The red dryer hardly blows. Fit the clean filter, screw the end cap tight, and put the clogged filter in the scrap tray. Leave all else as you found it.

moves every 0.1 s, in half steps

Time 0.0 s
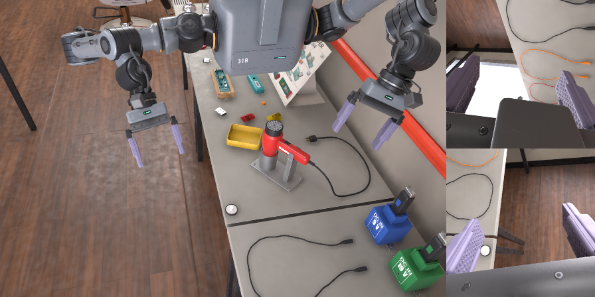C546 R468654387532570436408506461094e397631480 L581634389464590476592531476094e631568484

hold
R500494500 L500496500
R500482500e500482500 L500482500e500482500
R500466500e500464502 L500464500e500464500
R500452500e500458498 L500452500e500456500
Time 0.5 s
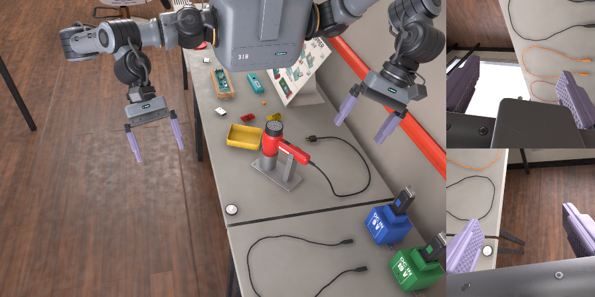C546 R467648387532570436408506461094e397627479 L581628389464590475592531476094e631564484

R500450500e503462494 L500452500e498458502
R500456500e501462496 L500456500e498460502
R500464500e500462498 L500462500e500462500
R500464500e500462500 L500462500e500462500
R500466500e499460504 L500468500e502462498
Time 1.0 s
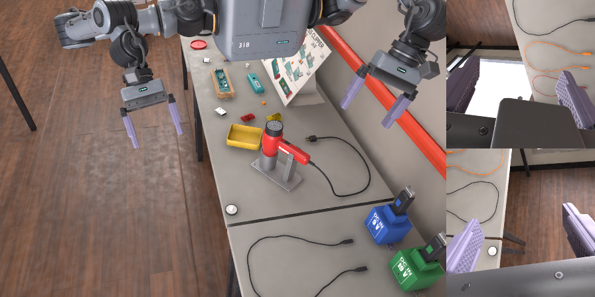C546 R467636387532570436408506461094e397616478 L581617389464590475592531476094e631553484

R500480500e497464507 L500482500e503470496
R500496500
hold
hold
hold
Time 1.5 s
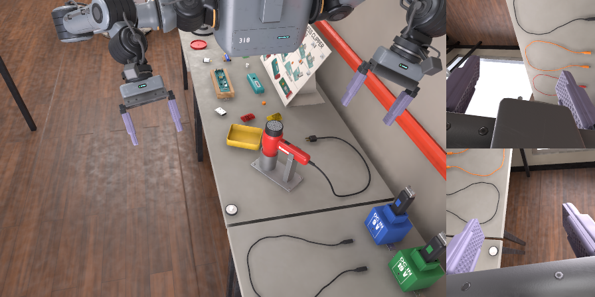C546 R467635387532570436408506461094e397612480 L581616389464590476592531476094e631549484

hold
B498496500
B495487499
B490475499
B484464498
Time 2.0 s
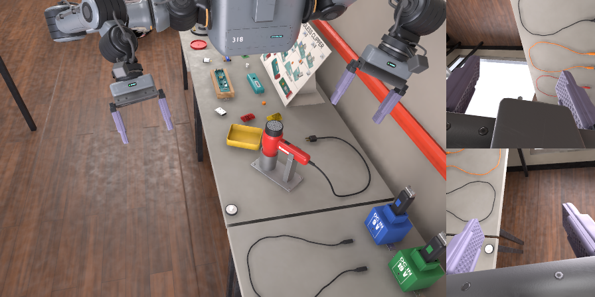C546 R459635389532570436408507462094e391612481 L573615390464590476592531476094e625549485

B480455498
B477448497
B476444497
L498500500 B476444497
B478447498
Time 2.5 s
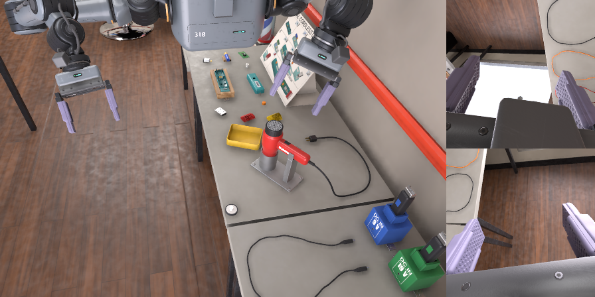C546 R426635397531570435407506463094e360612489 L539615397463590476592531475094e594549491

B480453498
B483461498
B488472498
B493483499
hold
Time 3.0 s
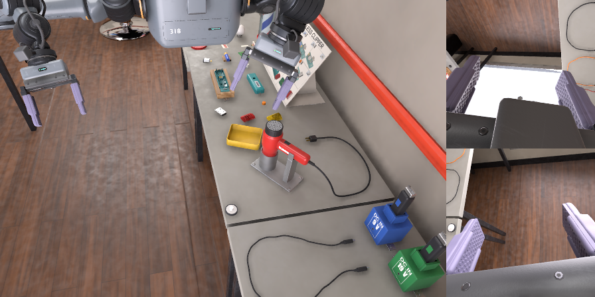C546 R407635401531570435407506463094e339612495 L521615401463590476592531475094e573549495

hold
hold
hold
hold
hold
hold
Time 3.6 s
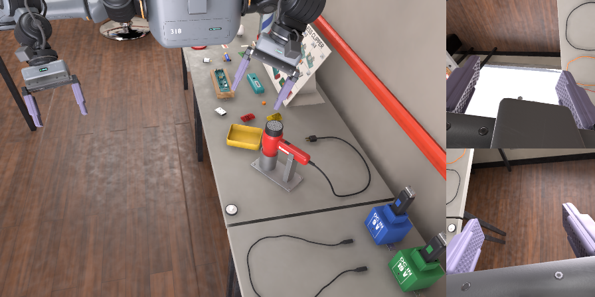C546 R408635401531570435407506463094e339612495 L522615401463590476592531475094e573549495

L500502500
L503514507500502498500
L513538519501506494500e516510499
L522568537504512491500e531522496
L530596557505520487500e544530496
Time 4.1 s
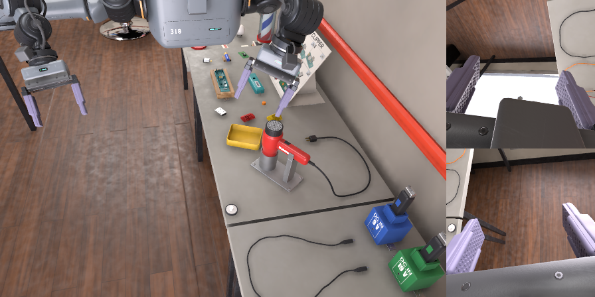C546 R408635401531570435407506463094e339612495 L525627407467592480591526469094e577551494

L538614577506528481500e551536498
L545622596507536475500e557542499
L550620613507542473500e559548501
L552608620507548473500e558550507
L555592616505550472500e553548510
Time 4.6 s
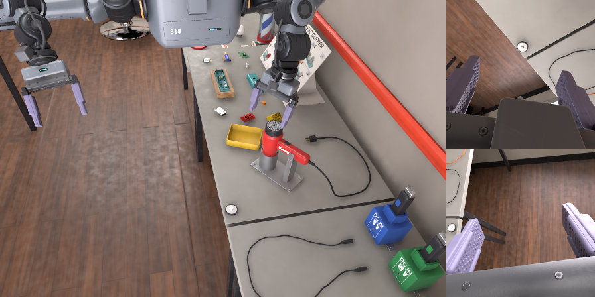C546 R408635401531570435407506463094e339612495 L539659436485599495576508436094e593564495

L553572606505548474500e547544511
L544552588506544479500e537538509
L534536566505534485500e525528507
L521520541502522490500e515516505
L509508518
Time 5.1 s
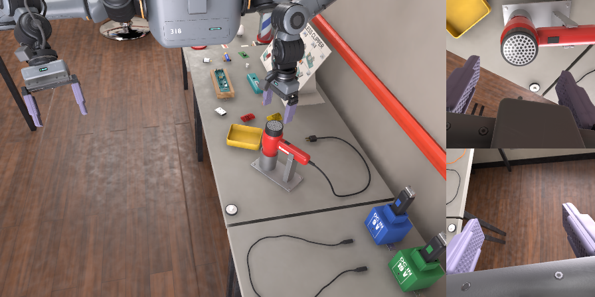C546 R408635401531570435407507463094e339612495 L548670454500600499553500415094e603573497

hold
hold
hold
hold
L500506500500526500477
L500514500500554500500
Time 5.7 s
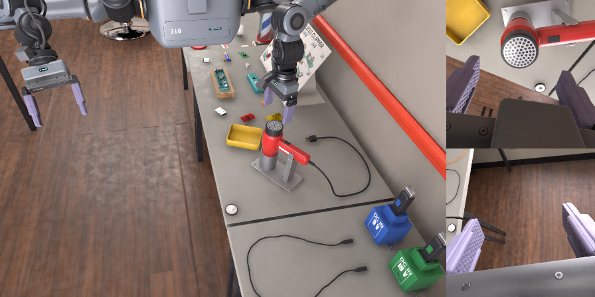C546 R408635401531570435407506463094e339612495 L548671454500600500541500409094e603573497

L500522502500576500500
L500526502500592500500
L500526502500598500500e500518488
L500528500500596500500e502520488
L500532500500582500500
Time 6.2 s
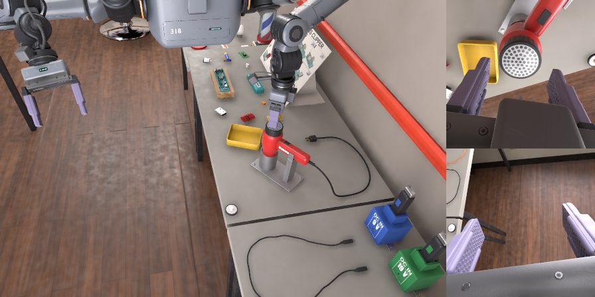C546 R408635401531570435407506463094e339612495 L548678455500600500457500410071e603577495

L500536500500562500500
L498542500500534500500
L500546500
L500534502
L500520502500502500460e503518493
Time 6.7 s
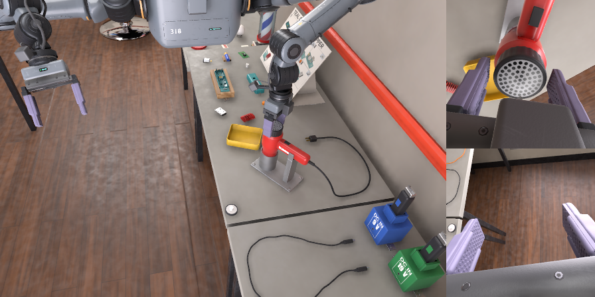C546 R408635401531570435407506463094e339612495 L548688455500600500438500421071e602582490

L500510500500508500460
L500504500500514500460
L500500498500512500500
L500498500500504500460
L500498500500500500490
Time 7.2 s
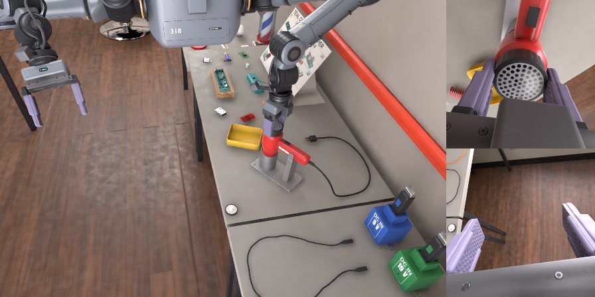C546 R408635401531570435407506463094e339612495 L548689455500600500432500426058e602583490

L500498500500500500490
L500498500500500500490
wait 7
L500496498
hold
hold
L500496498498466500500
L500496498498432500500
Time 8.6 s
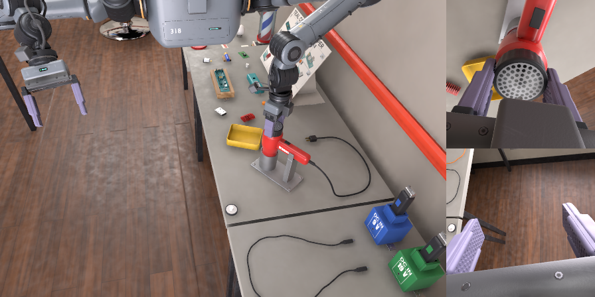C546 R408635401531570435407506463094e339612495 L548689455500600500446500416058e603584490

L502498500500410500500
L502498500498398500500e506508503
L502498500498396500500
L500496500500396500500
L500496498500394500500
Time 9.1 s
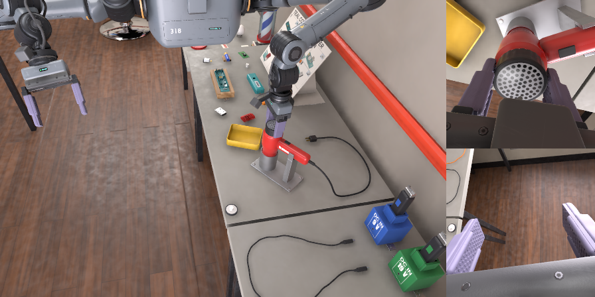C546 R408635401531570435407506463094e339612495 L548689455499600500539500408058e604587490

L500498498500396498500e500506498
L500496500500396498500
L502496500500396500500
L502498500498394500500e504506503
L500498500500394498500
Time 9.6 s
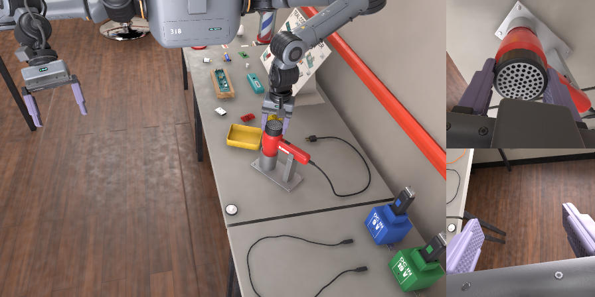C546 R408635401531570435407506463094e339612495 L548689455500600500599500483058e606590491

L500496500500396498500
L500496498500396500500
L500496500498396500500e504504503
L502496500500394498500
L500496498500396500500
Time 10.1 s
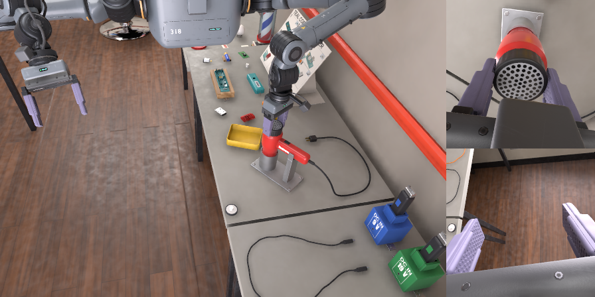C546 R408635401531570435407506463094e339612495 L548689455500600500567500574058e606593491

L500496498500396500500e502506500
L500498500500396498500e498496498
L500498500500394498500e494486497
L500496500500394500500e498486502
L502496500500394500500
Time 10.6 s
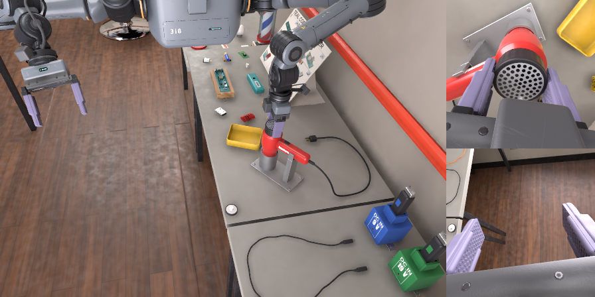C546 R408635401531570435407506463094e339612495 L548689455500600500473500596058e606592491

L500496500500396500500
L500496498500396500500e500506500
L500498498500396498500e496490497
L500498498500396500500e494486499
L500496500500406500500
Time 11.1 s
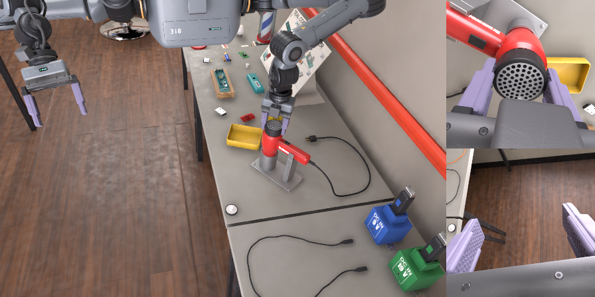C546 R408635401531570435407506463094e339612495 L548689455500600500405500530058e606592490

L500496500498422500510
L500498500498454500500
hold
hold
hold
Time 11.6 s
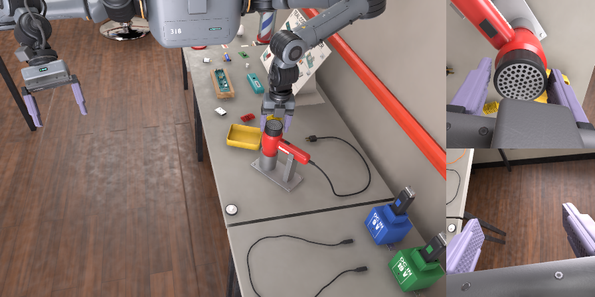C546 R408635401531570435407506463094e339612495 L548688455500600500400500503068e607593491

hold
hold
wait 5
L500502500500532500500e496490499
L500502500500564500500
L500500500500584500500
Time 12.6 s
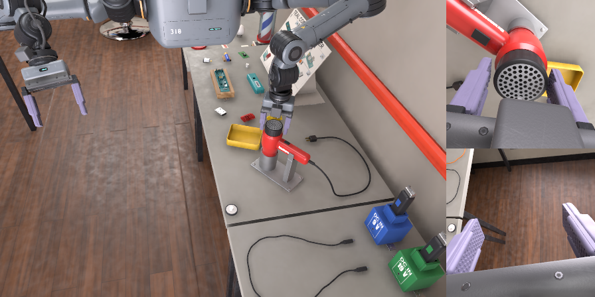C546 R408635401531570435407506463094e339612495 L548689455500600500406500534068e606592491

L500498500500594500500
L500500500500598500500e494486499
L500500500500598498500
L500500500500598498500
L502500500500598500500e498490502
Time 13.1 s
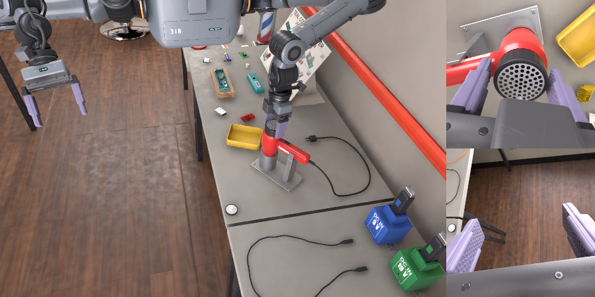C546 R408635401531570435407506463094e339612495 L548689455500600500473500596068e605590490

L502500500500598500500
L500500500500600500500
L498500500500600500500e494488499
L500500500500598500500
L500498500500598500500
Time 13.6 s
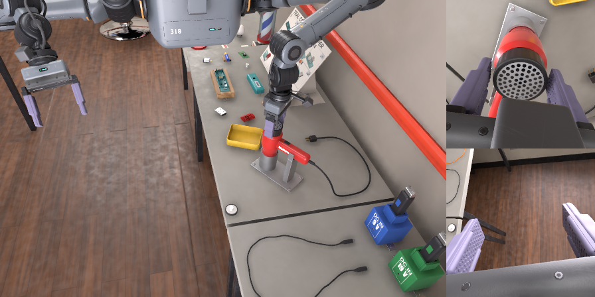C546 R408635401531570435407506463094e339612495 L548689455500600500562500578068e604587490

L500500500500598500500e494486499
L500500500500600500500
L500500500500600500500
L500500500500598500500e504510501
L500500500500596500500
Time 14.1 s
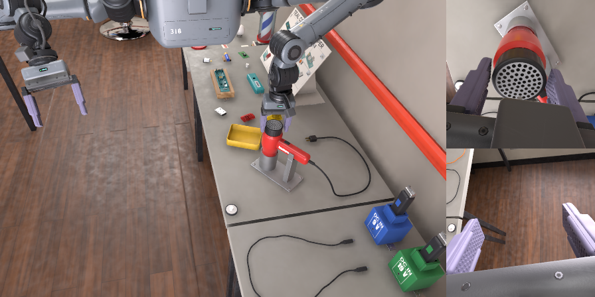C546 R408635401531570435407506463094e339612495 L548689455500600500600500495068e603585490

L500500500500588500500
L500498500500576500460
L500500500500552500460
L500502500500530500460
hold
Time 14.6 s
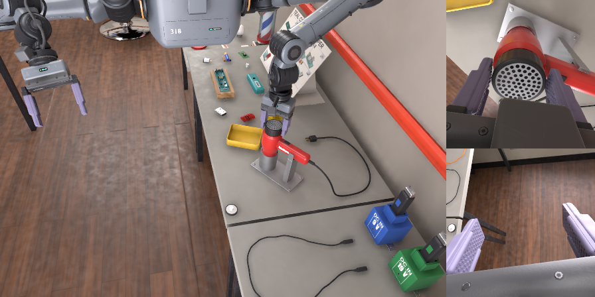C546 R408635401531570435407506463094e339612495 L548689455500600500584500446059e603585490

L500500500500502500460
L500500500500500500490
L500500500500496500490
L500500500500468500490
L500500500500436500500e502502500
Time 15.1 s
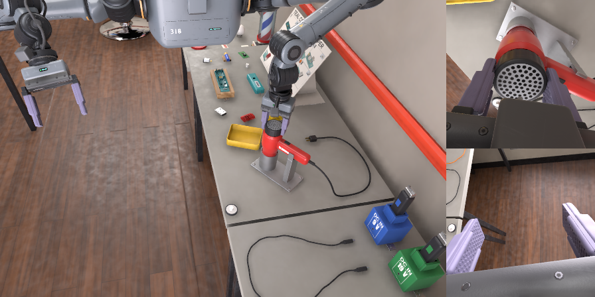C546 R408635401531570435407506463094e339612495 L548689455500600500592500461057e603586490

L500498500500416500500
L500498500500404500500
L500498500500400500500e504510501
L500498500500400500500
L500498500500400500500
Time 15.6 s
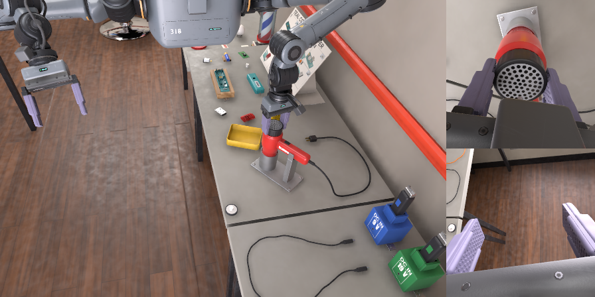C546 R408635401531570435407506463094e339612495 L548689455500600500587500550057e604588490

L500498500500400500500e504510501
L500498498498398500500
L500498498498398500500e506506503
L500498498498398500500
L500498498498400500500
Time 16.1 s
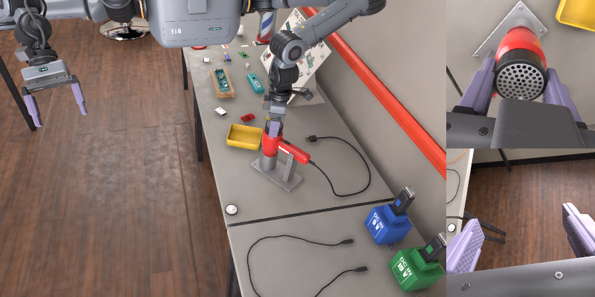C546 R408635401531570435407506463094e339612495 L548689455500600501508499600057e606591490

L500498498498400500500e502508500
L500498498498398500500
L502498498498398500500e502502502
L502498498498400500500
L500498498498400498500
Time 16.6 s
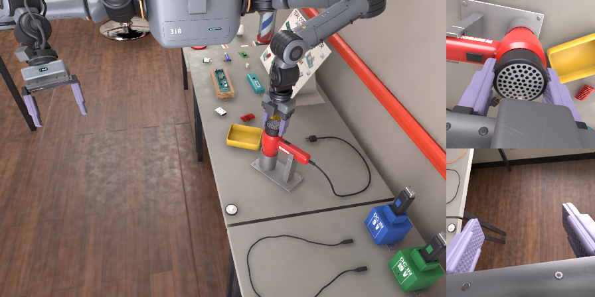C546 R408635401531570435407506463094e339612495 L548688455499600500422499563057e607593491

L500498500500402498500e500504498
L502498500500410500500e496486501
L502498500498424500510
L500498500500454498500
L500498498500484498500
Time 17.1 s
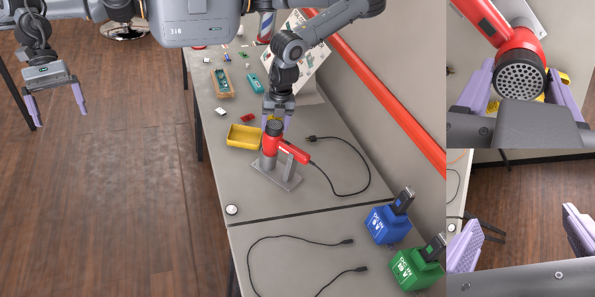C546 R408635401531570435407506463094e339612495 L548688455500600500400500503067e607593491

hold
hold
L500502502
hold
hold
hold
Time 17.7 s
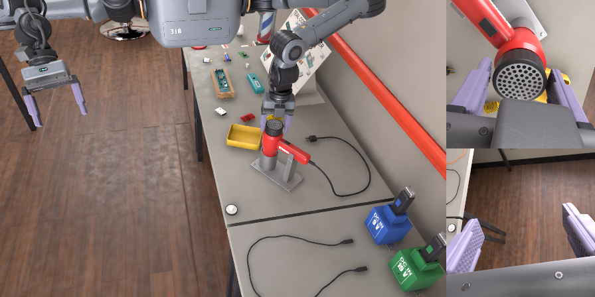C546 R408635401531570435407506463094e339612495 L548688455500600500400500503067e606593491

L500500500500532500500e496490499
L500500500500566500500
L500498500500584500500
L500500500500594500500e500488502
L500500500500598500500
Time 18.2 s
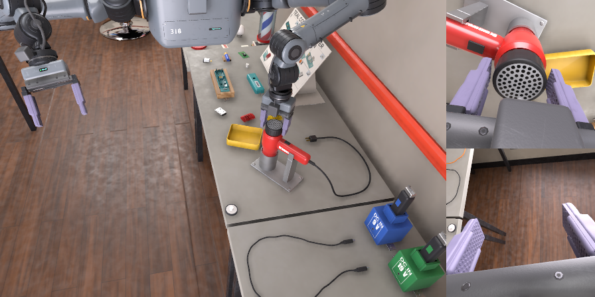C546 R408635401531570435407506463094e339612495 L548688455500600500420500559067e606590491

L500500500500600500500
L500500500500600500500e494488499
L500500500500600500500
L500500500500600500500
L500500500500598500500e494490499
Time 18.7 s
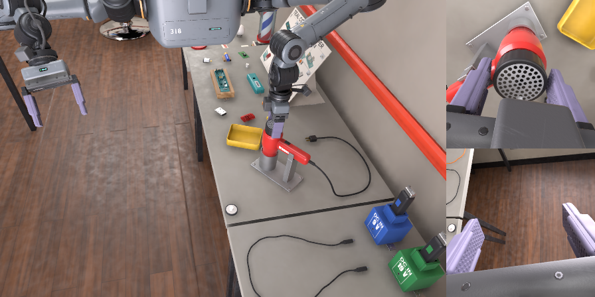C546 R408635401531570435407506463094e339612495 L548688455500600500503500600067e605588490

L500500500500598500500
L500498500500600500500e496484501
L500500500500600500500
L500500500500598500500
L500500500500600500500
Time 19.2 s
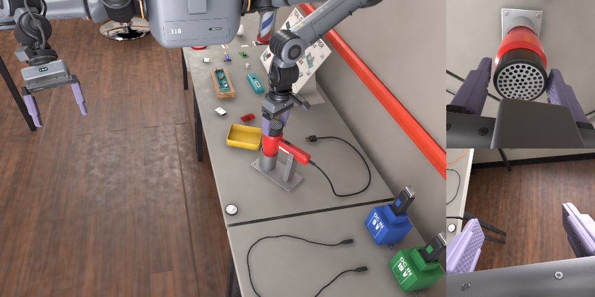C546 R408635401531570435407506463094e339612495 L548688455500600500583500556067e603585490

L500500500500600500500e504506501
L500500500500600500500
L500500500500596500500
L500500500500588500500
L500500500500576500460
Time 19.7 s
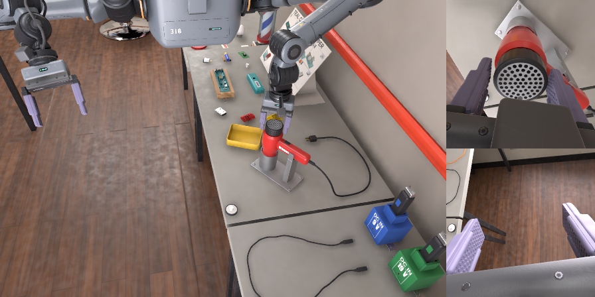C546 R408635401531570435407506463094e339612495 L548688455500600500594500467067e603585490

L500500500500552500460
L500500500500530500460e500492502
L500500500500514500500
hold
L500500500500500500460
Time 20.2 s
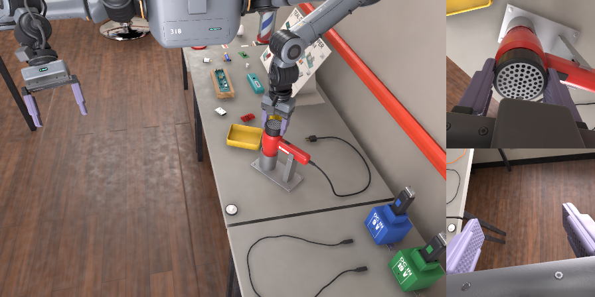C546 R408635401531570435407506463094e339612495 L548688455500600500582500442058e603584490

L500500500500494500490
L500500500500466500490
L500500500500436500490
L500500500500416500500e504506501
R504502501 L500500500500404500500
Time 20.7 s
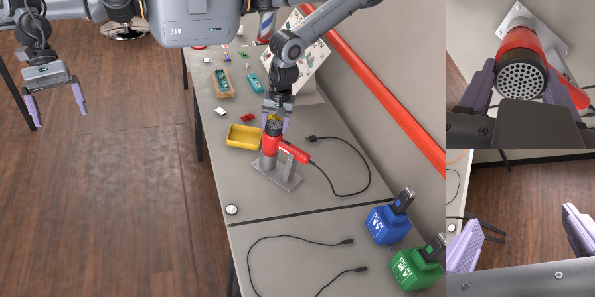C546 R408635401531570435407506463094e339612495 L548688455500600500598500482057e603585490

R527510509500496500500 L500500500500398500500
R554520518500490500500 L500500500500398500500e506508501
R579528525500484500500 L500500500500398500500
R596534531498482500500 L500500500500398500500
R603536534498482500500 L500500500500398500500e504510501
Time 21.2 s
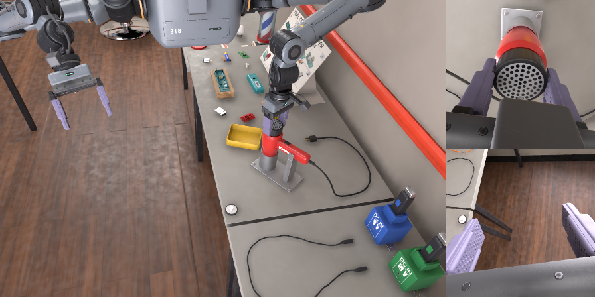C546 R425641406537569438412506453094e342618487 L548688455500600500570500571057e605588490

R603538534498480502500e534534441 L500500500500398500500
R603538534498480500500e535530444 L500500500500398500500
R602534534498482500500e540532440 L500500500500398500500
R602536534498482500500e544526441 L500500500498398500500
R603536534496480499500e549526444 L500500500500398500500
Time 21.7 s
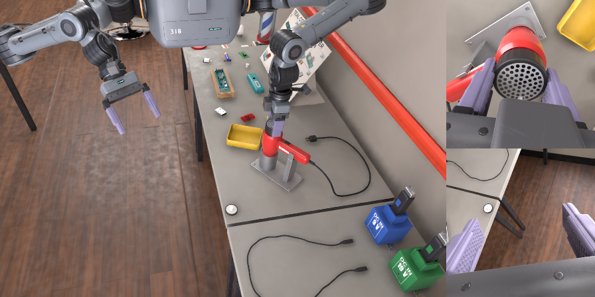C546 R454651416548568445422505438094e353627471 L548688455500600500480500598057e606591491

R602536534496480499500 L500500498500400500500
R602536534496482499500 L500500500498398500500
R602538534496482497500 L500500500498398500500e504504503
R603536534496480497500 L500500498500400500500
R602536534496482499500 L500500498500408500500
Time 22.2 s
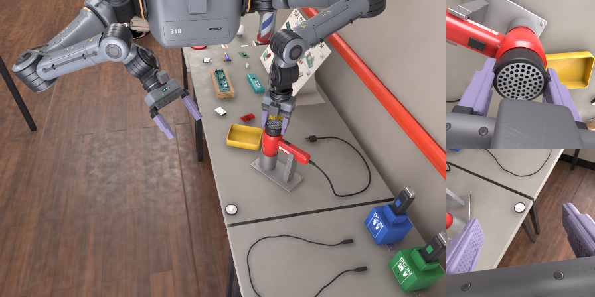C546 R482661425558566452434503425094e372639456 L548688455500600501408500539057e607593491

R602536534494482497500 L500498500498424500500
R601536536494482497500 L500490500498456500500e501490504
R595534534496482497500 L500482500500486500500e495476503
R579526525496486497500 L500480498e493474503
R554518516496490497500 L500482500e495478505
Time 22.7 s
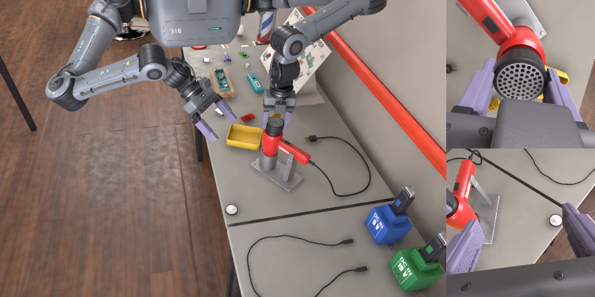C546 R509671434567562459447501415094e392651451 L549685455500600500400500503058e606590492

R525510509
R506502503
hold
L500500500
R502500502 L502496498
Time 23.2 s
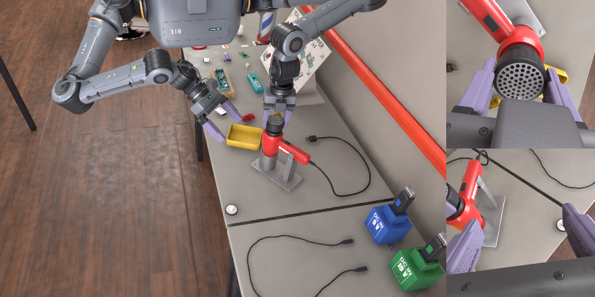C546 R512672435568562460449500414094e394653451 L548683455500600500400500503057e606589492

R518502512500496500500 L510484492
R539504522500492500500 L525474478
R561504534500490500500 L548480460
R573506542500488500500 L566492443
R579508546500486500500 L573502437e503500505
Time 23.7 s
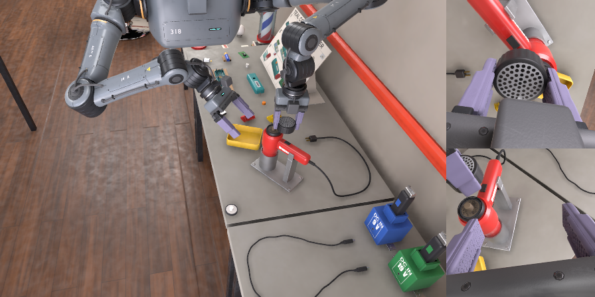C546 R524673442571562466456500410094e406655449 L558679446500600500400500504057e608588495

R581506546500484500500 L571510438
R579506546500484500500 L556532452
R573506544500486500500 L537556468
R554506535500490500500 L515556487
R536504523500492500500 L503540496
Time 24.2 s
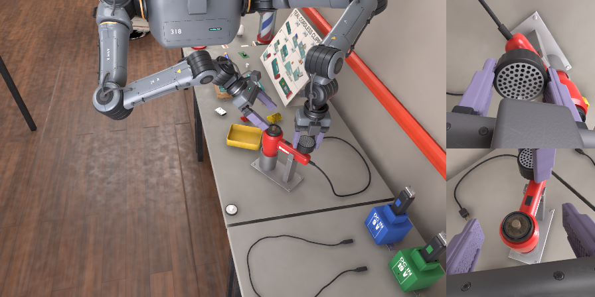C546 R545675454574562475468500405094e424657449 L571689435500600500400500503057e608593493

R518500512 L498528500
L498520500
L500512500
hold
hold
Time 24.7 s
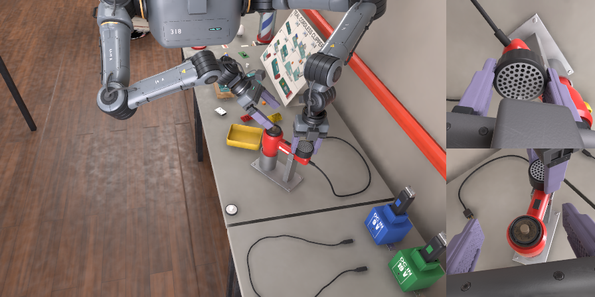C546 R547675455575562476470500405094e426657449 L571693435500600500400500504057e608595492

R509516498500500500460
R515532495500500500460
R515534497500500500460
R511530498
R506526499500500498460
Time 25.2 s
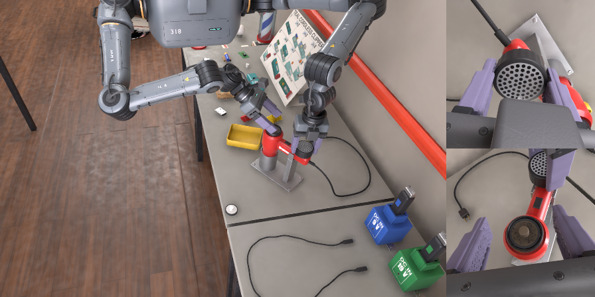C546 R550682455575562477470500405066e426660451 L571693435500600500400500504057e608595492

R502522498500500498464
R500512500
hold
hold
R500500500500500502470
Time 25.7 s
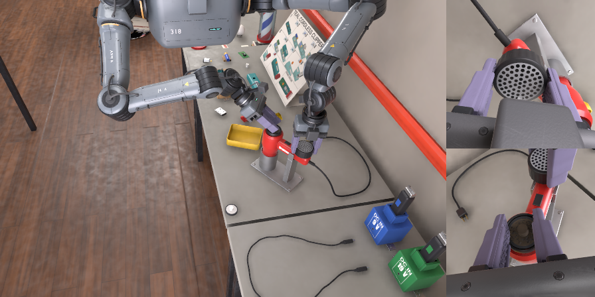C546 R550685454575562477470500405030e425661452 L571693435500600500400500504057e608595492

hold
hold
hold
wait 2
R500490500
R500480500
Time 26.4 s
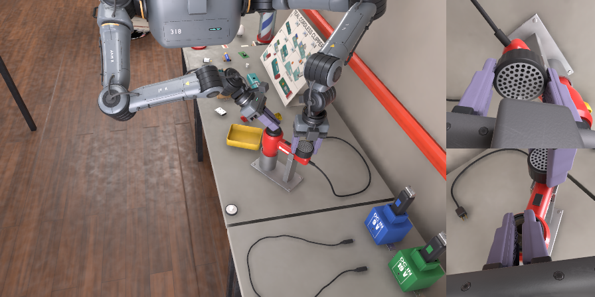C546 R550684454575562476470500405011e426660451 L571693435499600500400499504057e608595492

R500470500500498498500
R499466504
R491464517500496500500
R481462533500494502500
R466470559500494502500
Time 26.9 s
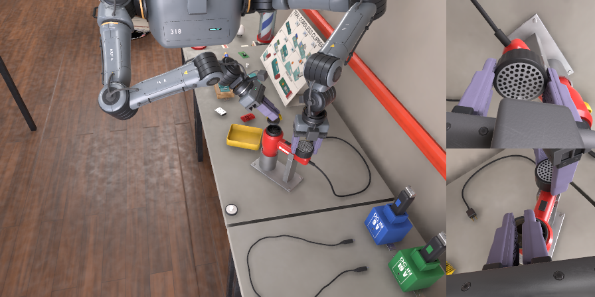C546 R548675458576562479473500404011e427657449 L571693435500600500400500504057e608595492

R454484579500494500500 L500500502
R452518582500492500500 L500484502
R457552577500492500500 L500464500e499476506
R466578563500492500500 L500454500
R475592548500490500500 L500452500
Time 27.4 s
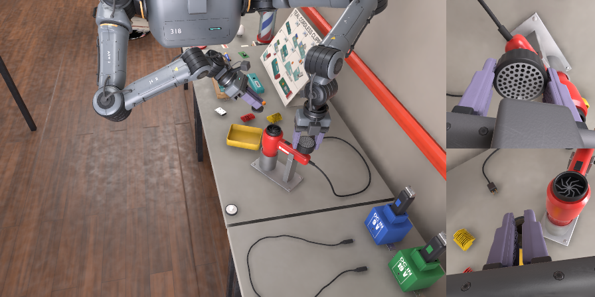C546 R537683479577562484480500402011e418665455 L571687435500600500400500503057e608592493

R479598537500490500500 L500456500
R482600531500490500500e439536541 L498462500
R485602526500490500500 L500478500
R488598522500492498500
R491576517500494498500
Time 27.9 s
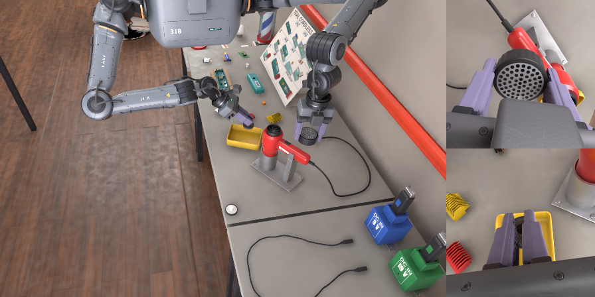C546 R532710487578562491489500401011e404674465 L571679435500600500400500504057e608588495

R492554511
R497528506 L500500500
hold
R500500500
hold
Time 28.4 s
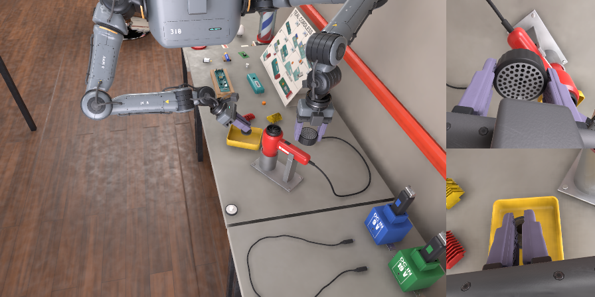C546 R531718489578562492490500401011e402676468 L571679435500600500400500504057e608589495

R500502500
R498514502
R495530503
R495536503
R495532503
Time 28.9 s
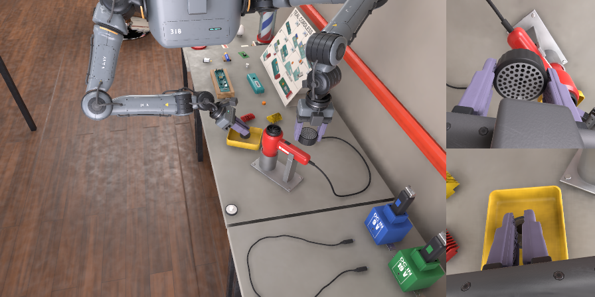C546 R531724489578562492490500401011e401677469 L571679435500600500400500504057e608589495

R496528501
R498520502500500500517
R500512500
hold
hold
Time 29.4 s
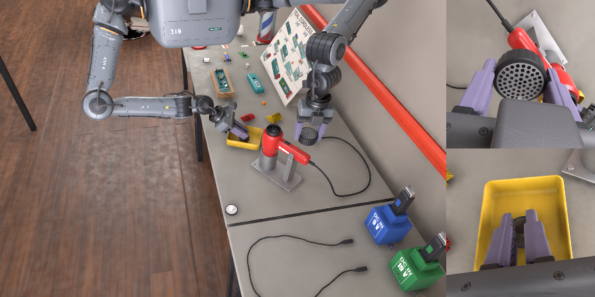C546 R530728490578562492490500400022e401678471 L571679435500600500400500503057e608589495

hold
hold
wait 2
R496474499500504500500
R491448494500510502500
R485444473500518502500
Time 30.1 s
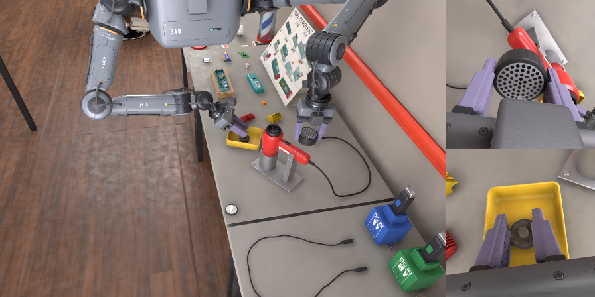C546 R529722489578562490486500401028e400677470 L571679435500600500400500504057e608589495

R483452448500522502528
R482472421502522502500
R482494401502522502500
R482504393500522502500
R480506390500522502500
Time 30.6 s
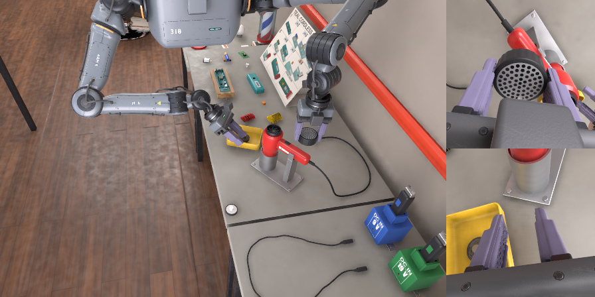C546 R524716467572564474466500406042e395672467 L571679435500600500400500503057e608589495

R482506393500522500500
R482506393500522500500
R480506392498524500500
R480504392498524500500
R481504395498522498500
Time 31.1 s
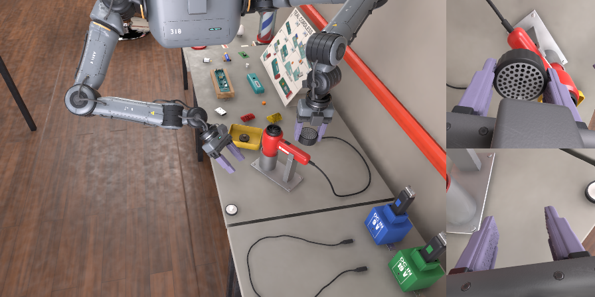C546 R519718436565564458446500416056e394669464 L571679435500600500400500503057e608589495

R481504395498520498500
R479504394498522498500
R483504399498522498500
R486504422498516500500
R490502447498510500500
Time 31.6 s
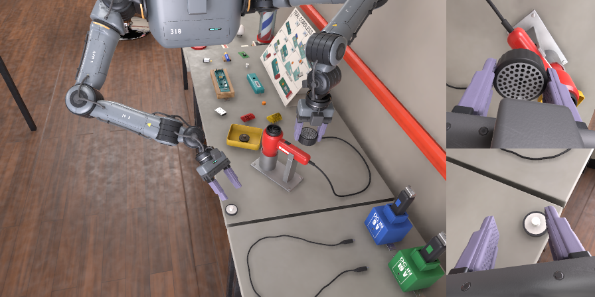C546 R514719409557562446431500427056e396667461 L571679435500600500400500504057e608589495

R493502472500506500500
R498500491
hold
hold
R505516495500500500474
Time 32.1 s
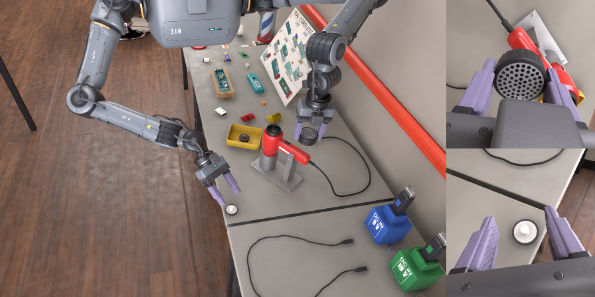C546 R513719406556562444429500429056e397667460 L571679435500600500400500504057e608589495

R510530490
R512534492
R509530496
R503526496
R500520498
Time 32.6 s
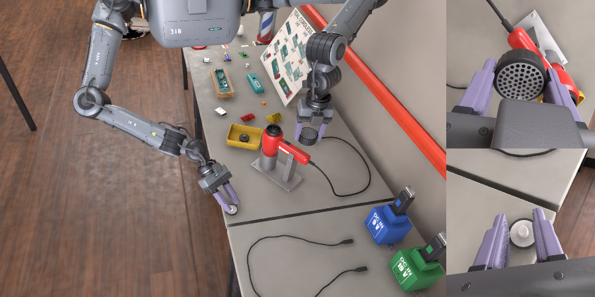C546 R515728404556562444429500429030e401669461 L571679435500600500400500504057e608589495

R502512500
hold
hold
R498500500500500500470
hold
hold
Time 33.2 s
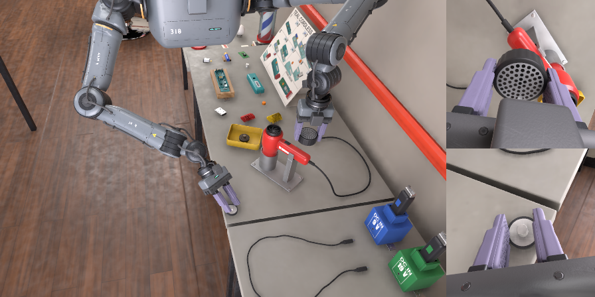C546 R515729404556562444429500429030e402669461 L571679435500600500400500504057e608589495

hold
hold
hold
hold
hold
R502474502500496500500
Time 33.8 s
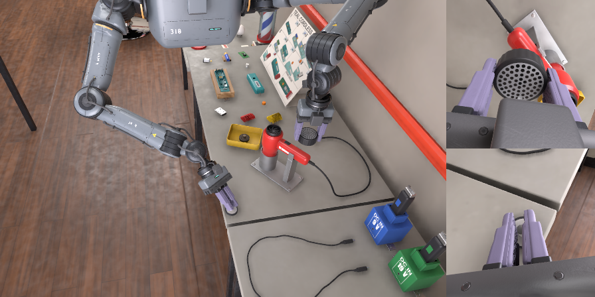C546 R515728404556562445430500429011e402669461 L571679435500600500400500504057e608589495

R507448507500490500500
R519432520500484500500
R532426535502482502500
R544424549502480502500
R551424554502478500500
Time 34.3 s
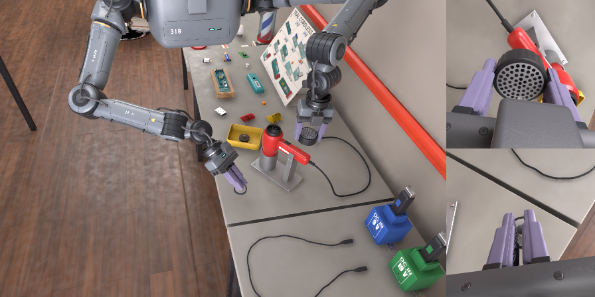C546 R523709413564562455442500418011e401664456 L571679435500600500400500503057e608589495

R552426557500478500500e527488485
R552426559500478500500
R552424559500480500500
R550424556500480500500
R549426554500480498500
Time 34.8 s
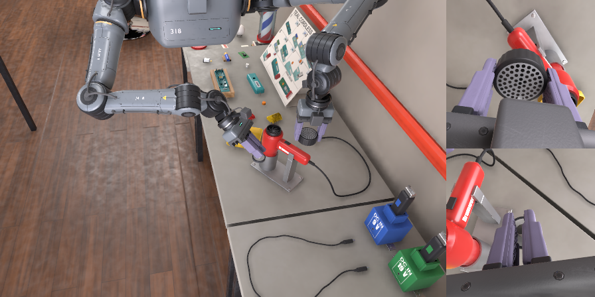C546 R537687429572562468460500409011e410659451 L571679435500600500400500503057e608588495

R547430554500480498500
R538446544500484500500
R527462530500488500500
R513480515
hold
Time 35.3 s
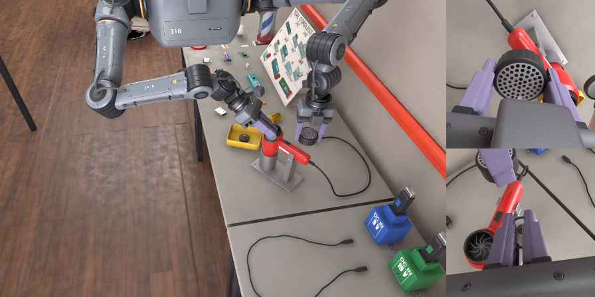C546 R545676437575562476470500405011e420654447 L571679435500600500400500504057e608588495

hold
hold
hold
R507504526
R515508552
R522512567
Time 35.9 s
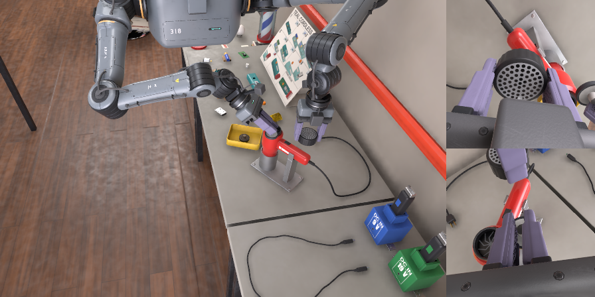C546 R546677443575562476470500405011e421655448 L571679435500600500400500504057e608588495

R521514571
R515518552
R509520528
R504520511
R500518502
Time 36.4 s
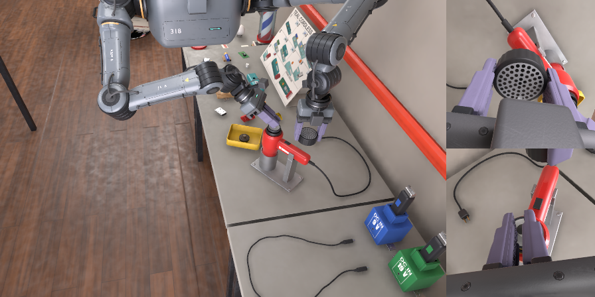C546 R550682455575562476470500405011e426659451 L571679435500600500400500504057e608588495

hold
R498504500
R500502500
hold
R500504500
R500508500
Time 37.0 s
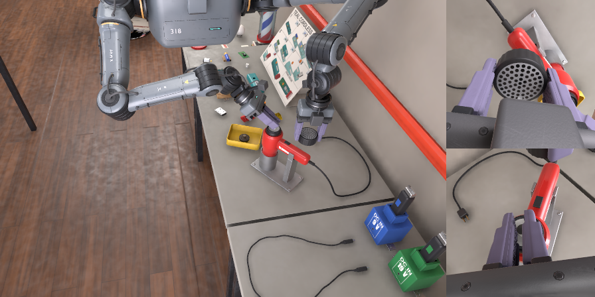C546 R550683455575561476470500405011e425660451 L571679435500600500400500503057e608588495

R500512500
R500514500
R498516500
hold
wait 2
R500506500
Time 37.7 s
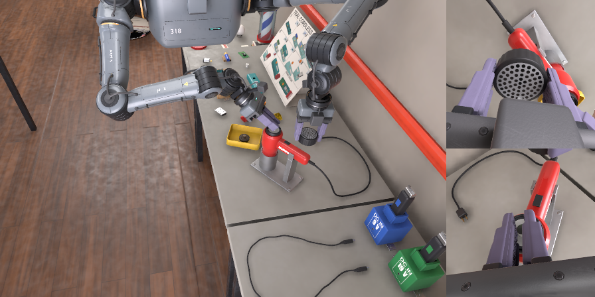C546 R550685455576561476470500405011e424660451 L571679435500600500400500503057e608588495

R500502500500500502521
R500500500
hold
hold
hold
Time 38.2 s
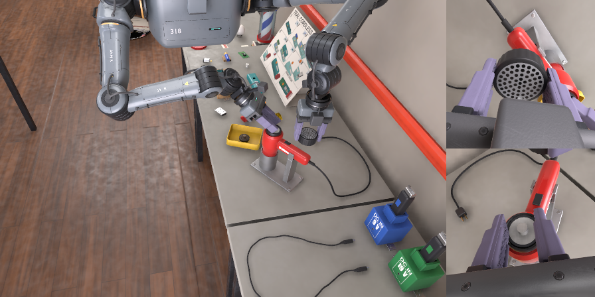C546 R550685455575561476470500405032e425660451 L571679435500600500400500504057e608588495

hold
hold
hold
R490476500500504500500
R476452497502508500500e503494494 L498500502
R451454480502512500500 L483500515
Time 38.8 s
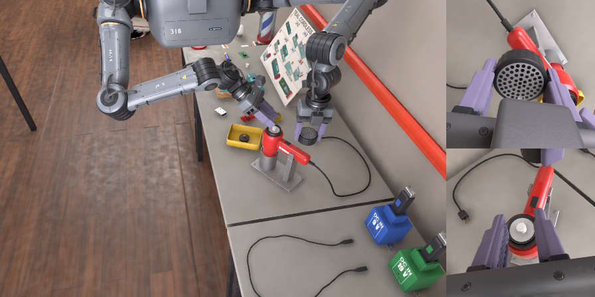C546 R547678454574561473466500406032e425659451 L570679436500600500400500503057e608588495

R426468461500514500540 L463500532
R409480452500514502540 L444500546e500494502
R404486447500514502540 L432500556e496490499
R407488446500514500540 L432500560
R410490448500514500540 L436504559
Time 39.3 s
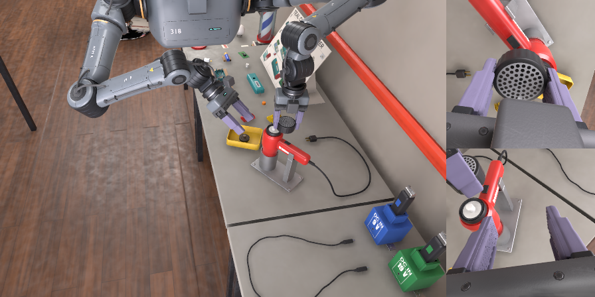C546 R521673440570562463453500411067e405655450 L554679450500600499400500503057e608587495

R428492460500510500535 L451514544
R450494472500508500500 L471526525
R476496485 L488530512
R495498495 L497528504
L500524500
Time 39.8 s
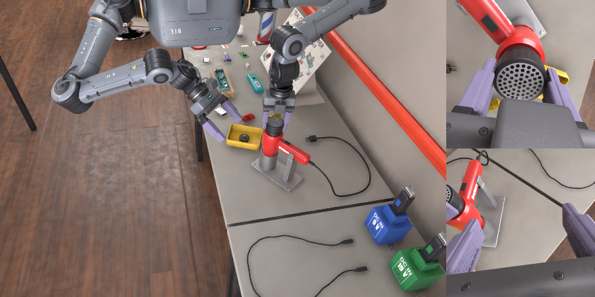C546 R512672435568562460449500414094e394653451 L548686455500600500400500503057e606590492

L500520500
hold
L500502500
hold
hold
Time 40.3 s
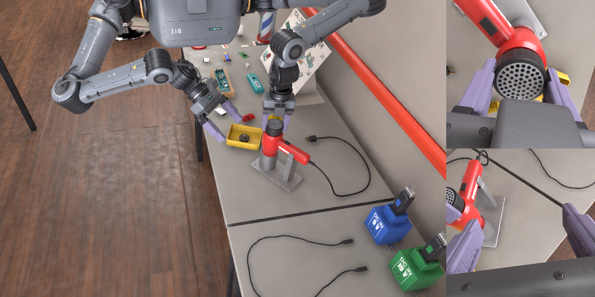C546 R512672435568562460449500414094e394653451 L548688455500600500400500503057e606592491

L500502500500534500500e496490499
L500502500500570500500
L500502500500590500500
L500502500500600500500e496490499
L500502500500606500500
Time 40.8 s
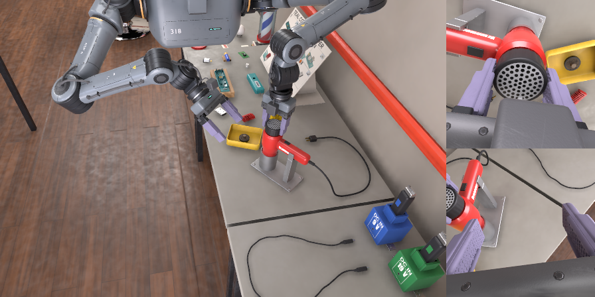C546 R512672435568562460449500414094e394653451 L548688455500600500429500570057e606589491

L500502500500606500500
L500502500500606500500e494486499
L500502500500606500500
L500502500500606500500
L500502500500606500500e493492497
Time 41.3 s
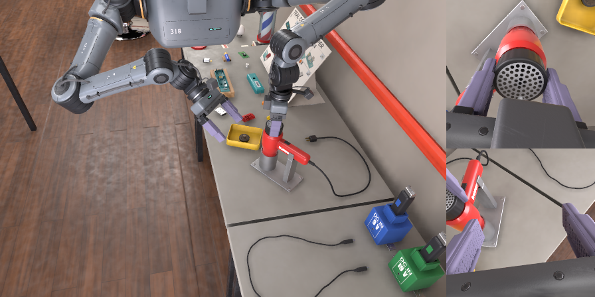C546 R512672435568562460449500414094e394653451 L549688455500600500522500597057e604587491

L500502500500606500500
L500502500500606500500e492486499
L500502500498606500500
L500502500498606500500e506510501
L500502500500606500500
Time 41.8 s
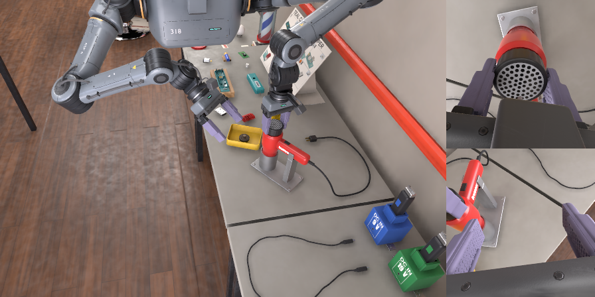C546 R512672435568562460449500414094e394653451 L548688455500600500595500532057e604585491

L500502500500606500500
L500502500500606500500
L500502500500606500500
L500502500500606500500e504506501
L500502500500606500500
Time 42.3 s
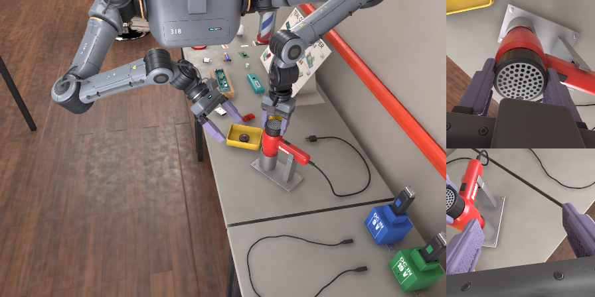C546 R512672435568562460449500414094e394653451 L548688455500600500577500436057e603585490

R500500500 L500502500500606500500
L500502500500606500500
L500502500500606500500
L500502500500606500500e506508501
L500502500500606500500
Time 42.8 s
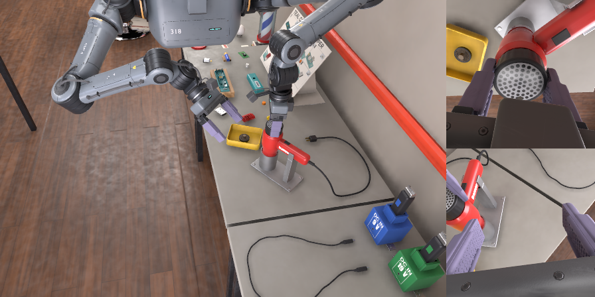C546 R512672435568562460449500414094e394653451 L548688455500600500486500401057e603585490

L500502500500604500500
L500502500500594500500
L500502500500578500510e494488499
L500502500500546500500
L500502500500516500500
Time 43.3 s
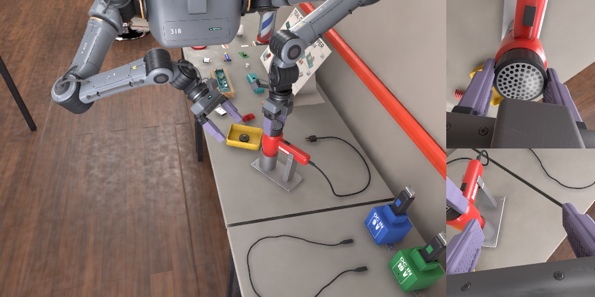C546 R512672435568562460449500414094e394653451 L548688455500600500427500431057e603584490

hold
hold
hold
hold
hold
L500498500500468500500
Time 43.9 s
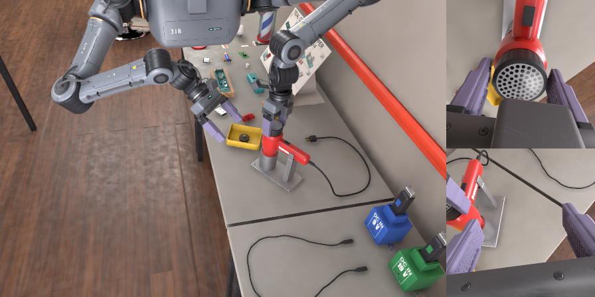C546 R512672435568562460449500414094e394653451 L548689455500600500430500429067e603584490

L500500500500436500500
L500500500500416500500
L500500500500406500500e504508501
L500500500500402500500
L500500498500402500500
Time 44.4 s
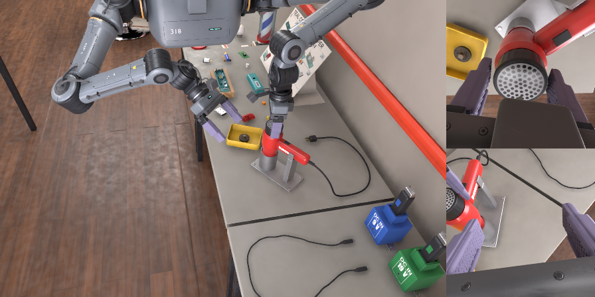C546 R512672435568562460449500414094e394653451 L548689455500600500507500400067e604586490

L500500498500402500500e504508501
L500500500500402500500
L500500500500402500500
L500500500500402500500
L500500500500400500500e502506500
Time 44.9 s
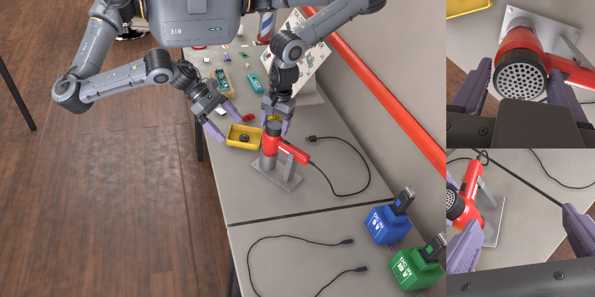C546 R512672435568562460449500414094e394653451 L548689455500600500585500447067e605590491

L500500500500400500500
L500500500500402500500
L500500500500402500500
L500500500500402500500e502504500
L500500500500402498500
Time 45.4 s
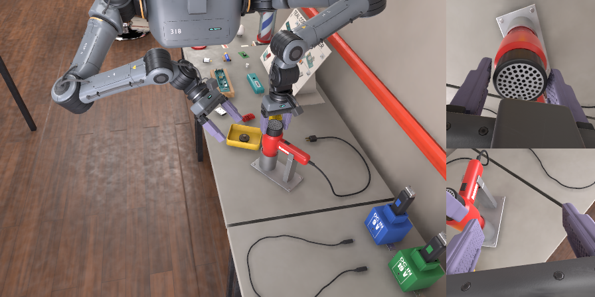C546 R512672435568562460449500414094e394653451 L549689455500600500592500539067e606592491

L500500500500402498500
L500500500500404500500
L500500500500412500500e504506501
L500500500500424500460
L500502500500448500460e496490499
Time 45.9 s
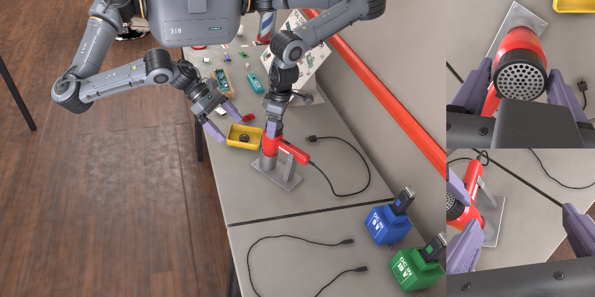C546 R512672435568562460449500414094e394653451 L548689455500600500535500594067e607594491

L500502500500470500460e496478501
L500498500500488500500
L500498500500498500460
L500498500500500500490
L500498500500506500490
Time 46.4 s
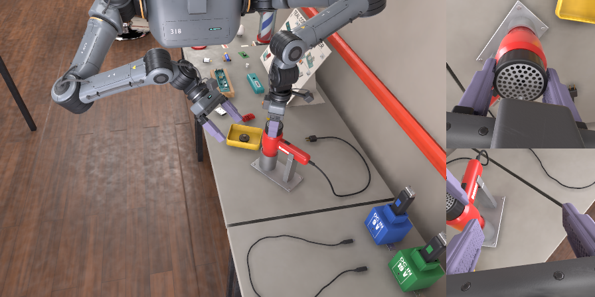C546 R512672435568562460449500414094e394653451 L548689455500600500527500596057e606592491

L500498500500532500490
L500498500500562500500
L500498500500584500500e494488499
L500498500500596500500
L500498500500600500500
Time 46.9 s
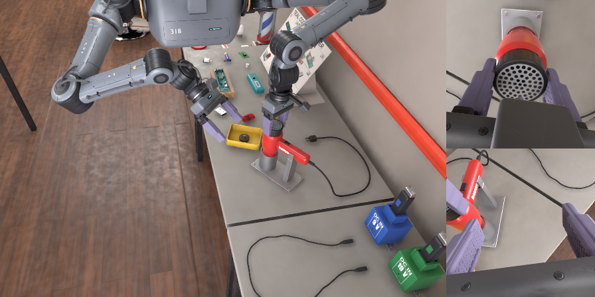C546 R512672435568562460449500414094e394653451 L548689455500600500583500556057e606590491

L500498500500600500500
L500498500500600500500
L500500500500600500500
L500500500500600500500
L500500500500600500500e494486499
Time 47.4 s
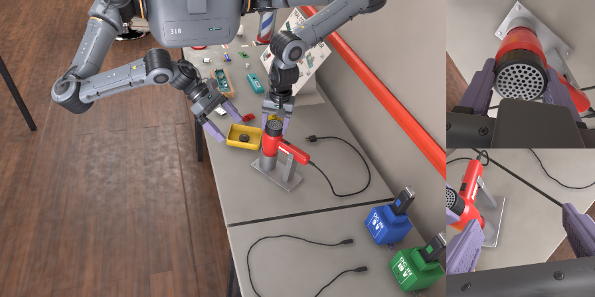C546 R512672435568562460449500414094e394653451 L548689455500600500593500463057e605589491

L500500500500600500500
L500500500500600500500
L500500500500602500500
L500498500500602500500e492486499
L500498500500600500500
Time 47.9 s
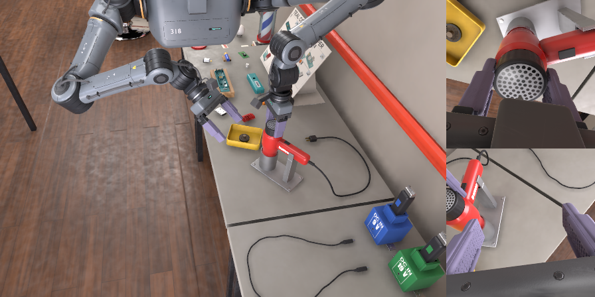C546 R512672435568562460449500414094e394653451 L548689455500600500523500403057e604586490

L500498500500600500500
L500498500500600500500
L500500500500598500500
L500500500500590500500
L500498500500576500511
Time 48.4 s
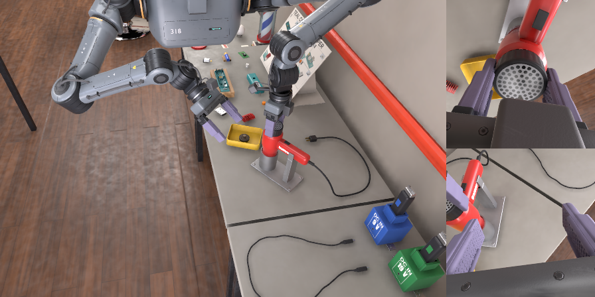C546 R512672435568562460449500414094e394653451 L548689455500600500438500422057e603584490

L500498500500544500500
L500498500500514500500
hold
hold
L500500500500500500500
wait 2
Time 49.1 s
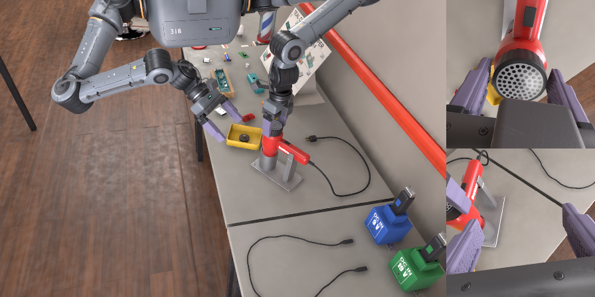C546 R512672435568562460449500414094e394653451 L548689455500600500428500430068e603584490

L500500500500468500500
L500500500500436500500
L500500500500416500500
L500500500500406500500e502506500
L500502500500402500500
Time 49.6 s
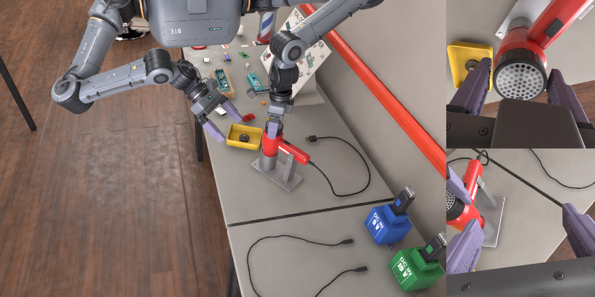C546 R512672435568562460449500414094e394653451 L548689455500600500480500402068e604586490

L500500500500402500500
L500500500500402500500
L500500498500402500500e500508498
L500500500500402500500
L500500500500402500500
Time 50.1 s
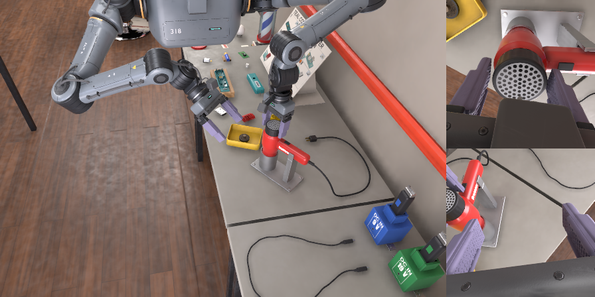C546 R512672435568562460449500414094e394653451 L548689455500600500568500426068e605589490

L500500500500402500500
L500500500500400500500e502506500
L500500500500402498500
L500500500500402500500
L500500500500402500500
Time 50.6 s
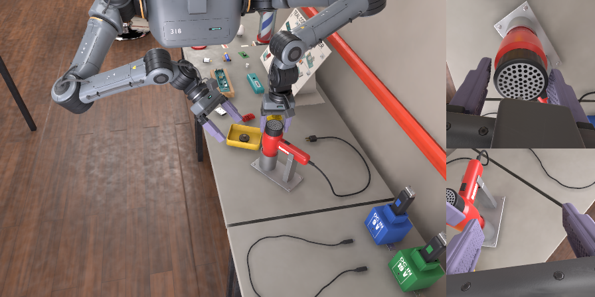C546 R512672435568562460449500414094e394653451 L548689455500600500599500512068e606592491

L502500500500402500500e502506500
L500500500500402500500
L500500500500402500500
L500500500500400500500e500506500
L500500500500404500500
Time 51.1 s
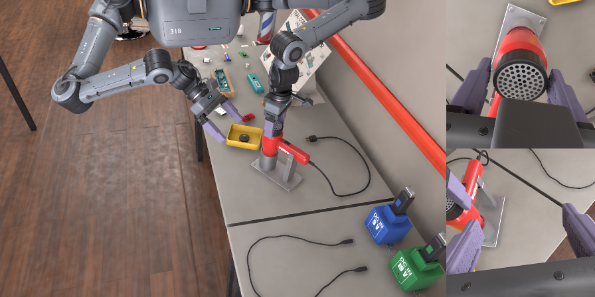C546 R512672435568562460449500414094e394653451 L548689455500600500548500588068e607594491

L500500500500412500500e496488499
L500500500500424500460
L498500500500448500460e494492497
L500500500500470500460
L500498500500488500500
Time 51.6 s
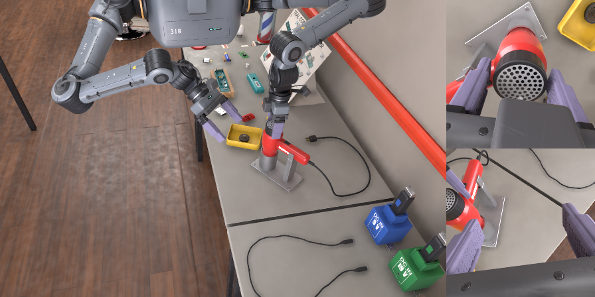C546 R512672435568562460449500414094e394653451 L548689455500600500490500599068e606592491

L500500500
L500500500500500500460
L500500500500506500490
L500500500500532500490
L500500500500564500490
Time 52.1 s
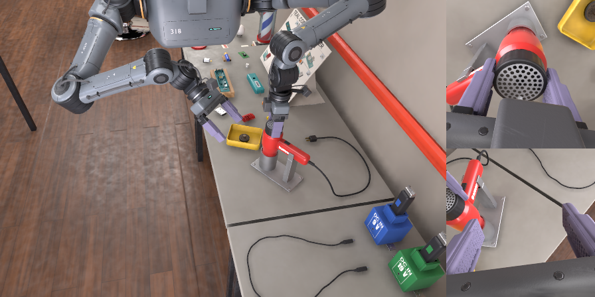C546 R512672435568562460449500414094e394653451 L548689455500600500499500600058e606592491

L500500500500586500500e496490499
L500500500500596500500
L500500500500600500500
L500500500500600500500e491490496
L500500500500602500500
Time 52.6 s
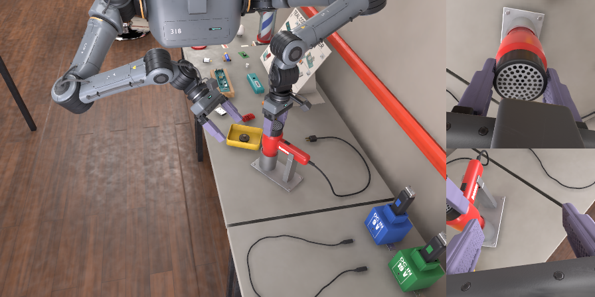C546 R512672435568562460449500414094e394653451 L548689455500600500578500563058e605590490

L500500500500602500500
L500502500500602498500e494484497
L500502500500602500500
L500502500500600500500
L500502500498600500500e492486499
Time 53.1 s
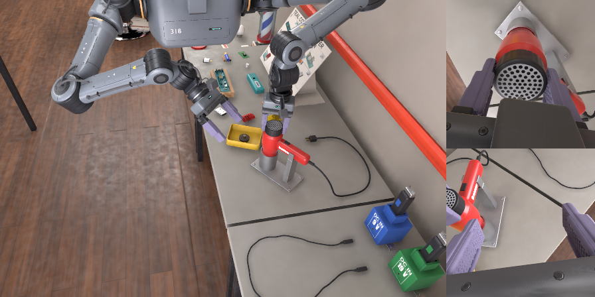C546 R512672435568562460449500414094e394653451 L548689455500600500596501471058e604587490

L500502500498602500500
L500500498500602500500
L500500498500602500500e502508498
L500500500498602500500
L500500500498602500500
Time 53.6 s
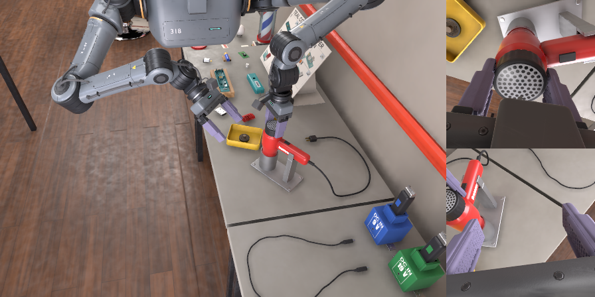C546 R512672435568562460449500414094e394653451 L548689455500600500529500404058e604586490

L500500498500600500500
L498500498500590500500
L498500498498576500500
L498500498498548500500
L498500498500522500500
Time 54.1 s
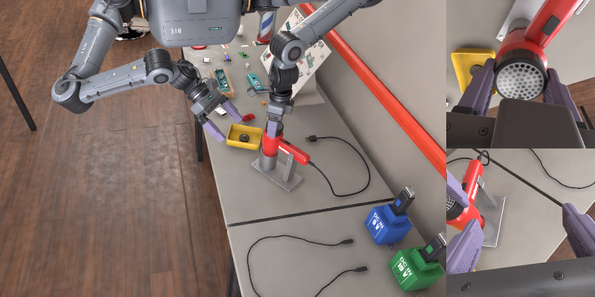C546 R512672435568562460449500414094e394653451 L549689455500600500461500408058e603585490

hold
hold
L498500498500510500513
hold
hold
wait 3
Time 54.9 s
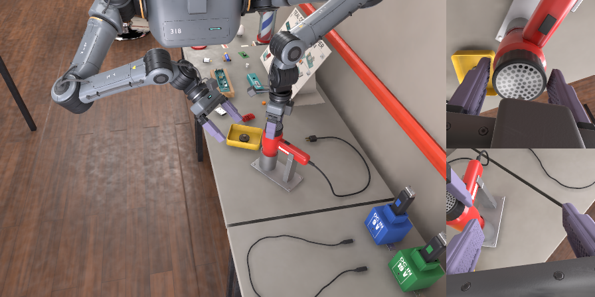C546 R512672435568562460449500414094e394653451 L548689455500600500458500409070e603585490

L500496502500504500524
L500474502
L499446504e500468520
L499424518e505456536
L498416532e509456547
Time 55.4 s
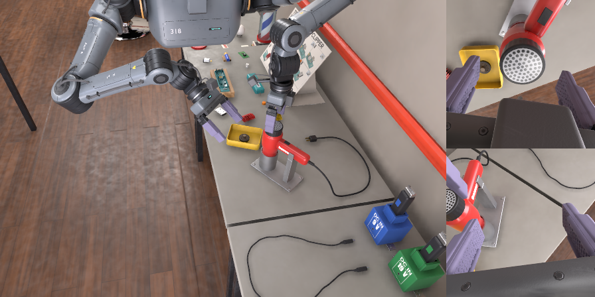C546 R512672435568562460449500414094e394653451 L548679457500600499456499410094e604579495

L498428534
L499450526
L499476514
L499494506
hold
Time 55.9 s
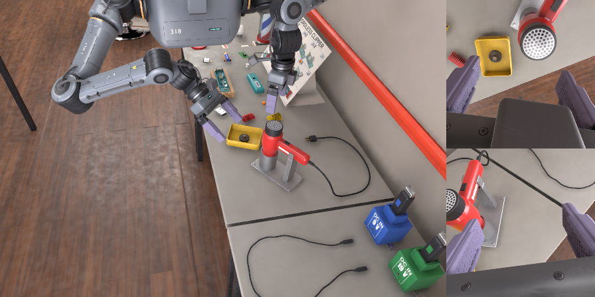C546 R512672435568562460449500414094e394653451 L548667462500600499456500410094e606573502

hold
hold
hold
hold
hold
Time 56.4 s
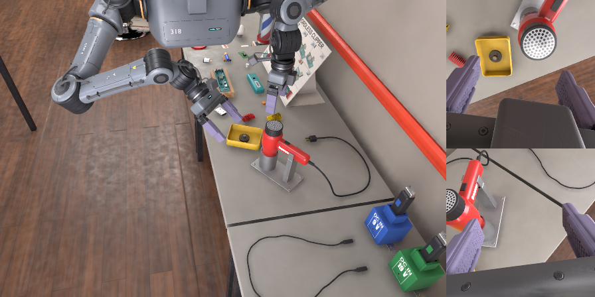C546 R512672435568562460449500414094e394653451 L548667462500600500456500410094e606573502

hold
hold
hold
hold
hold
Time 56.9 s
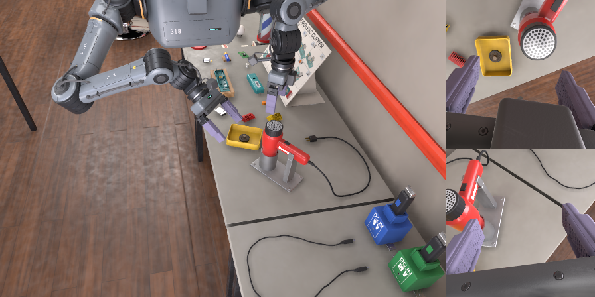C546 R512672435568562460449500414094e394653451 L548667462500600500456500410094e606573502

done
